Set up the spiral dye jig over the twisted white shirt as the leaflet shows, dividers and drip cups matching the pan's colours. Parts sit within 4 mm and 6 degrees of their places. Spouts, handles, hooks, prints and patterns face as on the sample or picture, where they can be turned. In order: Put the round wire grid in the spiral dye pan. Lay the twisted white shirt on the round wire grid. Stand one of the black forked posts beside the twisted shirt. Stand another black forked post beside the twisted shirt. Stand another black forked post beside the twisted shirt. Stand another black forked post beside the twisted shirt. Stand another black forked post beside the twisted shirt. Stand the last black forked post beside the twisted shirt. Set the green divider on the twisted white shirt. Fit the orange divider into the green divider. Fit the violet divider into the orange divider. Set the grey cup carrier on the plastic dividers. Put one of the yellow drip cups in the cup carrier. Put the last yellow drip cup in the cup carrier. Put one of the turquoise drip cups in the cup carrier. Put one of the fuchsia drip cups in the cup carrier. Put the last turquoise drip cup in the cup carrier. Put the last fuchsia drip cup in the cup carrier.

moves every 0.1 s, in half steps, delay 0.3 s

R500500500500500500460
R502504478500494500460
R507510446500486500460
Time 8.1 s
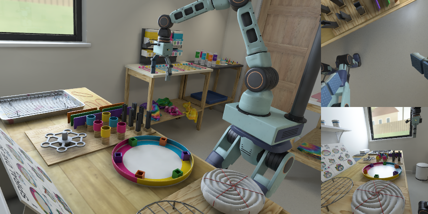C521 R508575562500600500447500585138e584473533

R511514418500480500460
R512516402500474500460
R511518396500472500460
R514518395500472500463
R514518395498472500500
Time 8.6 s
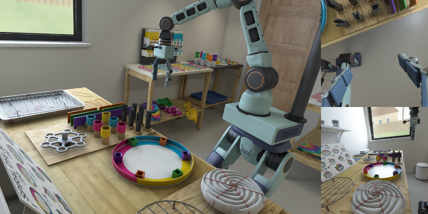C521 R510578546500600500435500576085e586469527

R514518395498472500500
R514520395500474500500
R513518397500474500500e495498483
R513518397498472500500
R513520397498472500500
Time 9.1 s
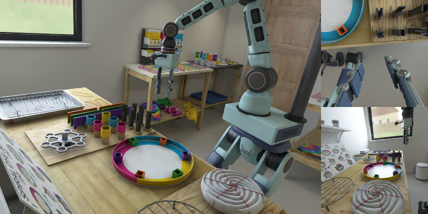C521 R513583520500600501419499559048e588467519

R514520395498472500500
R512518394498472500500
R514518395498472500500
R513518397500474500500
R514518395498474500500
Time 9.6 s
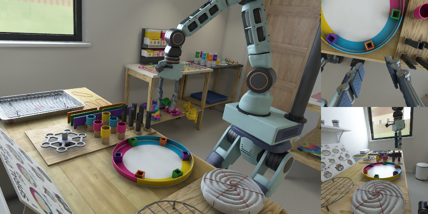C521 R516588491500600501407500536048e585467514

R512518394498472500500
R513520397498472500500
R513520397498472500500e450524473
R513518397498472500500e449528469
R511518396498474500500e453530460
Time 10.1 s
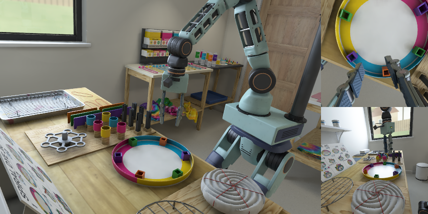C521 R520594459500600501400500507048e573471505

R514518395498474500500e455532452
R514518395500472502500e458534448
R513518397498472502500e461536443
R513518397498472500500e465540440
R511518396498472500500e468544436
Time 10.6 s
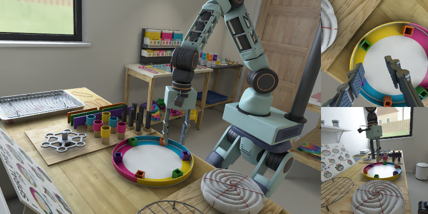C521 R523599434501600501401501484048e562478496

R511518396498474502500e471546435
R514518395498474502500
R513518397498472502500
R513520397498472500500
R511520396498472500500
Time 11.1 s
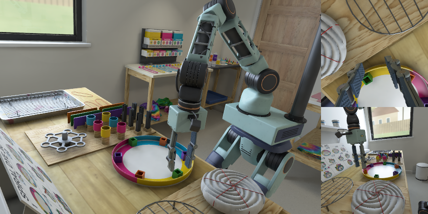C521 R527604402500600501410501456048e551492475

R511518406498476502500
R510514420498480502500
R507508448498486502500
hold
hold
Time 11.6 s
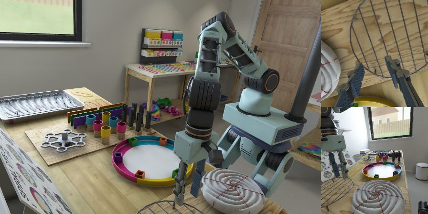C521 R530609375501600500423501436048e549508455

hold
R498504498
R499524494500500500500
R502546490
R502558490
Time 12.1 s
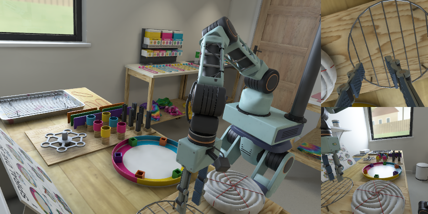C521 R530610373500600500425500434048e550509453

R502560492
R501552496e490532490
R500542498500498500472
R500528500
R500512500
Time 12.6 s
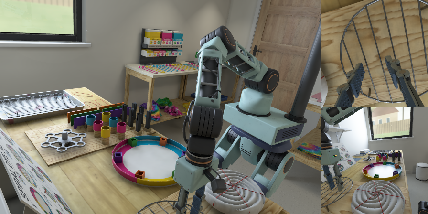C521 R531624371500600500425500434048e548518449

hold
R500500500
hold
R500494500
R500464500
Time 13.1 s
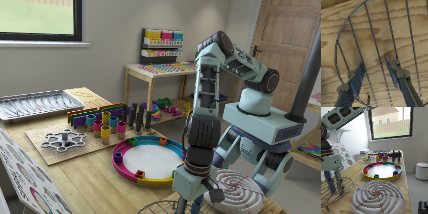C521 R531628371500600500425500433042e548520448

R500428500
R500402500
R500392502
R498388508
R496390518e512450531
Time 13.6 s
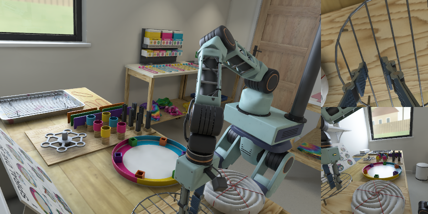C521 R531614371500600500425500433033e549513451

R494402540e509446547
R491418563e507440563
R488442587e506440579
R483468603e505444587
R482492609e507452587
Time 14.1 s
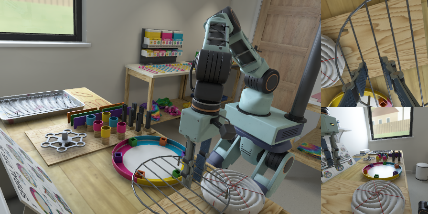C521 R529587379500600500425500433033e553497462

R482504609500502500500e509460584
R484510609
R483510611
R481512611
R482510607
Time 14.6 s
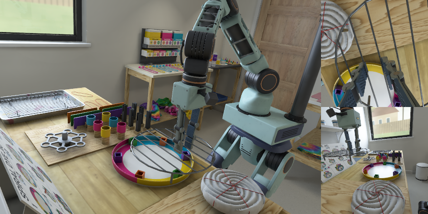C521 R525584405500600499425499434033e555486481

R484510609
R483510611
R482510609e527486559
R482514609e525490556
R483530601e515496548
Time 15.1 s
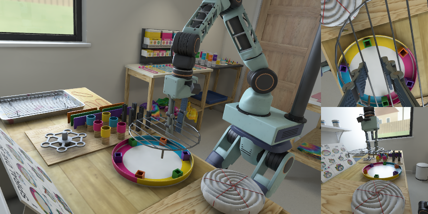C521 R520587439500600499425500434033e563477504

R486550589e500506539
R492576560e475522521
R496594532e454534505
R498590510502500502500e451536492
R500574500
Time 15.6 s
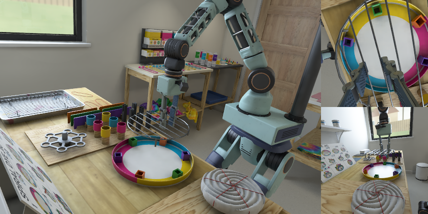C521 R516599464501600499425500434033e564478516

R500540498
R500510500
hold
R500498500
R500502498
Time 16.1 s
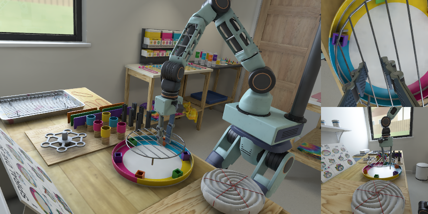C521 R516615465500600500425500434033e555484515

R498520498
R495538497500500502500
R495544497
R498540498
R500538500
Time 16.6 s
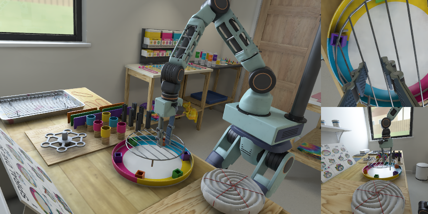C521 R516618465500600500425500434033e554485514

R500534500
R500518500
hold
R500500500
hold
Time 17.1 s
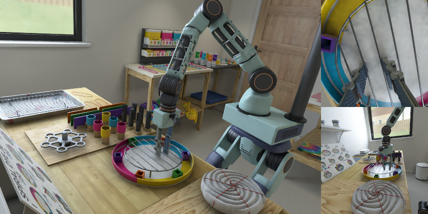C521 R515629464499600500425500434033e548491511

R500502500500500500514
hold
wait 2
R500492500
R500464500
R502436500502500502505
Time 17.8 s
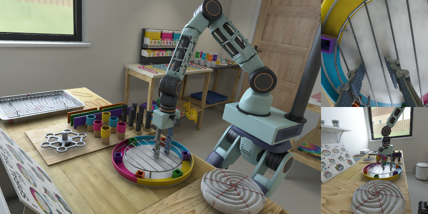C521 R515629464500600500425500434047e547492511

R516424493507506507500
R534430485510512512500
R548450477515516517500e565444442
R559476473518518522500e555460423
R566490469518520524500
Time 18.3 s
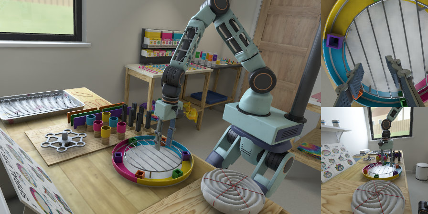C521 R518615463495600503423498436052e560480508

R572492468515520526500
R579492465512520529500
R584492460508518530500
R590492457502516531500
R593494456496512530500
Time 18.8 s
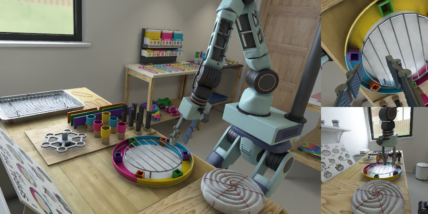C521 R535609455475595520415488449052e574471486

R595498454488506530500e531506437
R595500454482502529500
R593500456478500526500
R590500457478496526500
R588502457476494526500
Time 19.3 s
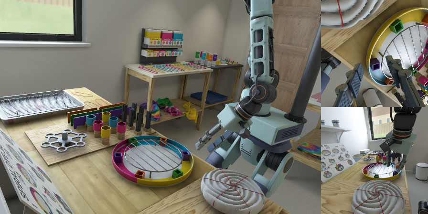C521 R560608443449584520418460459052e585472467

R589502457476494526500
R587500457476494526500
R587500457476494526500
R589500457474494525500
R586504459476492526500e597572428
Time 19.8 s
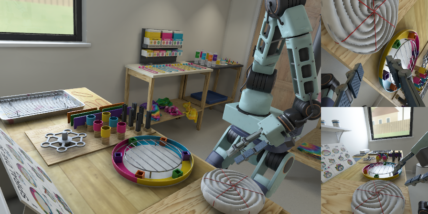C521 R585608431429570500434432468052e600482444

R573514464476492526500e597582434
R553526470476492526500
R528536481479494522500
R510540490484494517500
R501526496490496510500
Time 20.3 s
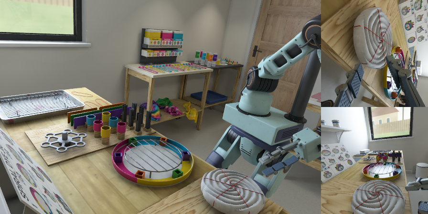C521 R606609420415550482453414480052e621497427

hold
hold
hold
R493512496498500508500
R487524495496500518500
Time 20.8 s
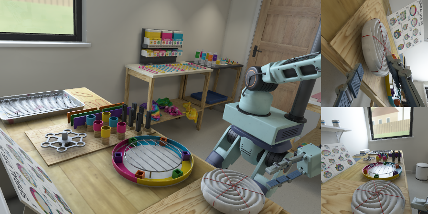C521 R610616418410535473466406491052e635513420

R483530494495500524500e549568490
R479530494495500525500e554566495
R475524491496500518500e535550497
R469514490498498510500
R466506489
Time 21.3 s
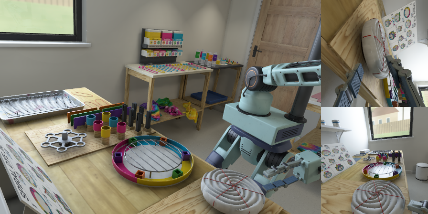C521 R606621416406522473479402494052e644527418

R463502490
R463500490
R467500491500500500492
R483500494497500504500
R498500500496500507467
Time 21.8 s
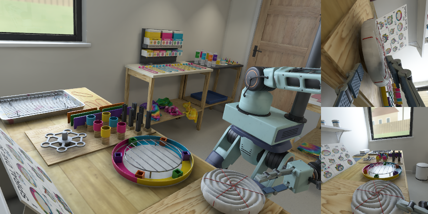C521 R599624414405514472486401495052e644530417

R504498501
R502494500499500504500
hold
R500498500500500502500
hold
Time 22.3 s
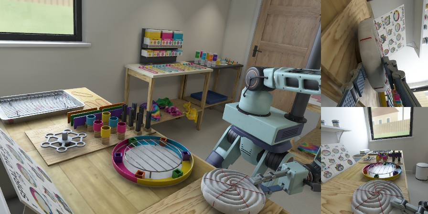C521 R594624413405511472490401497036e643532416

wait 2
R500494500
R493470505500502502500
R480448510500504502500
R452454525500512500500
R426472542500518500500e446472495
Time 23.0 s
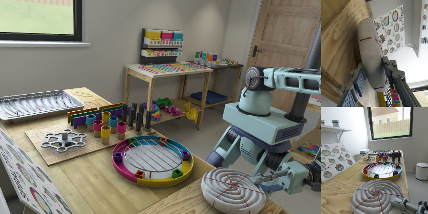C521 R594622413405510472491401497036e643529417

R414486550500520500500
R412492551500520500500
R414492550500520500500
R412492549500522500500
R412494551498522500500
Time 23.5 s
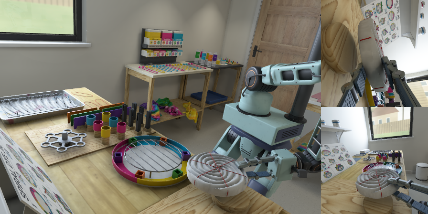C521 R580614421402512483489401497036e632520416

R412494551500520500500
R414492550500520498500
R414492550500520498500e427484509
R414494550500520500500
R417494548500520500500
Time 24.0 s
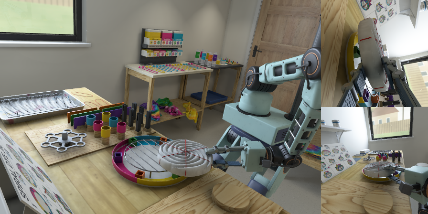C521 R553612436401513504487401500036e612516417

R428494542500518500500
R444494533500512500500
R472496517500506500500
hold
hold
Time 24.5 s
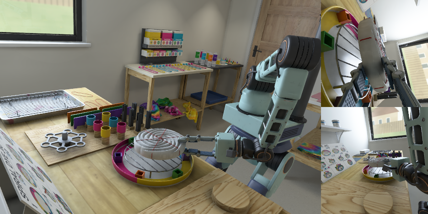C521 R532611448403516521485401503036e598513420

hold
R496512497500502498500
R495524497499502494500
R495524497499502494500
R498520498499500496522
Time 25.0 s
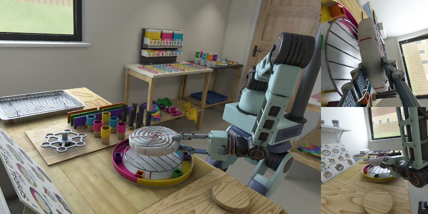C521 R529610450404516523484401503036e595512421

R500512500500500500500
hold
hold
hold
hold
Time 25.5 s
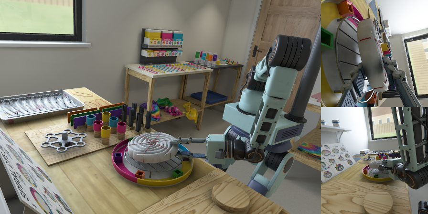C521 R528616450405520525480402504042e593514420

R500500498500500498512
R498500500496500489500
R496500501492500478500
R493500503492500470500
R493500503491500465500
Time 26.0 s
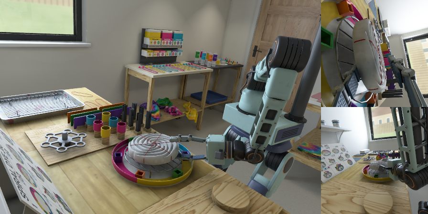C521 R527615450405521525479402504068e592512422

R491498502491502465500
R491498502490502467500
R491500502490500467500
R491502502490500467500
R496500499493500472500
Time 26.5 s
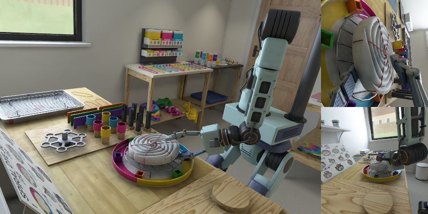C521 R525615450416549523452413512070e586491439

R505500497496500481500
R515500495496500491500
R526500493498500498500
R530500492
R528500493
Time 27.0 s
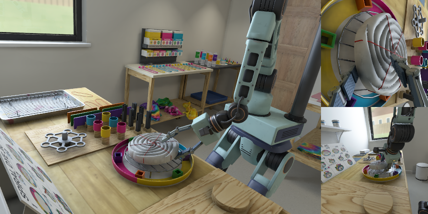C521 R525616450431570519433428517070e584481452

R517500497
R506500499
hold
hold
R500470500
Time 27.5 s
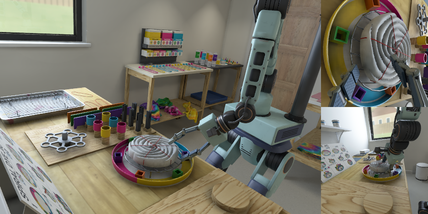C521 R531616449431570518432428517070e587480451

R498438502498500498464
R492418511493506493500
R483418523491514484500
R467444542488518479500
R453472560486518477500
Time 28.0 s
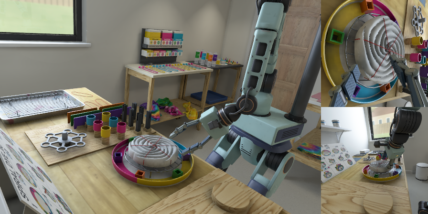C521 R530604450433572518431431520058e592471463

R444490572484518476500
R442496576484520476500
R442498576486520477500
R442500574486518477500
R444500574486518477500
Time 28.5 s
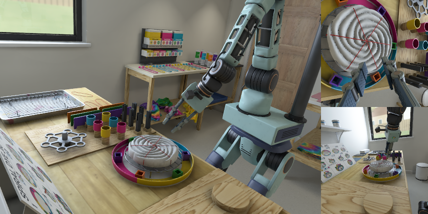C521 R518596467454587518423451542034e594464483

R443500576486520477500
R444500574484520476500
R444500574484518476500
R443500576484518476500
R446500575486518477500
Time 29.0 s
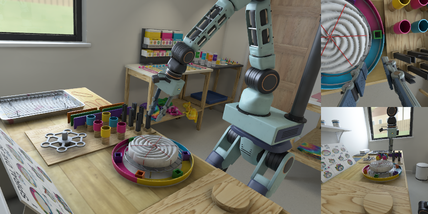C521 R502596487478597511425476561034e580468494

R452500564488516481500
R463500550491514486500
R480500529495508493500
hold
hold
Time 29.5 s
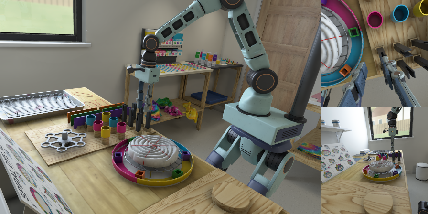C521 R490596504498600501432498574034e565475503

hold
R495522505
R492542509502498500500
R494552507
R497548504
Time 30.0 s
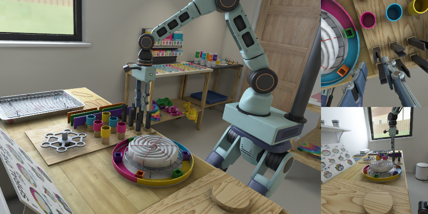C521 R488596507500600500434500575034e562478506

R502546502
R500540500500500500473
R500526500
R500512500
R500504500
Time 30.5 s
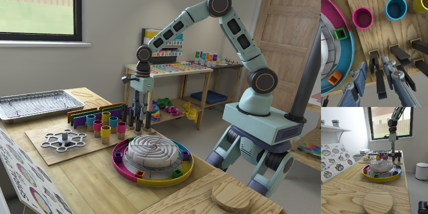C521 R487611508500600501433500574034e554484506

hold
hold
R500496500
R500468500
R500434498
R503412484500496500500
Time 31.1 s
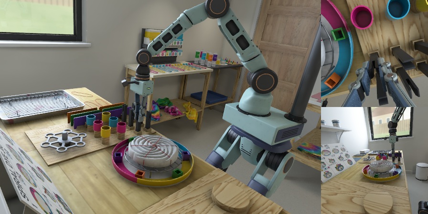C521 R487612508500600501433499574017e554485506

R505410466500494500500
R507430438500490500500
R510458414500484498500
R510480400500482498500
R511494396500482500500
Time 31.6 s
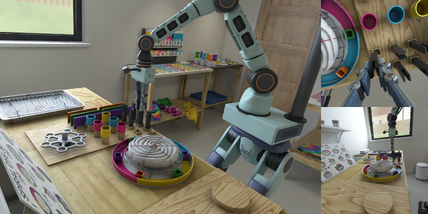C521 R488593503499600501431499572017e564476503

R514500395498482500500
R514500395498480500500
R512498394498480500500
R512498394500482500500
R512498394500482500500
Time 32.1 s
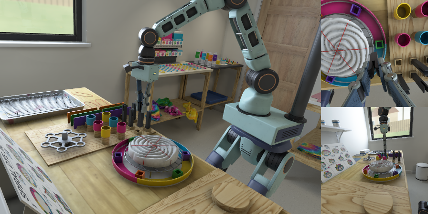C521 R491589475500600501419499559017e565476494

R512498394498480500500
R512498394498480500500
R513502397498482500500
R512516400500484502500e479526461
R510532410500484500500
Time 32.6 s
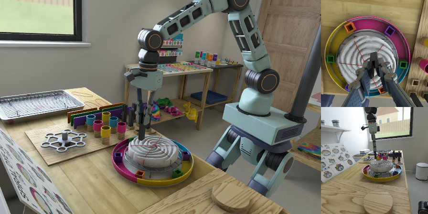C521 R494588449500600501411500545017e563478485

R506548440498488500500
R503554474
R501536494
hold
hold
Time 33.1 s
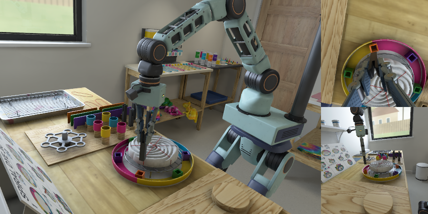C521 R497597424500600501405500531017e556487474

hold
R496520499
R494540499502498500500
R496546499
R498540502
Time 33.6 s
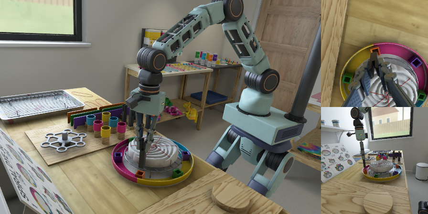C521 R497600423500600500405500531017e555488473

R500536502
R500534500
R500520500
hold
hold
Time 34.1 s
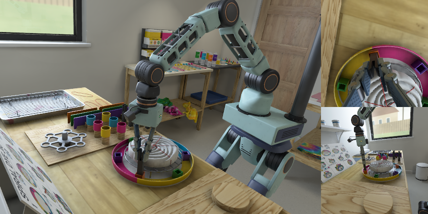C521 R496610423500600501405499530017e552493471

R500500500500500500517
hold
hold
hold
R500494500
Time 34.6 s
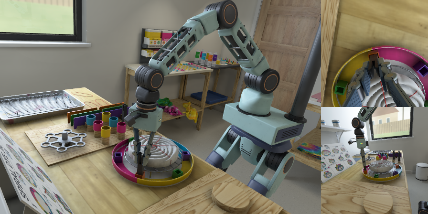C521 R496613423500600501405500530019e551494471

R500464500
R500430502
R501408515500502500500
R501410533500506500500
R501438566500512498500
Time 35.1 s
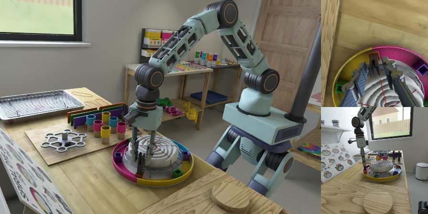C521 R496608423500600501405499530034e554490472

R501470594500516498500
R499492612500516500500
R502498611500516500500
R504502611502518498500
R502502611502518498500
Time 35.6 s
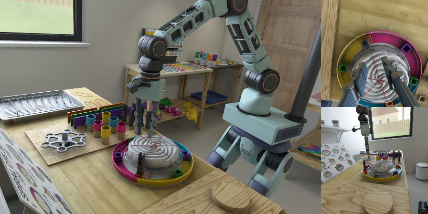C521 R496591440500600501408499539034e562479484

R501502613500518500500
R501500613500518500500
R502500611500518500500
R500500608502516500500
R501502613502518498500
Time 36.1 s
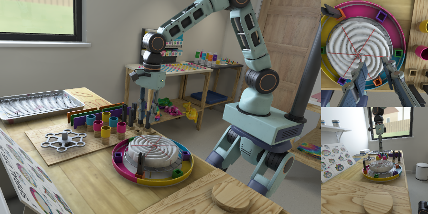C521 R497591471500600500416500554034e568474495

R502502611500518498500
R502502609500516500500
R501502606502516500500
R501514584502514500500
R500526557500510500500
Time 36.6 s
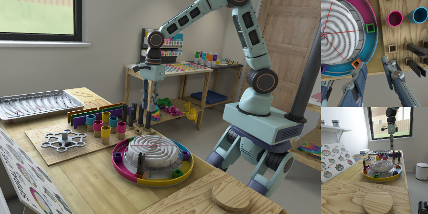C521 R497592501500600500426500567034e570472505

R500520529
hold
R500500500502500500500
hold
R500504500
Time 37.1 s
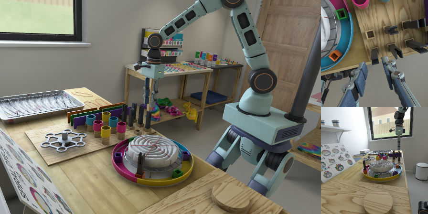C521 R498595518500600500432500573034e568474510

R504522501
R506542501
R504552501
R502552500
R500546500
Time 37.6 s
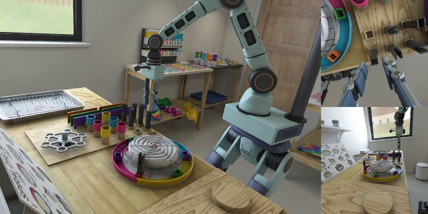C521 R498597518500600501432500573034e568474509

R500540500502500502473
R500526500
R500512500500500500500
hold
hold
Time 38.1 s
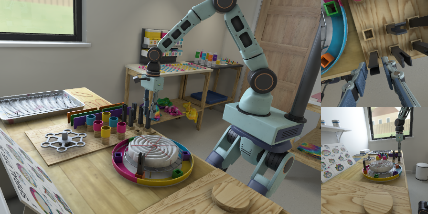C521 R498611518500600501432499573034e561479510

hold
R500496500
R500468500
R501436496
R505416487
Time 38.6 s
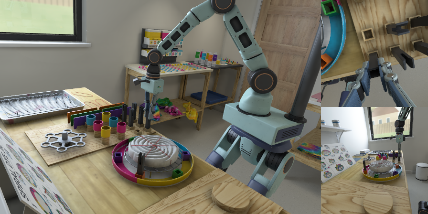C521 R498612518500600501432499573017e560479511

R510412471
R519430447
R528454422
R535478409
R534492405
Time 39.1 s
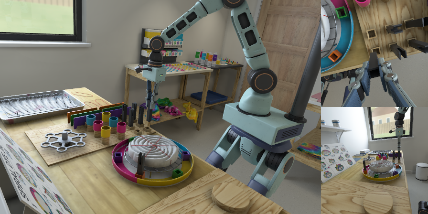C521 R500593514499600501432499573017e573471506

R534498403
R537500401
R536500405498502500500
R536500405
R536498403
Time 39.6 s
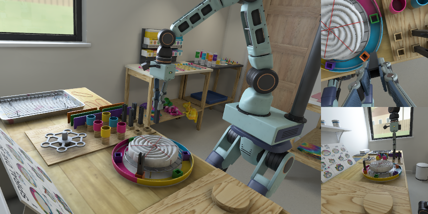C521 R508589491499600502432498573017e580468499

R534498403
R534498403
R534500403
R537500401
R536502403
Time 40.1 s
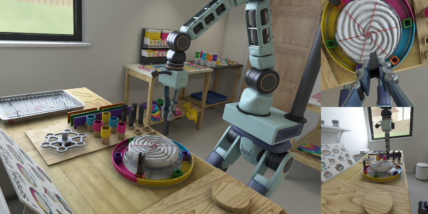C521 R518588464499600501433498574017e584466492

R533516411e481512472
R529532420
R519548447
R509552475
R503536495
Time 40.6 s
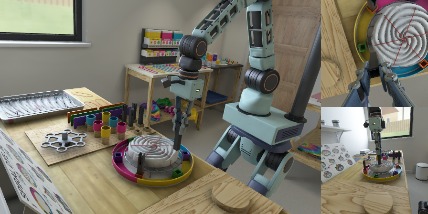C521 R528591436499600501433498574017e580469482

R500512500
R500500500500500500500
hold
R500504500
R498520500500500498500
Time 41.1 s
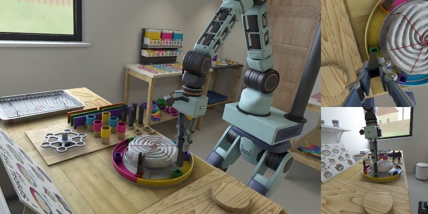C521 R530599431499600501433499574017e577472478

R496538499501500496500
R494544499
R498542500
R500538500498500500500
R500534500
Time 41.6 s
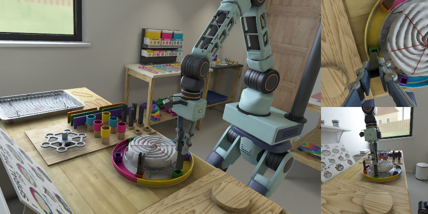C521 R530604430501600501433500574017e573474477

R500520500
R500506498
hold
hold
R500502500500500500517
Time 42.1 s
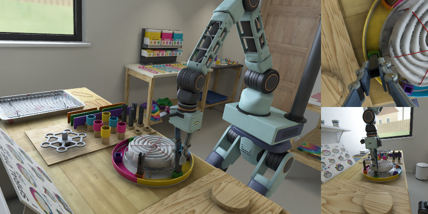C521 R529613431502600501433500574017e568478474

hold
hold
hold
R500480500
R500448500
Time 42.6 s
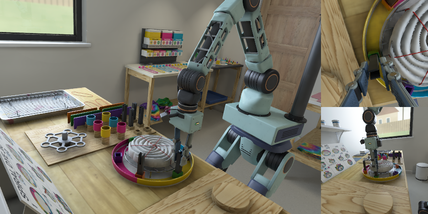C521 R529613430501600502433500574034e568478473

R498416502
R494400507
R485402525
R471420551
R456450573
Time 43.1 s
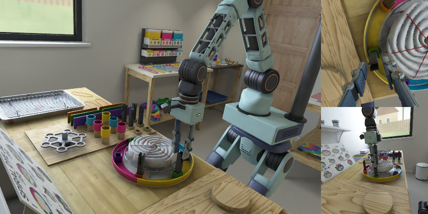C521 R529600431501600501433500574034e576472479

R448482585
R442504592500500500500
R442512594
R443514597
R444514595
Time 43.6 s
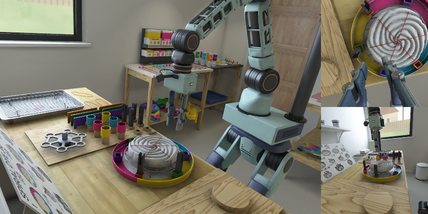C521 R520585446501600501433500574034e581468487

R444514593500498502500
R444516593
R444514595
R444516595
R444514593
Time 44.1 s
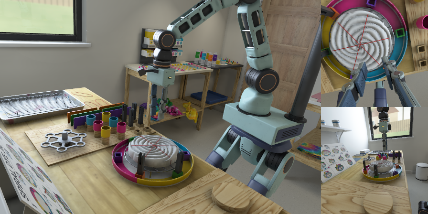C521 R503589474501600500432501573034e572471496

R444514595e463526541
R444514593
R444516595
R450514584502498502500
R456512573
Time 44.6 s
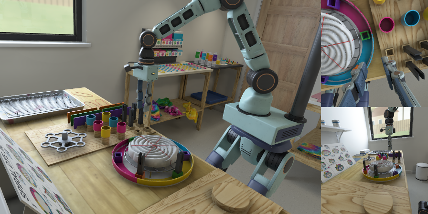C521 R489593498502600500432501573034e563477504

R471506549
R487502522
hold
hold
hold
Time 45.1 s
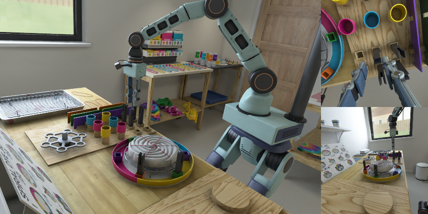C521 R477596519501600500431501573034e554485513

R500522500500502502500
R500544500
R500552500
R500550500
R500546500
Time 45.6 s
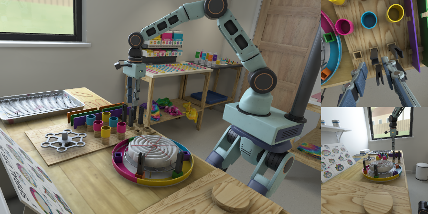C521 R477598519500600500432500573034e554485513

R500540500500500500473
R500526500
R502512500
hold
hold
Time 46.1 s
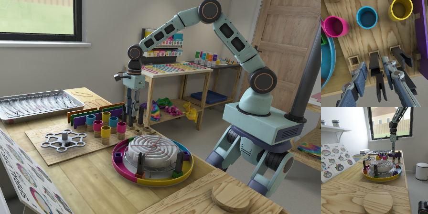C521 R477612519500600500432500573029e548491514

hold
R500496502
R500468500
R502436498500498500500
R515418487500488500500
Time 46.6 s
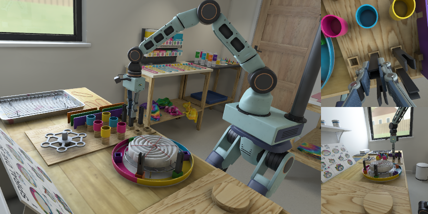C521 R477612519500600500432500573017e549491514

R530420472500478500500
R553442452500470500500
R570470439500468500500
R577486432500468498500
R577492432500470498500
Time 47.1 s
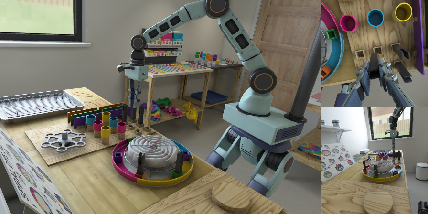C521 R480596516499600500426499567017e557482512

R577494432500470498500
R579494433498468498500
R579492433498468498500
R580492431500468498500
R578492430500470498500
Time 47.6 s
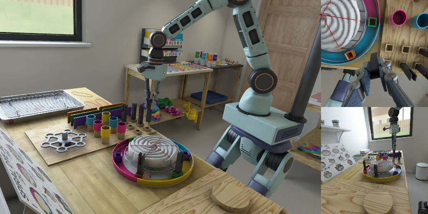C521 R501592498499600501409499542017e573471506

R577494432498470498500
R577494432498468498500
R577496434500468498500
R572510437500468500500
R563526443498468500500
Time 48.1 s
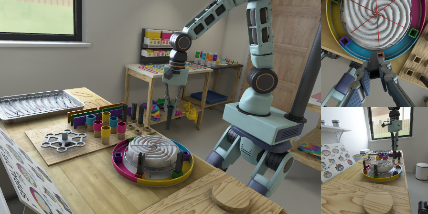C521 R522590479499600501401499513017e588464500

R540544463498472498500
R518552483498478498500
R505538495
hold
hold
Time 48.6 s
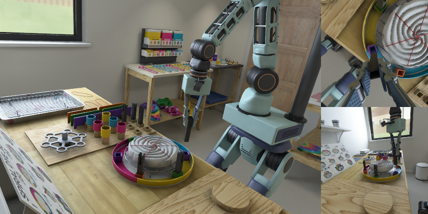C521 R540594464499600501401499484017e594463496

R500498500500498500500
hold
hold
R498522498
R498542498500502498500
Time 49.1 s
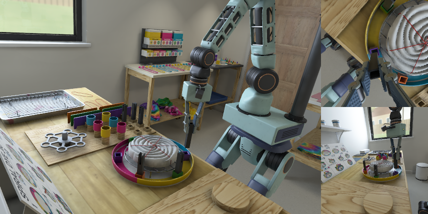C521 R541599463500600500402500479017e590464496

R498548498
R500544500
R500540500
R500534500
R500520500e480510500
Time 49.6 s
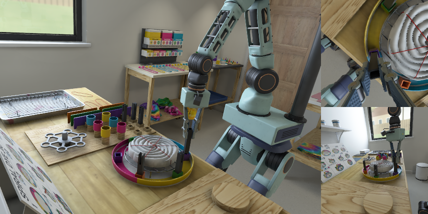C521 R540607463501600500402501479017e580467494

hold
hold
R500502500500500500517
hold
hold
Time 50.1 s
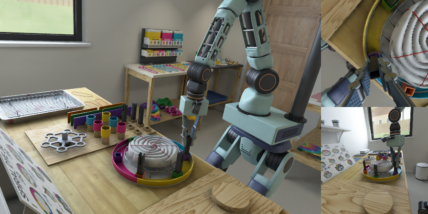C521 R540613463501600500402501479017e576469494

hold
R500494500
R500468500
R498438500
R495416505500506500500
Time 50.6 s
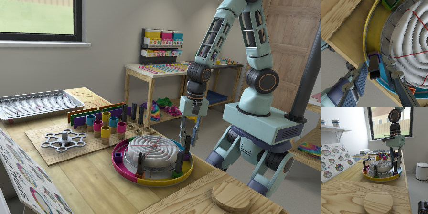C521 R540613463501600500402501479034e576469494

R489408512500514500500
R477422532500524500500
R459444551500532500500
R445474568500536498500
R439496577502534498500
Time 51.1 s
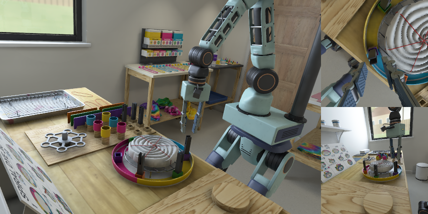C521 R539597464500600500401500484034e591464497

R436508581502532500500
R436510581500532500500
R439512579500534500500
R436512581502534502500
R437510579502532502500
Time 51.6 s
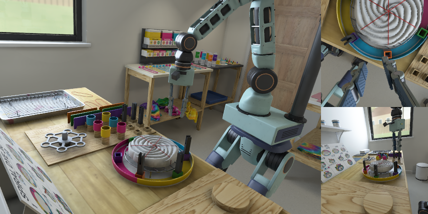C521 R525590482501600500401501515034e590464501

R439510579502532502500
R438512581502534500500
R436512581502532500500
R437510579502532502500
R439510577502532502500
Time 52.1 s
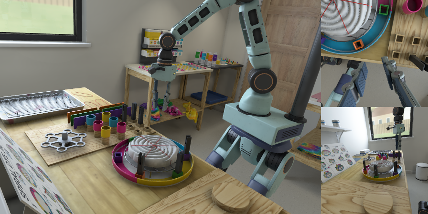C521 R506593507501600500412501548034e574471509

R449508567500528502500
R461508551500522502500
R478504526
hold
R500500502502500500500
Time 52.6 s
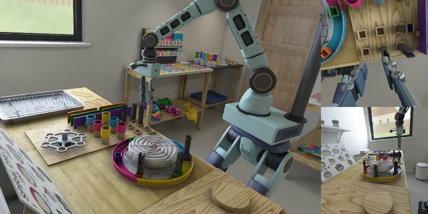C521 R492596525501600500428501569034e564478515

R500500500
hold
hold
hold
R498520502
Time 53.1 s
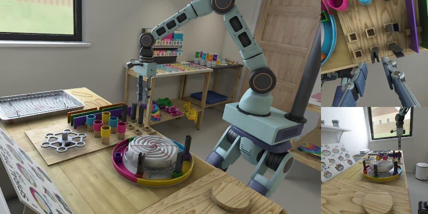C521 R489596529501600500431500573034e562479516

R498540502500500502500
R498550502e483518515
R500550502
R500546502
R498538498500500500473
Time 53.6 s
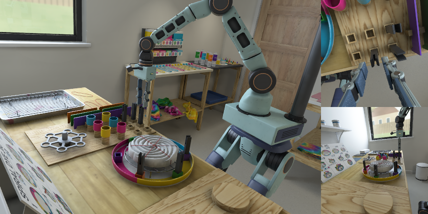C521 R489602529500600500431500573034e560481516

R500526498
R500512500
hold
hold
hold
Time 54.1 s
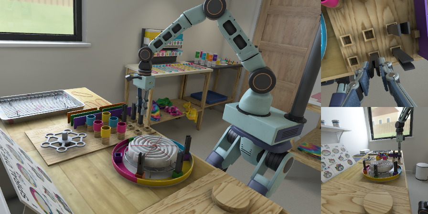C521 R488612529500600500431500573017e555486519

R500496500
R500468500
R503434496
R515418479500492500500
R529426457500484500500
R546460436500478500500
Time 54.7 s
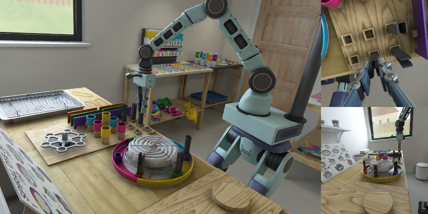C521 R488607529500600500431500573017e557484518

R559492420500472498500
R563508413500468498500
R565510411500468498500
R565510413498468500500
R562512415498468500500
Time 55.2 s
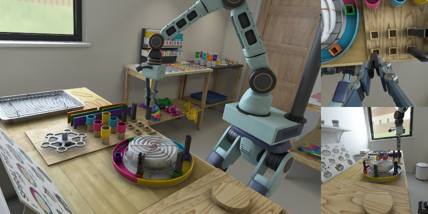C521 R501596511499600501417499555017e572472510

R552510427498474498500
R540508443498480498500
R523504468500488500500
R508500489500496500500
hold
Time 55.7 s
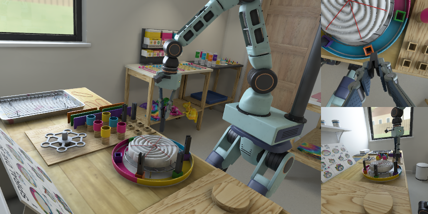C521 R517599490500600500405500532017e579468503

hold
hold
hold
R496522499
R496544499
R496550499
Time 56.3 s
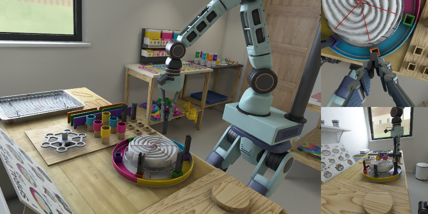C521 R518599489500600500405500530017e580468503

R498542500
R500538500
R500536500
R500522500
hold
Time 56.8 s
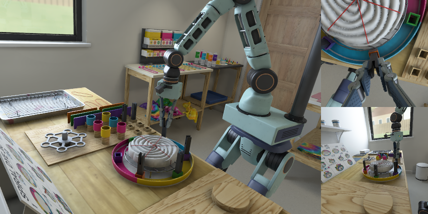C521 R517608489500600500405500530017e572471503

hold
R500502500500500500517
hold
hold
hold
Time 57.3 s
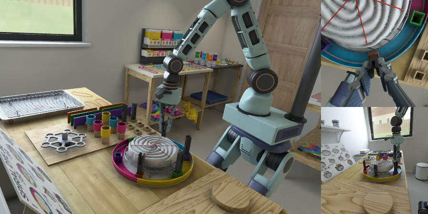C521 R517613489500600500405500530017e569473503

hold
hold
R500482500
R500450500
R495422503
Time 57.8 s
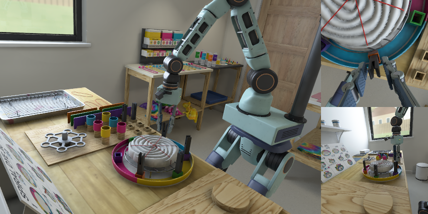C521 R517613489500600500405500530034e569473503

R491406506500502500500
R476414519500508498500
R451438539500514498500
R431468555498518498500
R424498564498522500500
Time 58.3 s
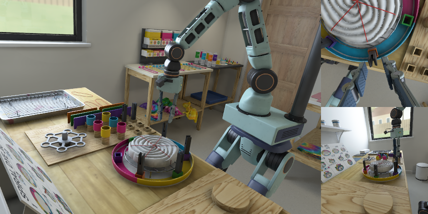C521 R516598489499600500405499531034e579468503

R418512569500524500500
R416516569502524500500
R419516567502524500500
R421516565502524502500
R421516565500522502500
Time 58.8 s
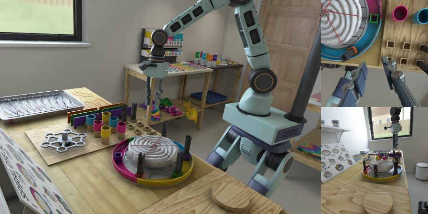C521 R496591506501600500413501549034e568474509

R419516567500522502500e442556533
R426516562502520502500e447556530
R439512551502518502500
R459508532502512502500
R483504515
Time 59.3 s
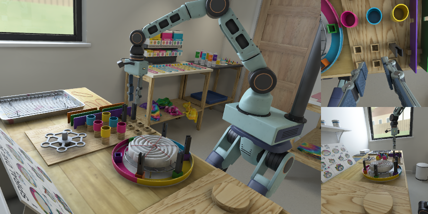C521 R474595524501600500426501567034e551489517

hold
hold
R500498500500500500500
hold
hold
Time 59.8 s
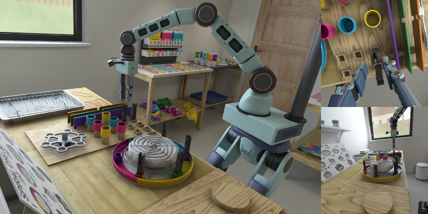C521 R467597530501600500431500572034e548493518

R500522500500502500500
R498542502500504500500
R498550502
R500548500
R500546500
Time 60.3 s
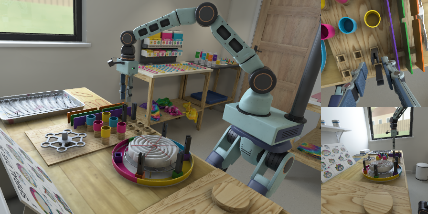C521 R467598530501600500431500572034e547494518

R500540500500500500473
R500524500
R500512500
hold
hold
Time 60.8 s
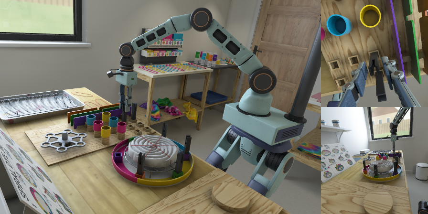C521 R467612530501600500432501573028e543500519

hold
R500496500
R500468500
R500434498
R501410486500502500500
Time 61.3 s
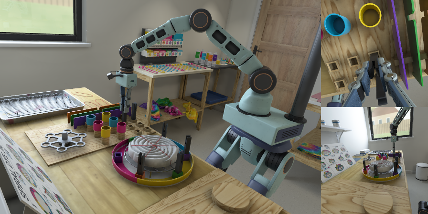C521 R467612530501600500432500573017e543500519

R502410470498506500500
R504426440498512500500
R507450416500516500500
R506472401500518498500
R507486395500520498500
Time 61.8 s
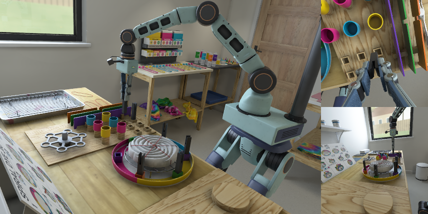C521 R467593526500600500434500576017e548492517

R507494395500520500500
R510494394500518500500
R509492396498518500500
R507492395498520500500
R508492393498520500500
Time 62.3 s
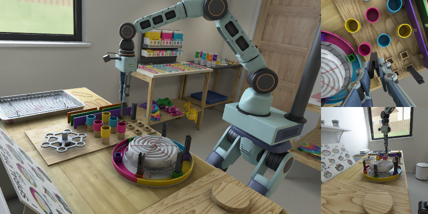C521 R470587495500600501450500587017e552486501

R507494395500520500500
R507496395500520500500
R509500398498518500500
R507522406498516500500
R506548420498516500500
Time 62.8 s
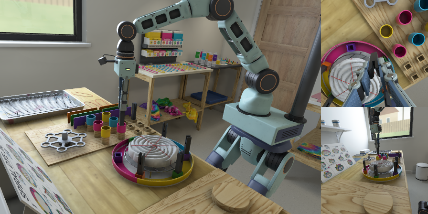C521 R471585469500600500466500594017e552486490

R504564450
R502560480500504500500
R501538496
hold
hold
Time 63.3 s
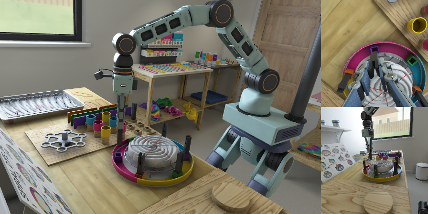C521 R473595449501600500478500598017e550492478

hold
R497522504500500502500
R497542505
R497550504
R500544502
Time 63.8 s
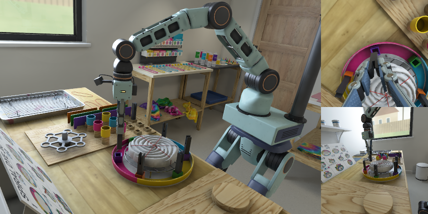C521 R473600449500600500479500598017e548494478

R500540500500500502500
R500536500
R500522500
hold
hold
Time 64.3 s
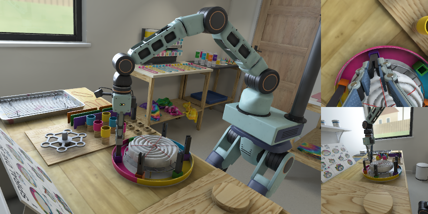C521 R473611449500600499479500598017e545498477

R500500500500500500517
hold
hold
R500500500
R500494500
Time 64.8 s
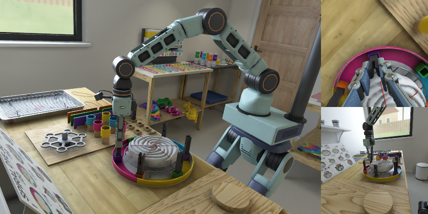C521 R473613449499600499479500598026e545499477

R500466500
R500434500
R501410506
R503404517500498500500
R504436552500492500500
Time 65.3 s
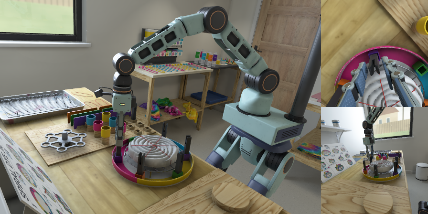C521 R473608449499600499479500598034e545498477

R505476587500486498500
R504500607500482498500
R506504609500482500500
R507504606502482500500
R506506608502482500500
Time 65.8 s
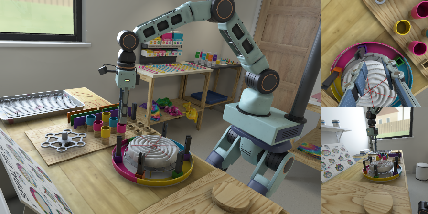C521 R473592463499600499471500596034e552488484

R507508606502482500500e505490556
R506506608502482500500e505494556
R506506608500484500500
R504506607500484500500
R506506609502482500500
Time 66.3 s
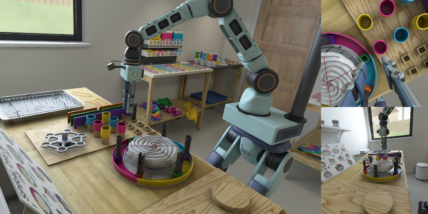C521 R476594496499600500454500589034e555484502

R506506608502482500500
R507506606502482500500
R505506603502484500500
R506504591500486500500
R504504572500488500500
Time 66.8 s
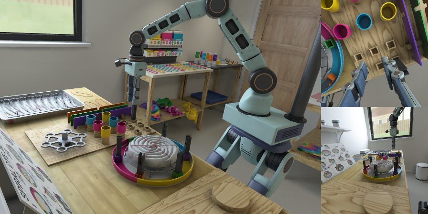C521 R477595522499600500441500581034e556484513

R502502539
R500500510502498500500
hold
hold
R500522500500500498500
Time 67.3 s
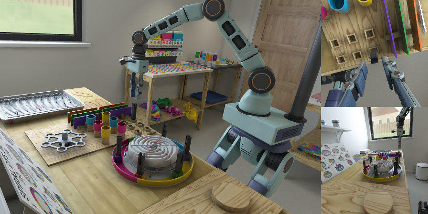C521 R478596541499600500433500574034e556487523

R500544498
R498552498500500498500
R500550500
R500546500
R500540500500500500473
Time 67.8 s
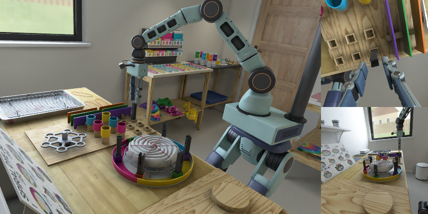C521 R478603540500600500433500574034e553490523

R500524500
R500512502
hold
hold
hold
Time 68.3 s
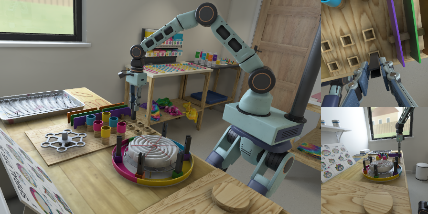C521 R478612540501600500432500574018e550493524

R500496500
R500468500
R501436496
R503418476
R504424452
R507454424
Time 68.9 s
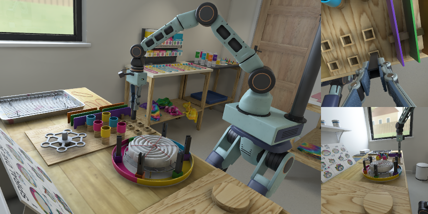C521 R478610541500600500433500574017e551492524

R510488404
R509508398
R509510396
R511510396
R511510398
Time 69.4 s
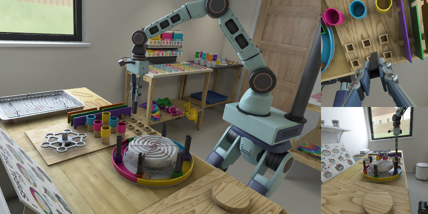C521 R480595522500600500433500574017e557483513

R511510398
R511510398
R508508412
R505506434
R503504464
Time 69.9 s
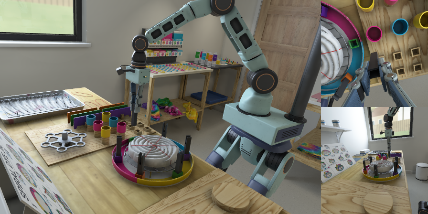C521 R483598497500600501433500574017e557482503

R502500488
hold
R500500502
hold
hold
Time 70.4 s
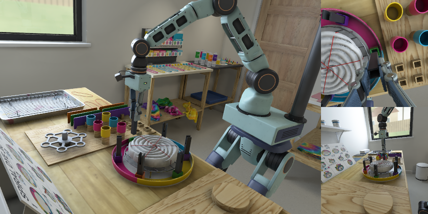C521 R484599482500600500433500574017e557482497

R498522500502502500500
R498542500
R498548500
R500544502
R500542500
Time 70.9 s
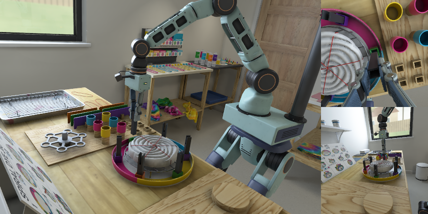C521 R484603482500600501433500574017e554484496

R500536500
R500520500
hold
hold
R500504500500500500517
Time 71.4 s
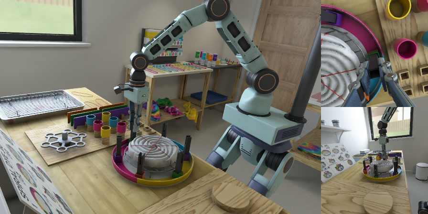C521 R484613482500600501433499574017e550488496

hold
hold
hold
R500482500500500500486
R498450500
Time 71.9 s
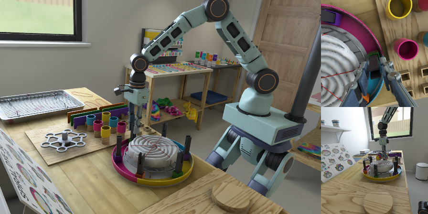C521 R484614482500600501433499574031e550488496

R498420498
R500404498
R500408500
R500420500
R500448500
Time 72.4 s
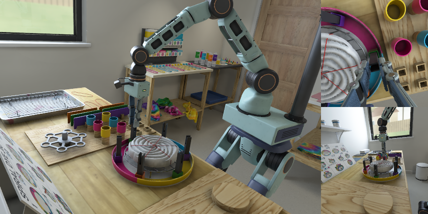C521 R483604482500600501433499574020e554484496

R500478500
hold
hold
hold
hold
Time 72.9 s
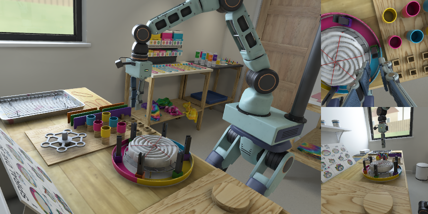C521 R484586482500600501433499574020e561478497

B504495500
B511487500
B515482500
B515482500
B510488500
hold
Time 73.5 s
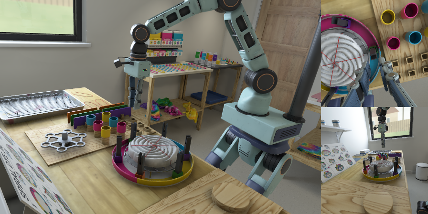C521 R479587483500600501433499574020e556478499

hold
hold
hold
hold
hold
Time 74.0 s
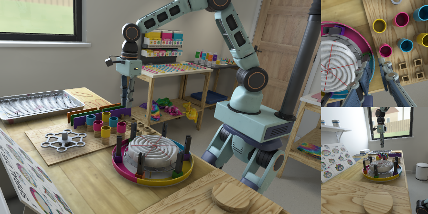C521 R474587485500600501433499574020e552478500

R487510526
R471520551
R459528569
R456528577
R454530583
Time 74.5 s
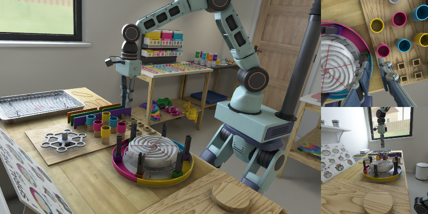C521 R471589490500600501433499574020e549480502

R454530582
R453532580
R453532580
R454532582
R454530582500498502500
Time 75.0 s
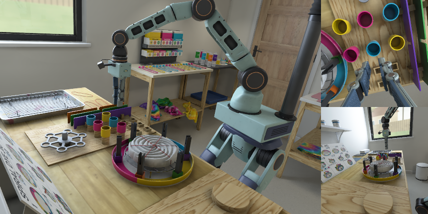C521 R460596510501600501433500574020e541488509

R453530580
R455530579
R462526566
R471520551
R484510527
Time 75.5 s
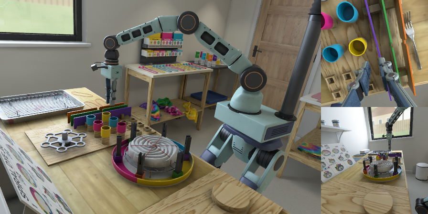C521 R448605532501600500433500574020e530504519

hold
R498498500
hold
hold
R502526500
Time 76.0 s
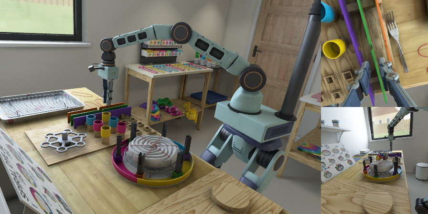C521 R443608541500600500433500574020e526515524

R502552500
R502562500
R502552500500500502480
R500532500
R500512500
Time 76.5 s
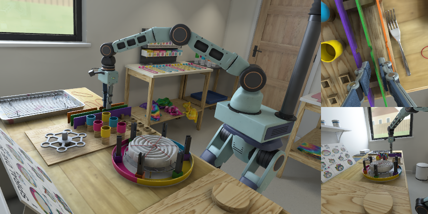C521 R443617541500600500433500574020e524518525

R500504500
hold
hold
R500496500
R500468500500502500500
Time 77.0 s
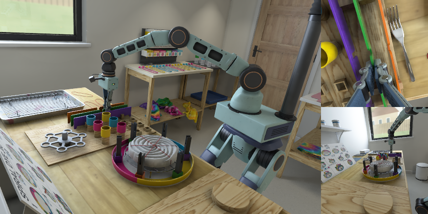C521 R443621541499600500433499574003e524520525

R500432500500504500500
R503406496500510500500
R508400491500518498500
R522414472500528498500
R537434450498534500500
R551460433498534500500
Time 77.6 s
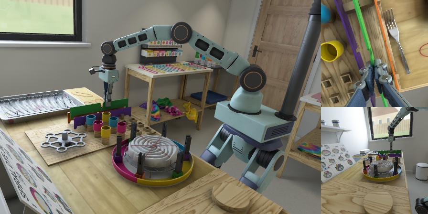C521 R443609541499600500436499576003e526513524

R561482423500536498500
R564492417500536498500
R564492417498536498500
R563492421498536498500
R561494421498536500500
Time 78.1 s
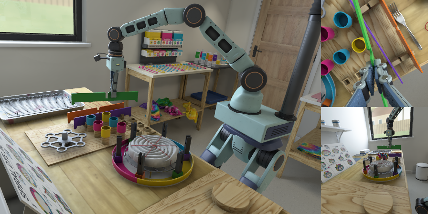C521 R454594527499600501462499592003e537494515

R562494419500536500500
R564492417500536498500
R564492417498536498500
R562494419498536498500
R564494419498536498500
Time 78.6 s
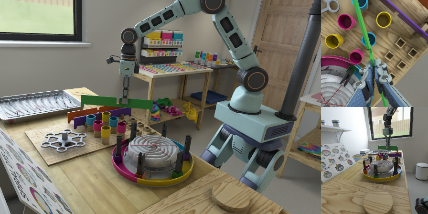C521 R473592502499600501499499600003e552478500

R561492421500536500500
R564492417500538500500
R564492417498538500500
R564492419498536498500
R562492419498536498500
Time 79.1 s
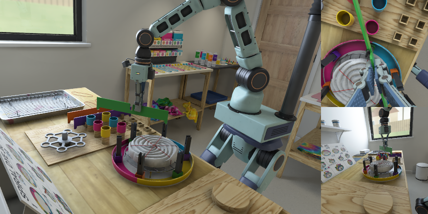C521 R488590482499600501530500595003e562472492

R562494419500536498500
R559496422500534500500
R545510442498530500500
R528522465498524500500
R513518484498514498500
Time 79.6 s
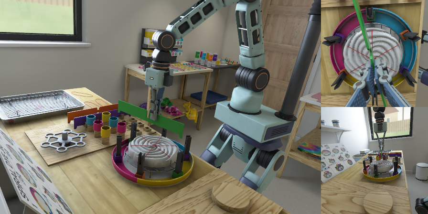C521 R507588457499600501563499577003e575468484

hold
hold
R498500502
hold
hold
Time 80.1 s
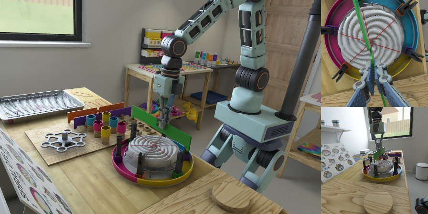C521 R513591450500600500574500567003e575468482

R496524499500502502500
R494550499e470514488
R496558499e464518486
R498554500
R500550500
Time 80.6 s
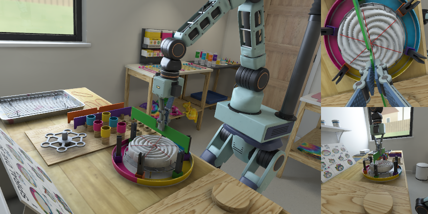C521 R512595450499600500574500567003e574469482

R500544500
R500526500
R500508500
hold
hold
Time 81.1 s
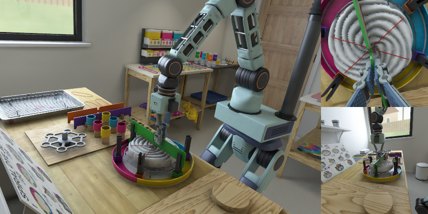C521 R512609450499600500574500567003e566474477

R500502500500500500511
hold
R500502500
hold
R500486500500500500503
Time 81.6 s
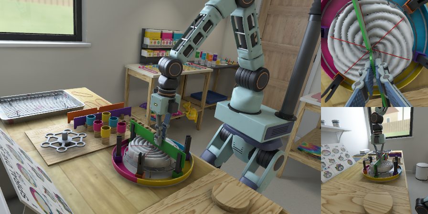C521 R512609450499600500574501567017e565474477

R500460500
R500434498
R500420498
R500422500
R502436502
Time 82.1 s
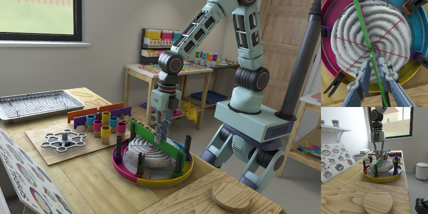C521 R512601450499600500574501567020e570471480

R500460500
R500482500
hold
hold
hold
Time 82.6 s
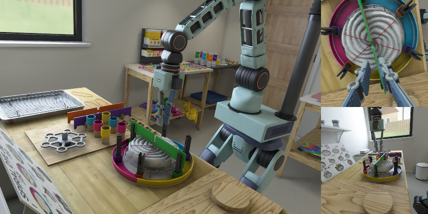C521 R512587450499600500574501567020e577467484

B501495500
B502487500
B502480500
B503480500
B502484500
hold
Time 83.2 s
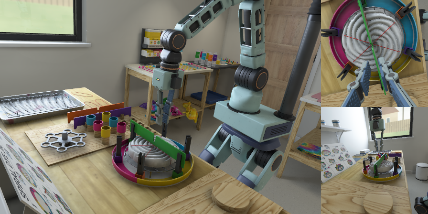C521 R511587452499600500574501567020e575467486

hold
R500500498
hold
hold
hold
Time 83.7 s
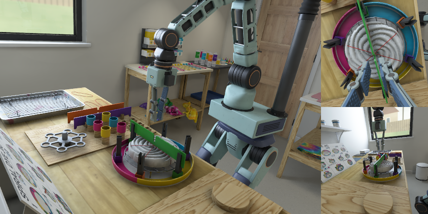C521 R506587457499600500574501567020e571467491

R483506523500488500500
R464512548500476500500
R450514563500470500500
R445516568500466500500
R444518572500464500500
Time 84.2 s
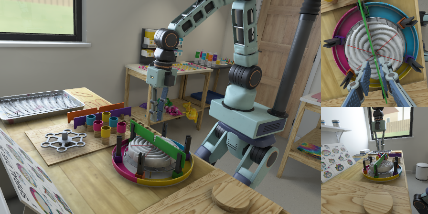C521 R504588460499600500570500571020e569468492

R444518574500464502500
R446516573502464502500
R445516570502464500500
R444518572502462500500
R444518572502464502500
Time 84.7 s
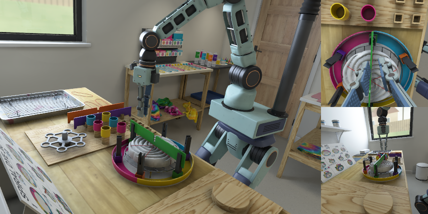C521 R489592480499600499544501590020e558472497

R444516574500464502500
R445516570500464500500
R444518572502462500500
R444518572502464502500
R444516572500464502500
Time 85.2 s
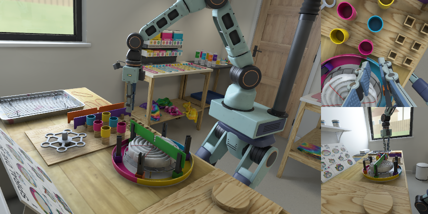C521 R475596497500600500514500599020e548477503

R444516574500464502500
R444518572502464502500
R445518570502464500500
R444516572502464500500
R445516570500464502500
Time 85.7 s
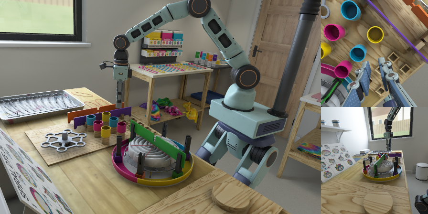C521 R458601520500600500476500597020e534489516

R444518574500464502500
R445518570500466502500
R451516561502468502500
R464510548502476502500
R480506527502486502500
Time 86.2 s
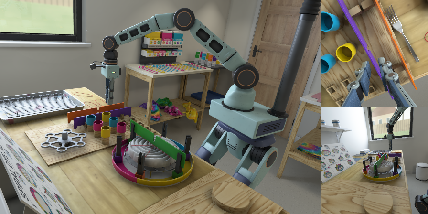C521 R443606539501600500445501583020e523507528

hold
hold
hold
R498526500500502500500
R498552500
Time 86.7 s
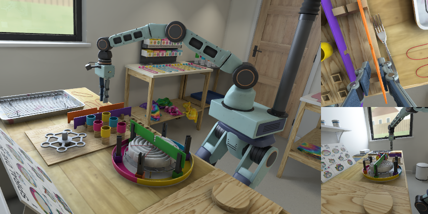C521 R437608548500600500432500574020e520515532

R500562500
R500552500500500500480
R500534500
R500514500
R500502500
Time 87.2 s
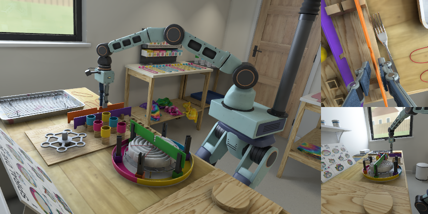C521 R437617548500600500433500574020e519518532

hold
hold
R500496500
R500466500
R502432498
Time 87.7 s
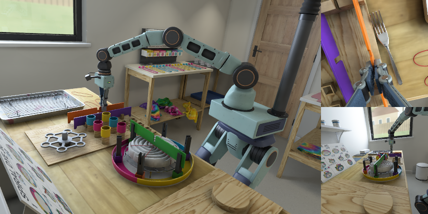C521 R437622548500600500433500574003e518521532

R513410488500498500500
R524410472500496500500
R541426451500492500500
R556446434500488498500
R565468423500486498500
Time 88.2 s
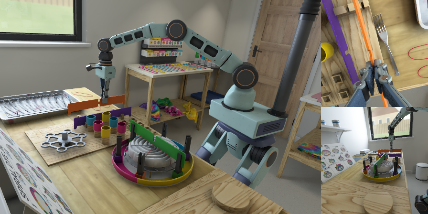C521 R439605545499600500432499573003e523509530

R568480420498486498500
R570484418498486498500e550440478
R569484420500486498500
R569484420500486498500
R570484418498484498500
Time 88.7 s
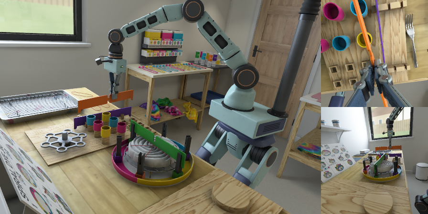C521 R454596527499600500424499565003e534491523

R570484418498486498500
R570486418498486500500
R570486418500486500500
R568484420500486498500
R569484420498486498500
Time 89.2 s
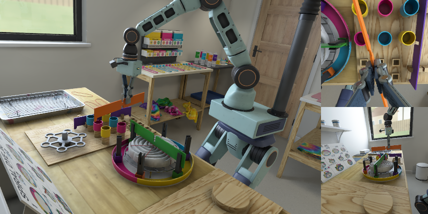C521 R475591503499600500415499553003e550475514

R569484420498486498500
R569484420500486498500
R568484418500484498500
R568488418498484500500
R564496425498486500500
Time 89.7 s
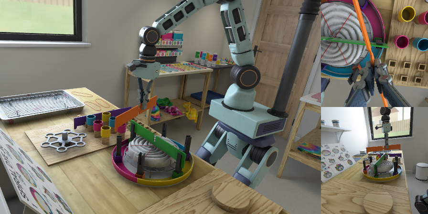C521 R492587483499600501409499542003e561469508

R547520449500492498500
R526540471498496498500
R509532487
R503510496
hold
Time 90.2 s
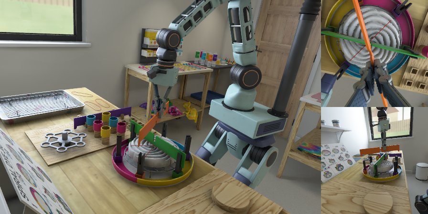C521 R508588464499600501405499532003e569466502

hold
R498524502502500500500
R500550502
R500560502
R500552502
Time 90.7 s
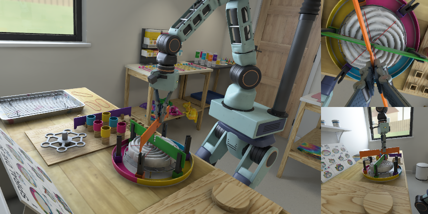C521 R509592463500600500405500531003e567467502

R500550500
R500546500
R500526500
hold
hold
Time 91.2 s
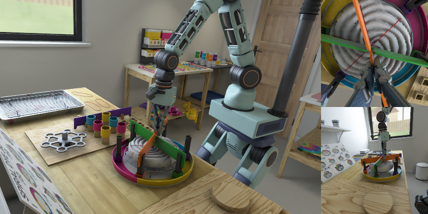C521 R509608464500600501405500531003e556472498

R500500500
R500500500500500500511
hold
hold
hold
R500496500
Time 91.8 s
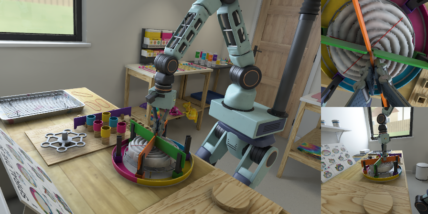C521 R509609464500600501405499531008e556473498

R500468500
R498438502500500500503
R491418506500502500500
R476414516500504500500
R452438533500508500500
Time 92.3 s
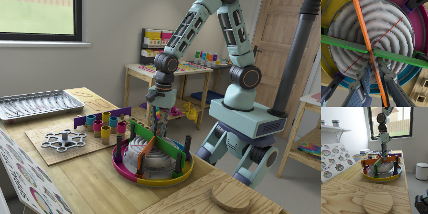C521 R509604464500600501405499531017e560470500

R431470549500514498500
R419498557500516498500
R418514559500516500500
R420520559500516502500e445530521
R418522559500516502500
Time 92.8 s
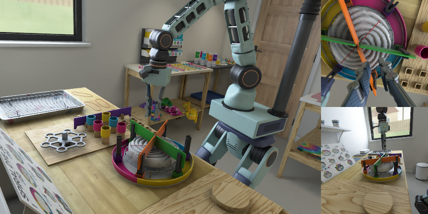C521 R497588472500600501408500539020e561469504

R417522558500516500500
R418520559502514500500
R418520559502514502500
R418520559500516502500
R419520557500516502500
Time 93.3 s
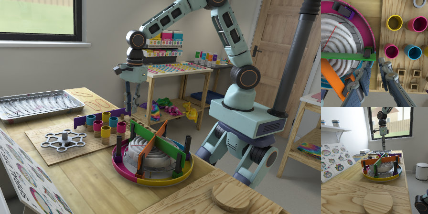C521 R477593487501600500414500551020e548477509

R419520557500516502500
R418520559502516502500
R418520559502516502500
R418520559500516502500
R421522557500514502500
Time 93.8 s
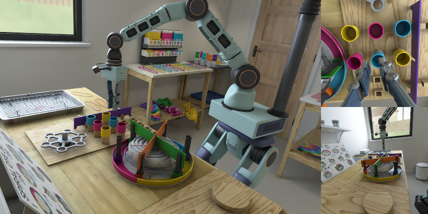C521 R452599504501600500423500564020e530494514

R440530543500510502500
R462534527502508502500
R481522512
hold
R498500500
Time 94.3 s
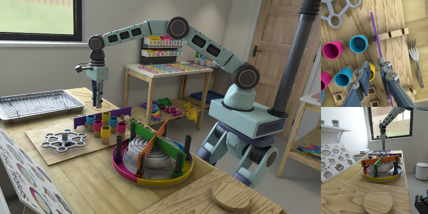C521 R434606518501600500432501573020e517515518

hold
R500504500
R502526502
R502552502498500502500
R502562502
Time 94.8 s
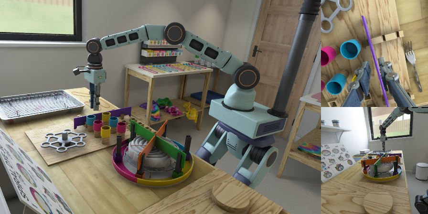C521 R432608519500600501433499574020e517516518

R500552502500500500480
R500532500
R498514500
hold
hold
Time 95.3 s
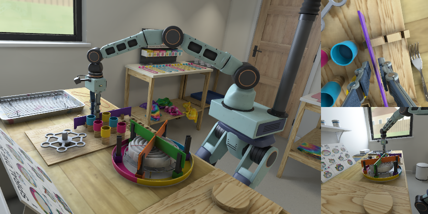C521 R432620520500600500433500574018e515521519

hold
R500496500
R502466500
R502430498
R510404490500502500500
R521400476500504500500
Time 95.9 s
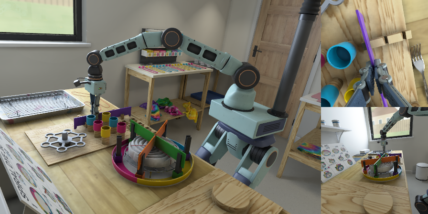C521 R432621520500600500433500574003e516520519

R539412457500510500500
R555432440500514498500
R566456428500516498500
R571474423500516498500
R576484418498518498500
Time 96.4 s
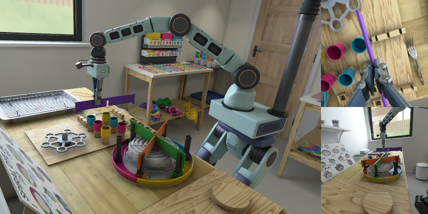C521 R437599515499600500436499577003e523505516

R577486416498518498500
R576486420500518498500
R576486420500518498500
R576484418498518498500e546464475
R574486417498518498500e546468477
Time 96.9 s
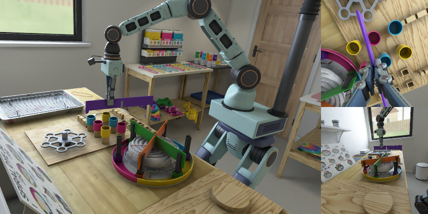C521 R458591491499600500451499587003e540483504

R576486420500518498500e544472472
R576486418500518498500
R574488419500518498500
R571496425498518498500
R550520445498512498500
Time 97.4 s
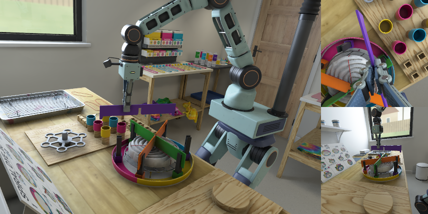C521 R479587468499600501467499594003e553474496

R529540467500508500500
R513534486
hold
R500500502
hold
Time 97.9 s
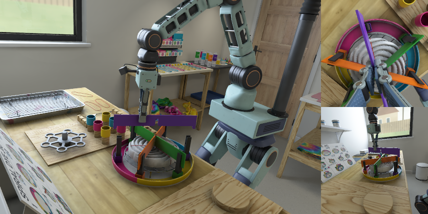C521 R493590454499600501478499598003e557473491

R498504500
R496524499498500498500
R496546501498502498500
R496556501
R500554500
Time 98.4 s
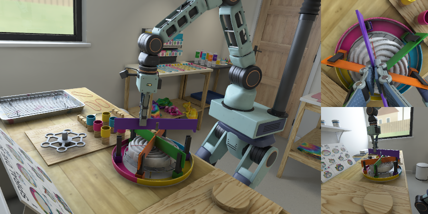C521 R493592453499600500479499598003e556474491

R500550500
R500544500
R500528500
hold
hold
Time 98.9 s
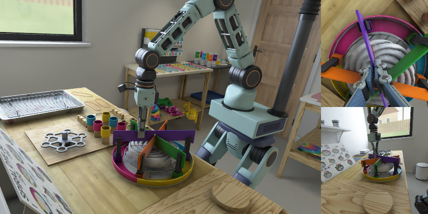C521 R492607453500600500479500598003e549480487

R500502500498500500511
hold
R500502500500500500500
hold
R500480500
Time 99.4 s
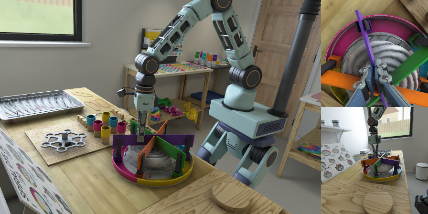C521 R492609453500600499479501598012e548480488

R500446502
R489420502500500502527
R473408505499500504500
R445428511499500506500
R415468517498500510500
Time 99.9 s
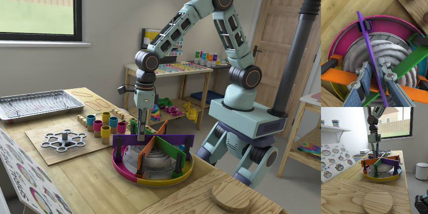C521 R492602453500600499479501598017e553476490

R396504519497500514500
R392522521497500514500
R394526521497498516500
R394528521497500516500
R392530521496500518500
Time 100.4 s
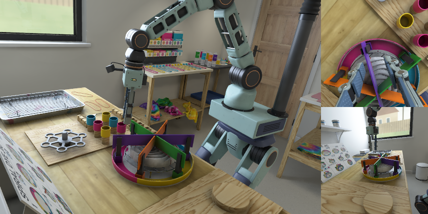C521 R472591457491600497479501598044e547480492

R391530523496500518500
R392528521497500516500
R392528521497500516500
R394530519496498518500
R392530521496500518500
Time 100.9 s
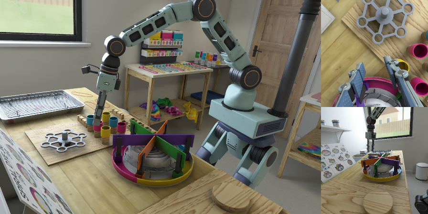C521 R443598463478597495479501598044e532494493

R407532517497500514500
R434540513498500512500
R460534506
R484518501
hold
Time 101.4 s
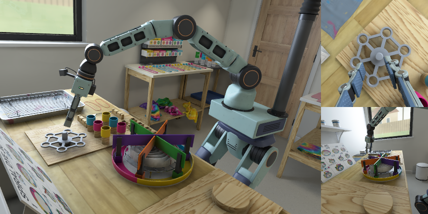C521 R416607469467594492478501598044e519513495

hold
R500500500500500502500
hold
hold
R508524502
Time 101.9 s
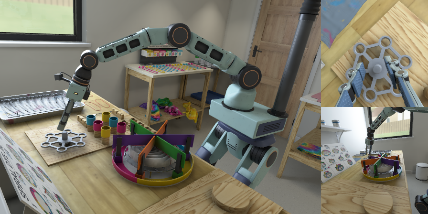C521 R413610469465593492478501598044e518515495

R516546503502500502500
R512556502
R504548499502500500463
R500534500
R500516500
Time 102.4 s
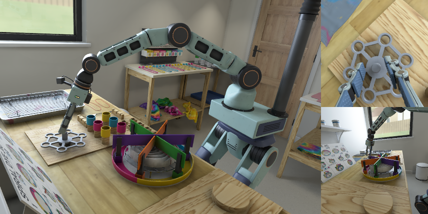C521 R415615470464593492478500598044e518515495

hold
hold
hold
R500496500
R500470500
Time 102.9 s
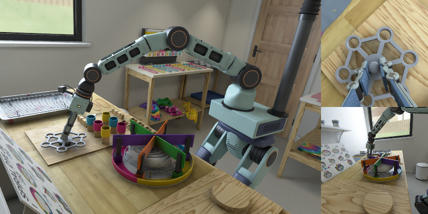C521 R415623470463593493478499598021e517518494

R502436498
R511410496
R524404495
R544410493
R563424493
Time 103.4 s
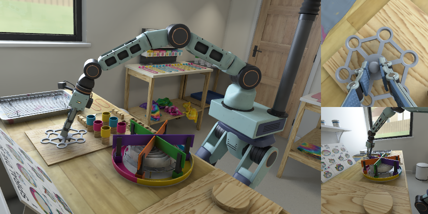C521 R416614470463593493478499598021e520511494

R580442490e561416511
R592460488e565422509
R599476488e567430502
R601486486500498498500e568438498
R603490486
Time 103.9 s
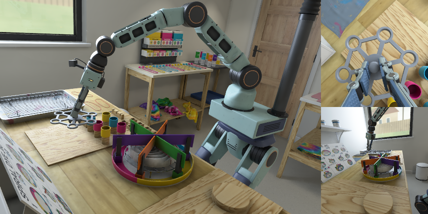C521 R432593467463592493478499598021e536489496

R603490486
R603490486
R603492486
R601490486
R601490486
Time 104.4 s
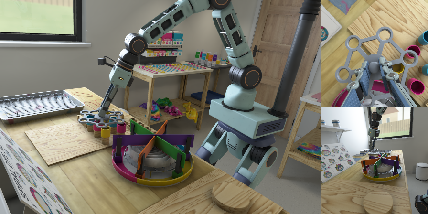C521 R459589463463592492478499597021e555473495

R602490488
R603490486
R601490486
R597492487
R575506491
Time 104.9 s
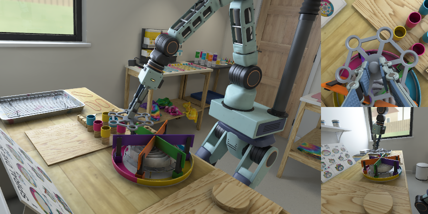C521 R487586460463592492478499597021e576464496

R551520492
R524518495
hold
hold
R500500500
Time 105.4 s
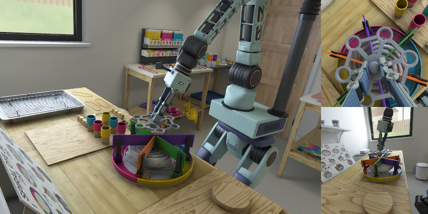C521 R508588457463592492478499597021e586462499

R500504498
R497524495
R495546495500502500500
R495552495
R498542498498500502500
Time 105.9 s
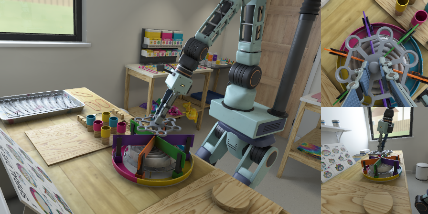C521 R508588457463593492478499597021e585462499

R500520500
R502506500
hold
hold
R500504500500500498515
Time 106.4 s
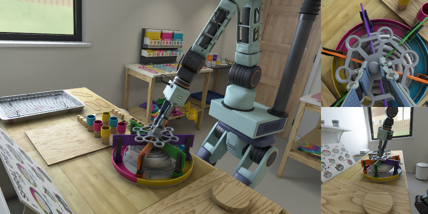C521 R507599456463592492478500598021e578465492

hold
hold
hold
hold
hold
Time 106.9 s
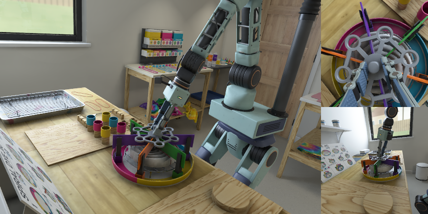C521 R507599456463593492478500598035e578465491

R500484500
R500454500
R493428503500500500514
R484416507500502498500
R464434515502504492500
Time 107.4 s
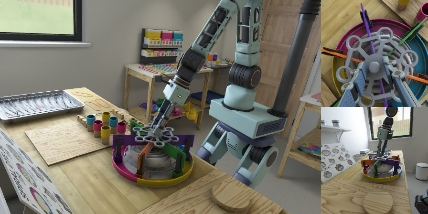C521 R507595456463593492478500598036e581463495

R437474526503506486500
R421514535502506482500
R417536536502508482500
R419542536501508484500
R419544534503508486500
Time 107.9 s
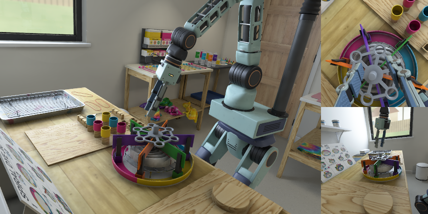C521 R495583461472596494482501598050e578464498

R419544534503508486500
R419546536503508484500
R421546537501508484500
R421544535501508486500
R426540530501506486500
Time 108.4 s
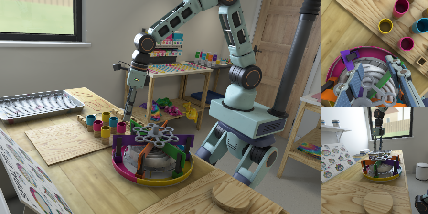C521 R475594470486599498489501599050e556473494

R440534524502504488500
R459522518501504494500
hold
R498500502
hold
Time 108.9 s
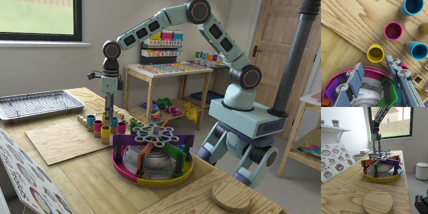C521 R456605478500600500495500600050e533492495

hold
R496526499502500500500
R492552498
R494562499502498500500
R498554502502500502486
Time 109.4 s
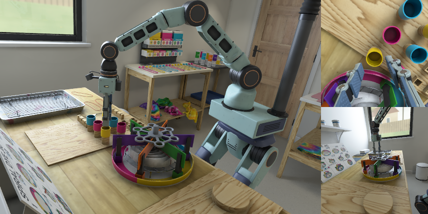C521 R455606479500600500496500600050e531494495

R502534502
R500516500
hold
hold
R500502500
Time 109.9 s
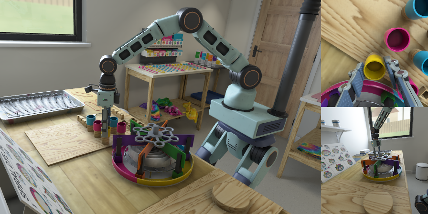C521 R454619479499600501496499600040e527500493

R500496500500498500495
R500468500
R502432498
R509406498
R516398493
R531402486
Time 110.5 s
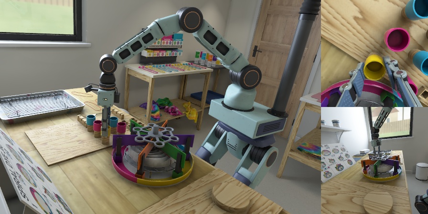C521 R454614479499600501495499600040e529497493

R547410479
R567426473
R582442468
R592460462
R596470461
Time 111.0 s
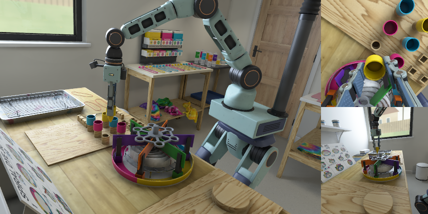C521 R463588475498600501495499600040e544481494

R598476461
R598478459
R598478459
R598478461
R600478461
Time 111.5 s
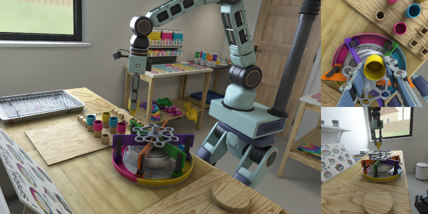C521 R488578465498600501495499600040e565469494

R598484459
R592508462
R580534468
R551554480
R522558490
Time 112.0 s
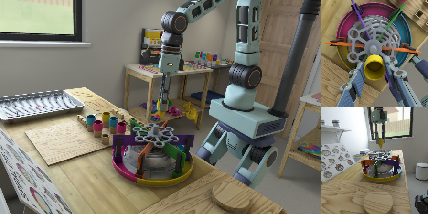C521 R515573454498600501495499600040e582463498

R505540497
hold
hold
hold
R500520502500502498500
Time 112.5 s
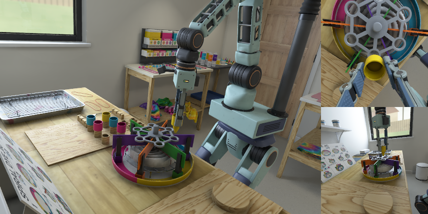C521 R525585450499600501495499600040e580463495

R498540502498502498500
R496546501
R498542500
R500538500
R500534500
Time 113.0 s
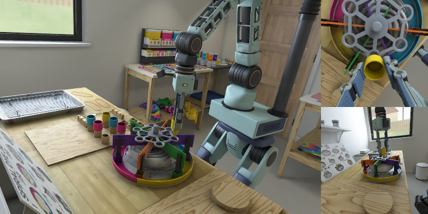C521 R524590450500600501496499600040e576465493

R500522500
hold
hold
R500500500
R500500500500500500510
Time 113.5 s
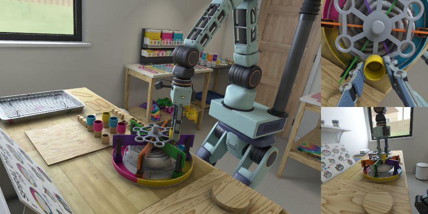C521 R524598450500600500496500600040e573467490

R500500500500500500508
hold
hold
R500494500
R500466500
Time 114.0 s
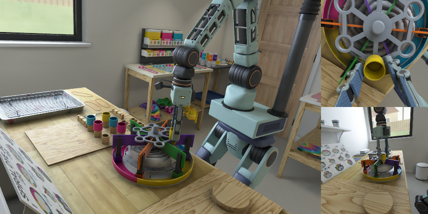C521 R524598450500600500496500600048e573467490

R498434502
R492414509
R479420520
R453458539
R431502559
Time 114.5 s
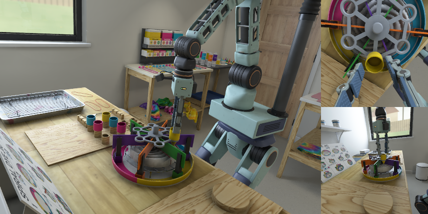C521 R524586451500600500496500600048e579464495

R418526569
R418528571
R421528567
R421528567
R421526567
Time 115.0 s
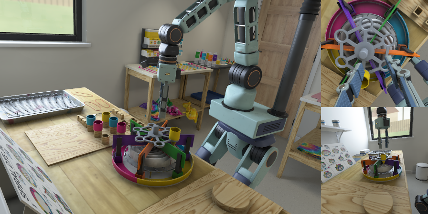C521 R506584466501600500496500600048e572466497

R420526569e441526517
R423526568
R420526569
R421526567
R421528567
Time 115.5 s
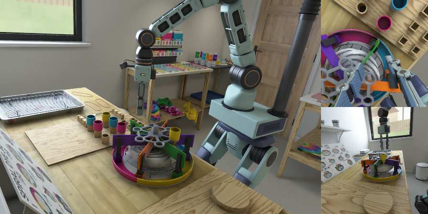C521 R484592485501600500496500600048e555473499

R421528567
R421526567
R423526568
R423526566
R433522558
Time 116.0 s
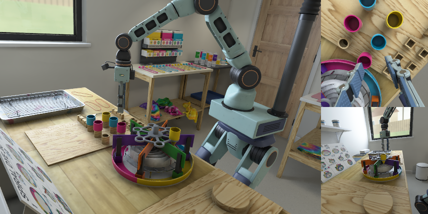C521 R464599502501600500496500600048e541482504

R448518544
R470510525
hold
hold
R502500498500500502500
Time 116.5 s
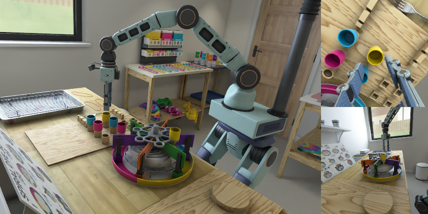C521 R447605517501600500496500600048e527497511

R500500500
R500504500
R498526500
R500554500
R500564500500498502500
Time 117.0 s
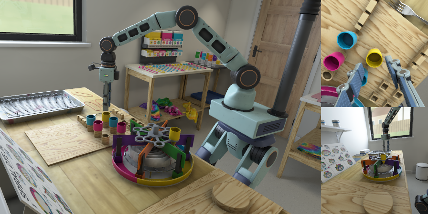C521 R447605517500600500496500600048e527498512

R500556500502498502487
R500534500
R498516500
R500504500
hold
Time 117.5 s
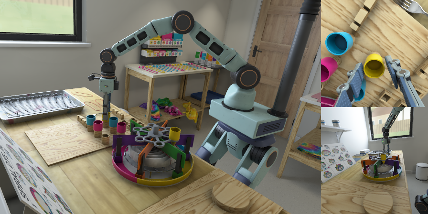C521 R447618517499600501495499600041e523504511

hold
R502498500
R502472500
R500438498
R506410493
R511402486
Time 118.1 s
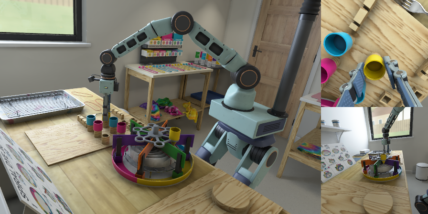C521 R447616517499600501495499600040e524502511

R525412468
R541424451
R552444437
R560464429498500498500
R563478421
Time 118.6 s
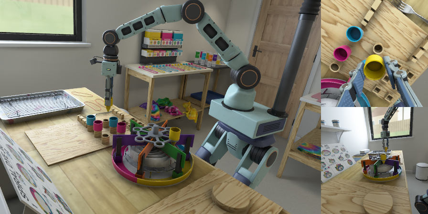C521 R451595512499600501495499600040e531492509

R564484419
R563486421
R563486421
R566486420
R566486420
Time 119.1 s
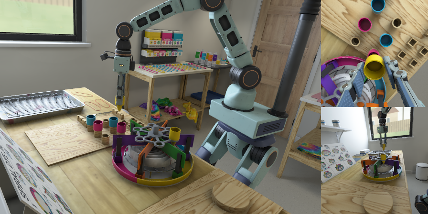C521 R467586492499600500495500600040e546479502

R563486421
R563486421
R566486420
R566486420
R563486421
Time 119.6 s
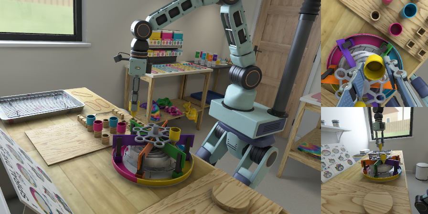C521 R487582468499600500495500600040e561471494

R565486422
R563488421
R560498425
R541522447
R522540472
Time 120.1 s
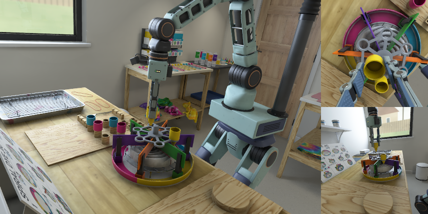C521 R504578446499600500495500600040e570468490

R508532489
R503512496
hold
hold
R496520501500500498500
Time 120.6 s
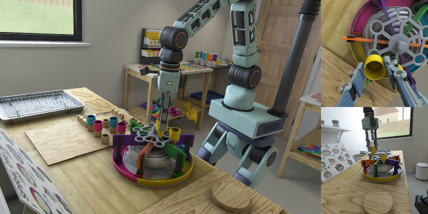C521 R511584438499600500495500600040e569469486

R496540501
R496548499500502498500
R500544500
R500540500
R498534500
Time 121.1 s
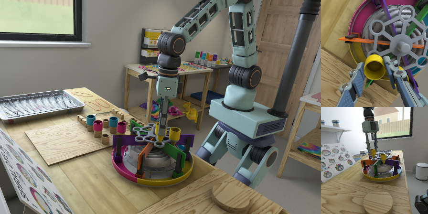C521 R510591438501600500496500600040e566471484

R500520500
hold
hold
R500500500
R500500500500500500510
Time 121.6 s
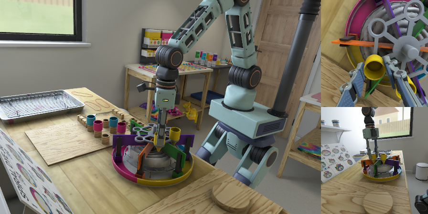C521 R510598438501600500496500600040e563473482

R500500500500500500508
hold
hold
R500496500
R500470500
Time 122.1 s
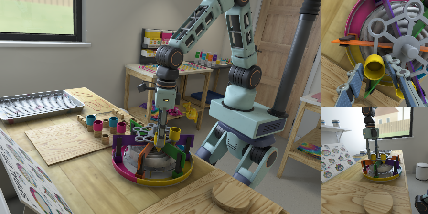C521 R510598438500600500496500600048e563473482

R498438502
R489420512
R478424526
R461460551
R447498569
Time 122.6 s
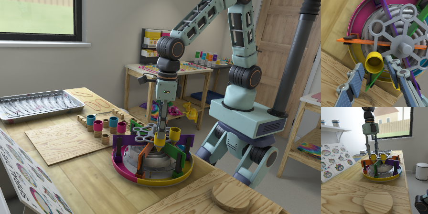C521 R510589438500600500496500600048e566471484

R440524575
R439530577
R442530576
R440530575
R439530577e457518522
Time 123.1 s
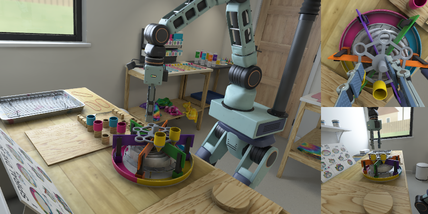C521 R497585454501600500496500600048e565470490

R442530576e456520526
R442530576
R440530575
R439530577
R441530578
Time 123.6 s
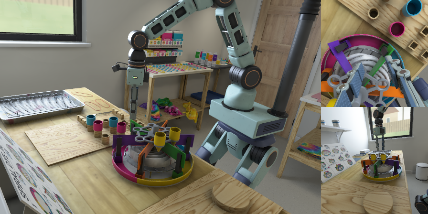C521 R481593475501600500496500600048e553475495

R442530576
R442528572
R451524561
R461520549
R478510526
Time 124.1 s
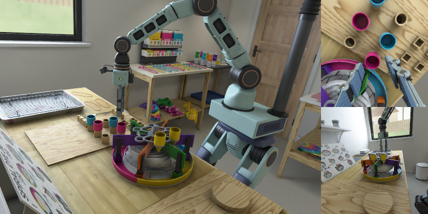C521 R465601497501600500496500600048e540484502

R494502509
hold
hold
R500530498502500502500
R500558498501500504500
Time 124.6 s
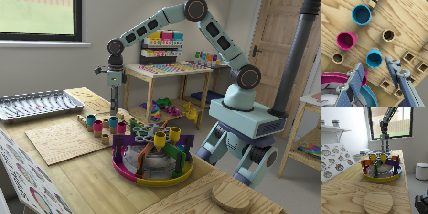C521 R458604505501600500496500600048e533490507

R500566498
R500556500500500502487
R498534500
R500514500
R500504500
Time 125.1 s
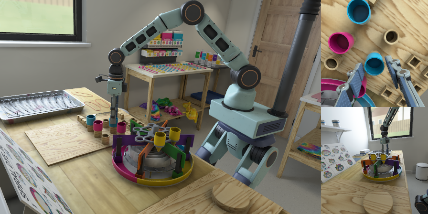C521 R458617505499600501496499600047e529494506

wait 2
R500498500
R500470500
R502436498
R509412496
R518402490
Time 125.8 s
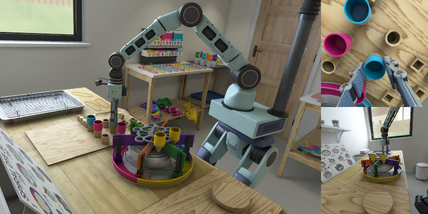C521 R458618505499600501496499600040e529495506

R537408479
R556422467
R574446456
R583466452
R588478449
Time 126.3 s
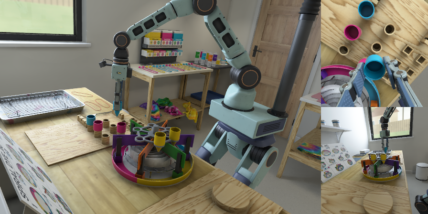C521 R466592500498600501496499600040e544480504

R591484447
R590486449
R590486449
R591486447
R593486446
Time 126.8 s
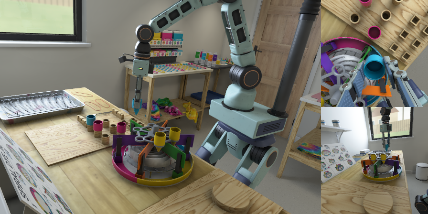C521 R490586486498600501496499600040e564468501

R590486449
R585488452501498496500
R567502461
R544518472
R521516486
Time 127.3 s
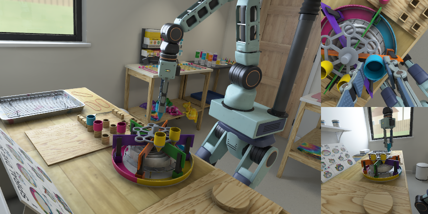C521 R512582474498600501496499600040e579463502

hold
hold
hold
R498522500500502500500
R496542501498502500500
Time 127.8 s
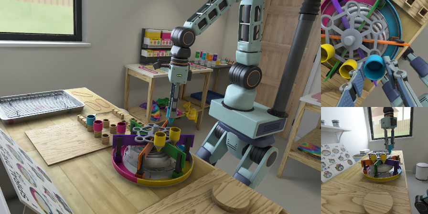C521 R521584468499600501495499600040e584462502

R496548501
R500542502
R502538500
R500534500
R500522500
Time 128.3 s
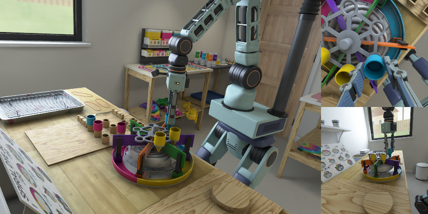C521 R520593469500600500496500600040e579463499

hold
hold
R500502500
R500502500500500500510
R500502500500500500508
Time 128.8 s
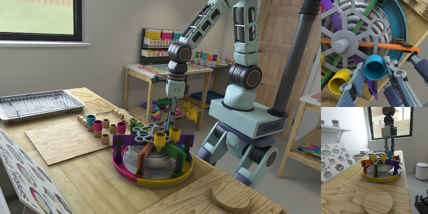C521 R520598469500600500496500600040e574465497

hold
hold
R500482500
R500454500
R493430503
R482420509
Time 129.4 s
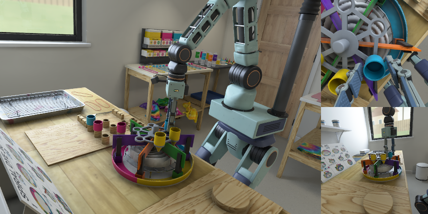C521 R520598469500600500496500600050e575465498

R458438518
R432482531
R415516538
R414528541
R414530541
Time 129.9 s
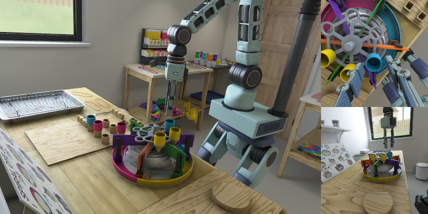C521 R514582472499600500496500600048e579463501

R414532540
R414532540
R414532541
R416534540e430540512
R419540536
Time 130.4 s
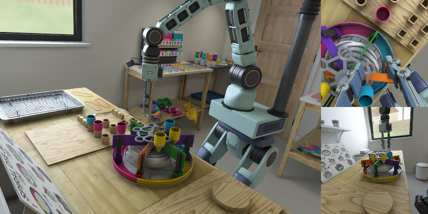C521 R490589483501600500496500600048e559471499

R435546529
R464552517
R486542507
R496520501
hold
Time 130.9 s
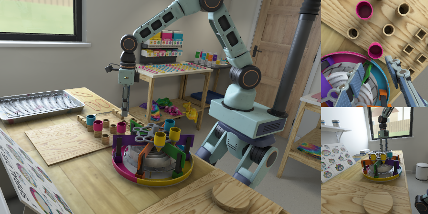C521 R470601492501600500496500600048e541482501

hold
hold
R502528498
R502556498
R500564498
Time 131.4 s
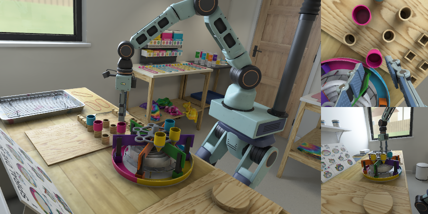C521 R469605493500600500496500600048e540483501

R500554498500500500487
R500534500
R500514500
R500504500
hold
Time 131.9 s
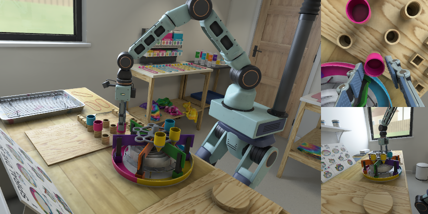C521 R469618492500600500496500600045e534489500

hold
R502498500
R502472500
R500440498
R503414495
R506404489
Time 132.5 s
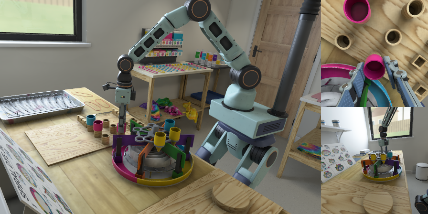C521 R469618492500600500496500600040e534489500

R513404474
R519412457
R529432441
R536448426500498500500
R540466416
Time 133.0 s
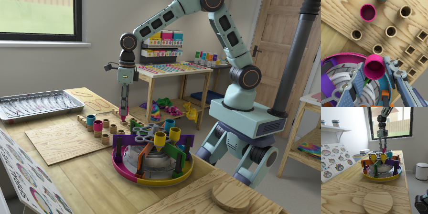C521 R472592487499600500496500600040e548478500

R543478411
R543488411
R543490409
R543490409
R542492413
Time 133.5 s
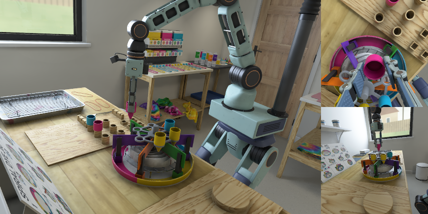C521 R482583467499600501495499600040e556473494

R532506433
R521520457
R510516480
R504506493
hold
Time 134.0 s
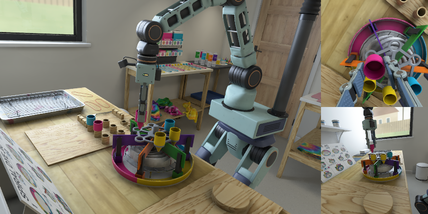C521 R492582445499600501495499600040e560473487

hold
R497520504500502498500
R497540505499502496500
R497548504
R500546502
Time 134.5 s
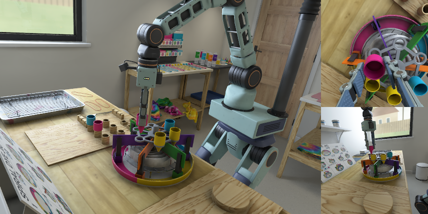C521 R493584443499600500495500600040e559474485

R500540498
R500536500
R500522500
hold
hold
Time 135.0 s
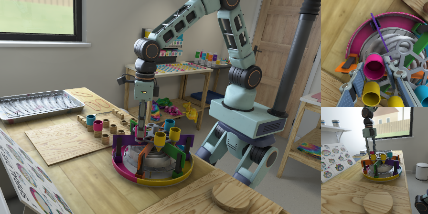C521 R493597444501600500496500600040e553478483

R500500500500500500510
R500500500500500500508
hold
hold
R500494500
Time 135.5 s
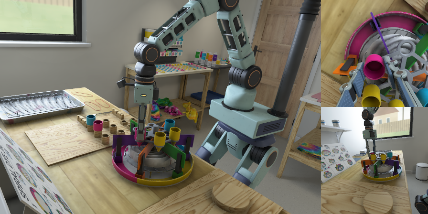C521 R492598444501600500496500600044e553478483

R500468500
R498440502
R489422512
R476424526
R454460544
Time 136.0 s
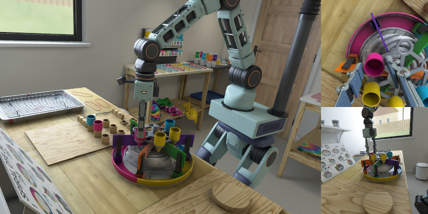C521 R492592444501600500496500600048e556476484

R436500560
R429524569
R431530569
R433532570
R433532568
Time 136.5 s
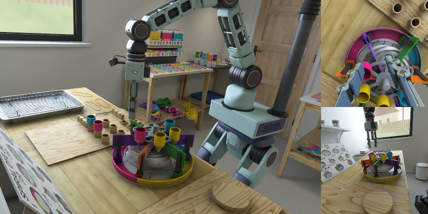C521 R479584457501600500496500600048e552477489

R431530569
R431530569
R431530569
R431532567
R433532566
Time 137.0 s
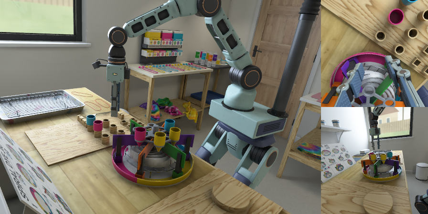C521 R463591474502600500496500600048e541484493

R433530566
R431530567501500504500
R433530566
R443526558
R454520544
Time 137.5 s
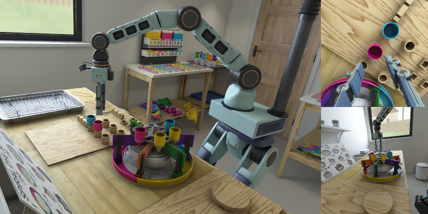C521 R442601494501600500496500600048e524502502

R475510523
hold
hold
hold
R500500500500500500500
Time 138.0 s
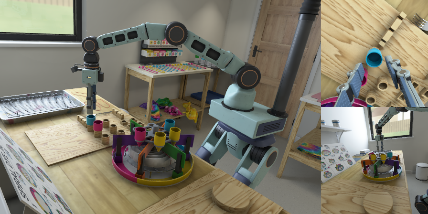C521 R432605504501600500496500600048e517514506

R498516500
R498542500
R498560500502500500500
R498560500
R500546500500500502487
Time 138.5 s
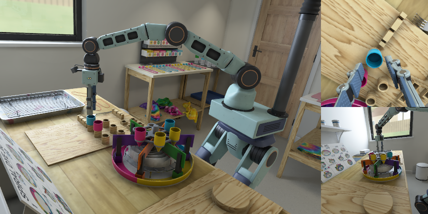C521 R432607504500600500496500600048e517515506

R500524500500500502500
R500506500
hold
hold
hold
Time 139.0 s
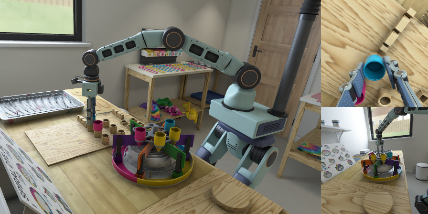C521 R432619504500600501496499600040e515520506

R500482500
R500448500
R505416497
R516402493
R533402486
R556414477
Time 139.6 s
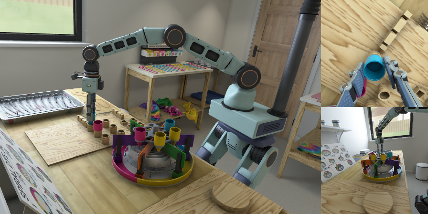C521 R432609504499600501496499600040e517514506

R576438469e560410494
R592458462
R596474459
R599482457
R600486459
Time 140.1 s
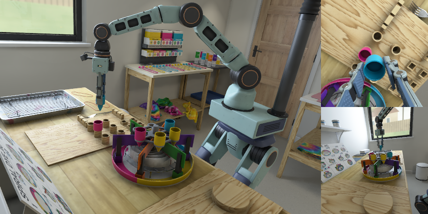C521 R449589497499600501496499600040e533491504

R600486459
R603484458
R601484457
R601484457
R598484459
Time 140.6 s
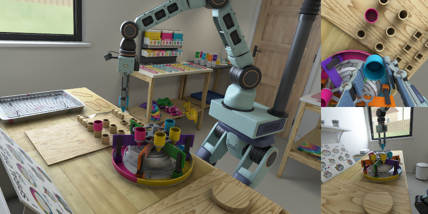C521 R476584485499600501496499600040e554474500

R587494463
R565512473
R538518483
R516510493
hold
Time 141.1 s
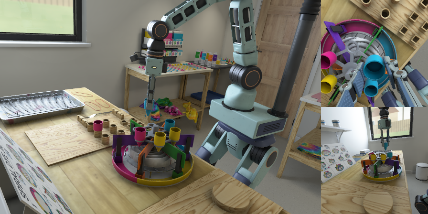C521 R501582475499600501496499600040e571466500

hold
hold
R500522502500500498500
R499544504499498496500
R500550502
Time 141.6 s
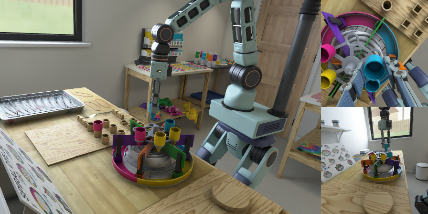C521 R503584474500600501496499600040e572465500

R500546500
R500542500
R500538500
R500522500
R500506500
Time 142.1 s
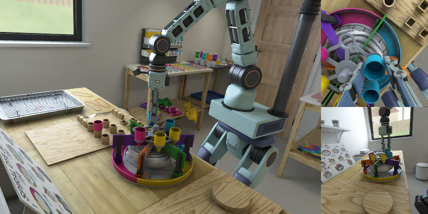C521 R503596475502600500495500600040e564469498

hold
hold
R502500500500500500510
R500500500500500500508
R500500500
hold
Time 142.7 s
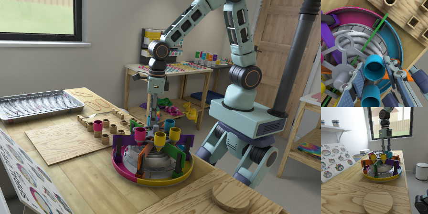C521 R503599475501600500495500600041e563469497

R500482500
R498452500
R494426501
R485414505
R461438510
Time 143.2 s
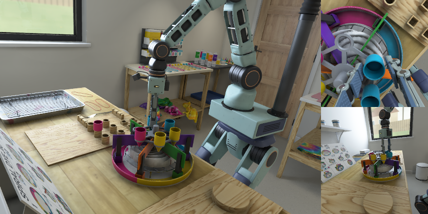C521 R503598475502600500495500600048e563469497

R431488518
R411530525
R405544527
R407542526500500502500
R407542526
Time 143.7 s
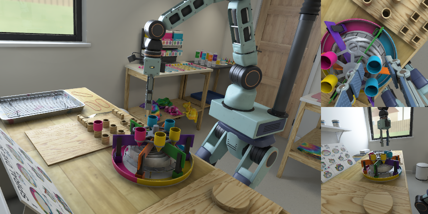C521 R494582477501600500495500600048e566468500

R407542526
R406542528
R405542527
R407542526
R416540523
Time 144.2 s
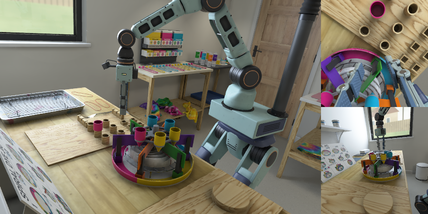C521 R466595485502600500495500600048e539485499

R428532520
R452522513
R478510506
hold
hold
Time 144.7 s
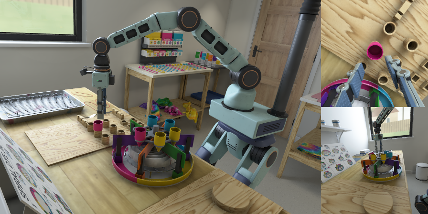C521 R444605491502600500495500600048e524503500

hold
R502526500502502502500
R502552500501502504500
R502562498
R500552500502500502487
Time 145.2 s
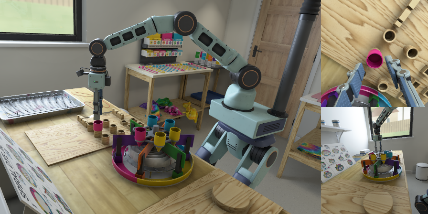C521 R443606492501600500495500600048e523504500

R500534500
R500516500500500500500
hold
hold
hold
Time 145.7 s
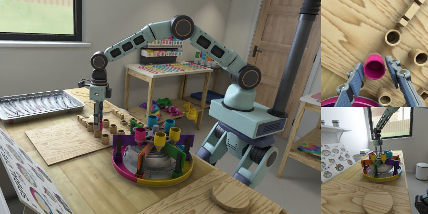C521 R443619491499600501496499600048e521508499

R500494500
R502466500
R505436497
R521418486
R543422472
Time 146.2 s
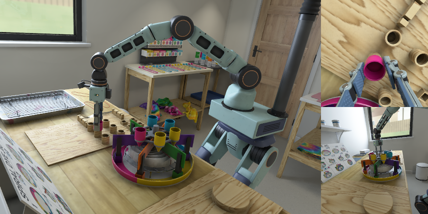C521 R443618492499600501496499600040e521508499

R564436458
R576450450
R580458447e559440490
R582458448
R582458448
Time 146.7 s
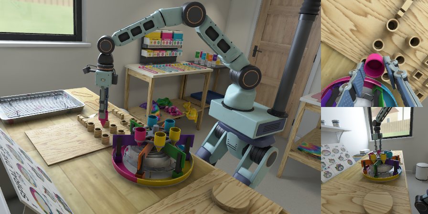C521 R454598484498600501496499600041e535489496

R583458446
R581460445
R580462447
R563482460
R544502472
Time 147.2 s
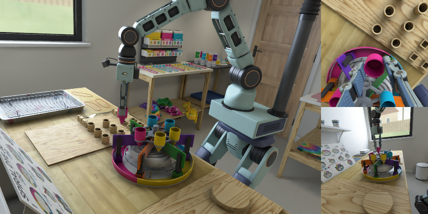C521 R476587470498600501496499600040e554475494

R522508484
hold
R500500500
hold
R500504502
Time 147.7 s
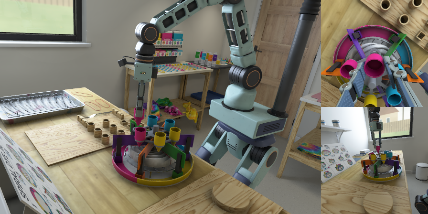C521 R489584461499600501496499600040e560471493

R497524504498498498500
R497546504495498497500
R498554502
R500548502
R500530500500500500500
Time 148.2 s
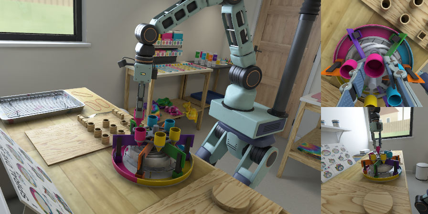C521 R489586462500600501496499600040e559472492

hold
hold
hold
R500500500500500500510
R500500500500500500509
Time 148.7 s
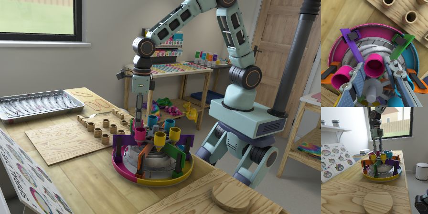C521 R489596462501600498495502600040e554475492

hold
hold
R500496500
R500472500
R504446499500500500540
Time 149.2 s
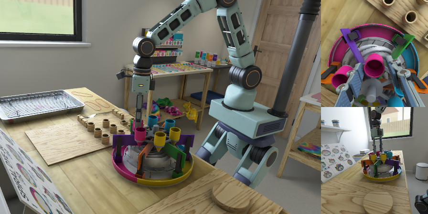C521 R489596462501600498495502600049e554475492

R517428497500496500540
R532424494502494500540
R551432490502490500540
R566440487502488500540
R572442486502488500540
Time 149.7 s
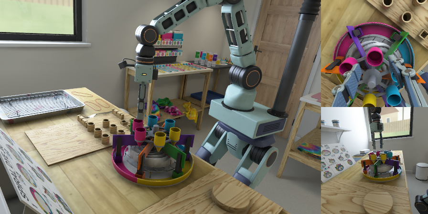C521 R491584462500600499494501600067e560471494

R570444488502488498537
R559454490502488498500
R544466493500490498500
R523482497500496498500
hold
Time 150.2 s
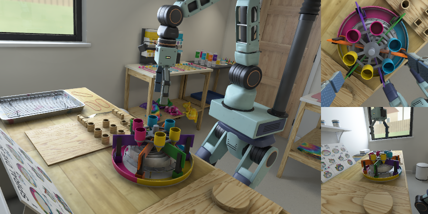C521 R509567458499600500483500599136e578464499

hold
hold
R500500500
hold
hold
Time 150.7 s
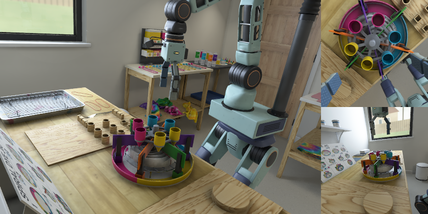C521 R513564458500600501480499598138e583462500

hold
hold
hold
hold
hold
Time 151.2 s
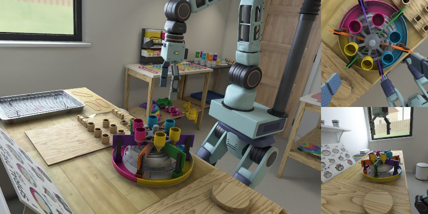C521 R513564458500600501480499598138e583462500

hold
hold
hold
hold
hold
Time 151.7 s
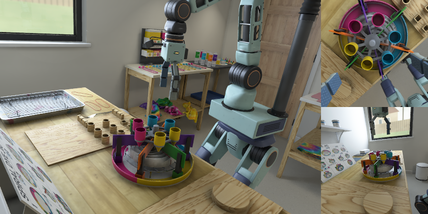C521 R513564458500600501480499598138e583462500

done
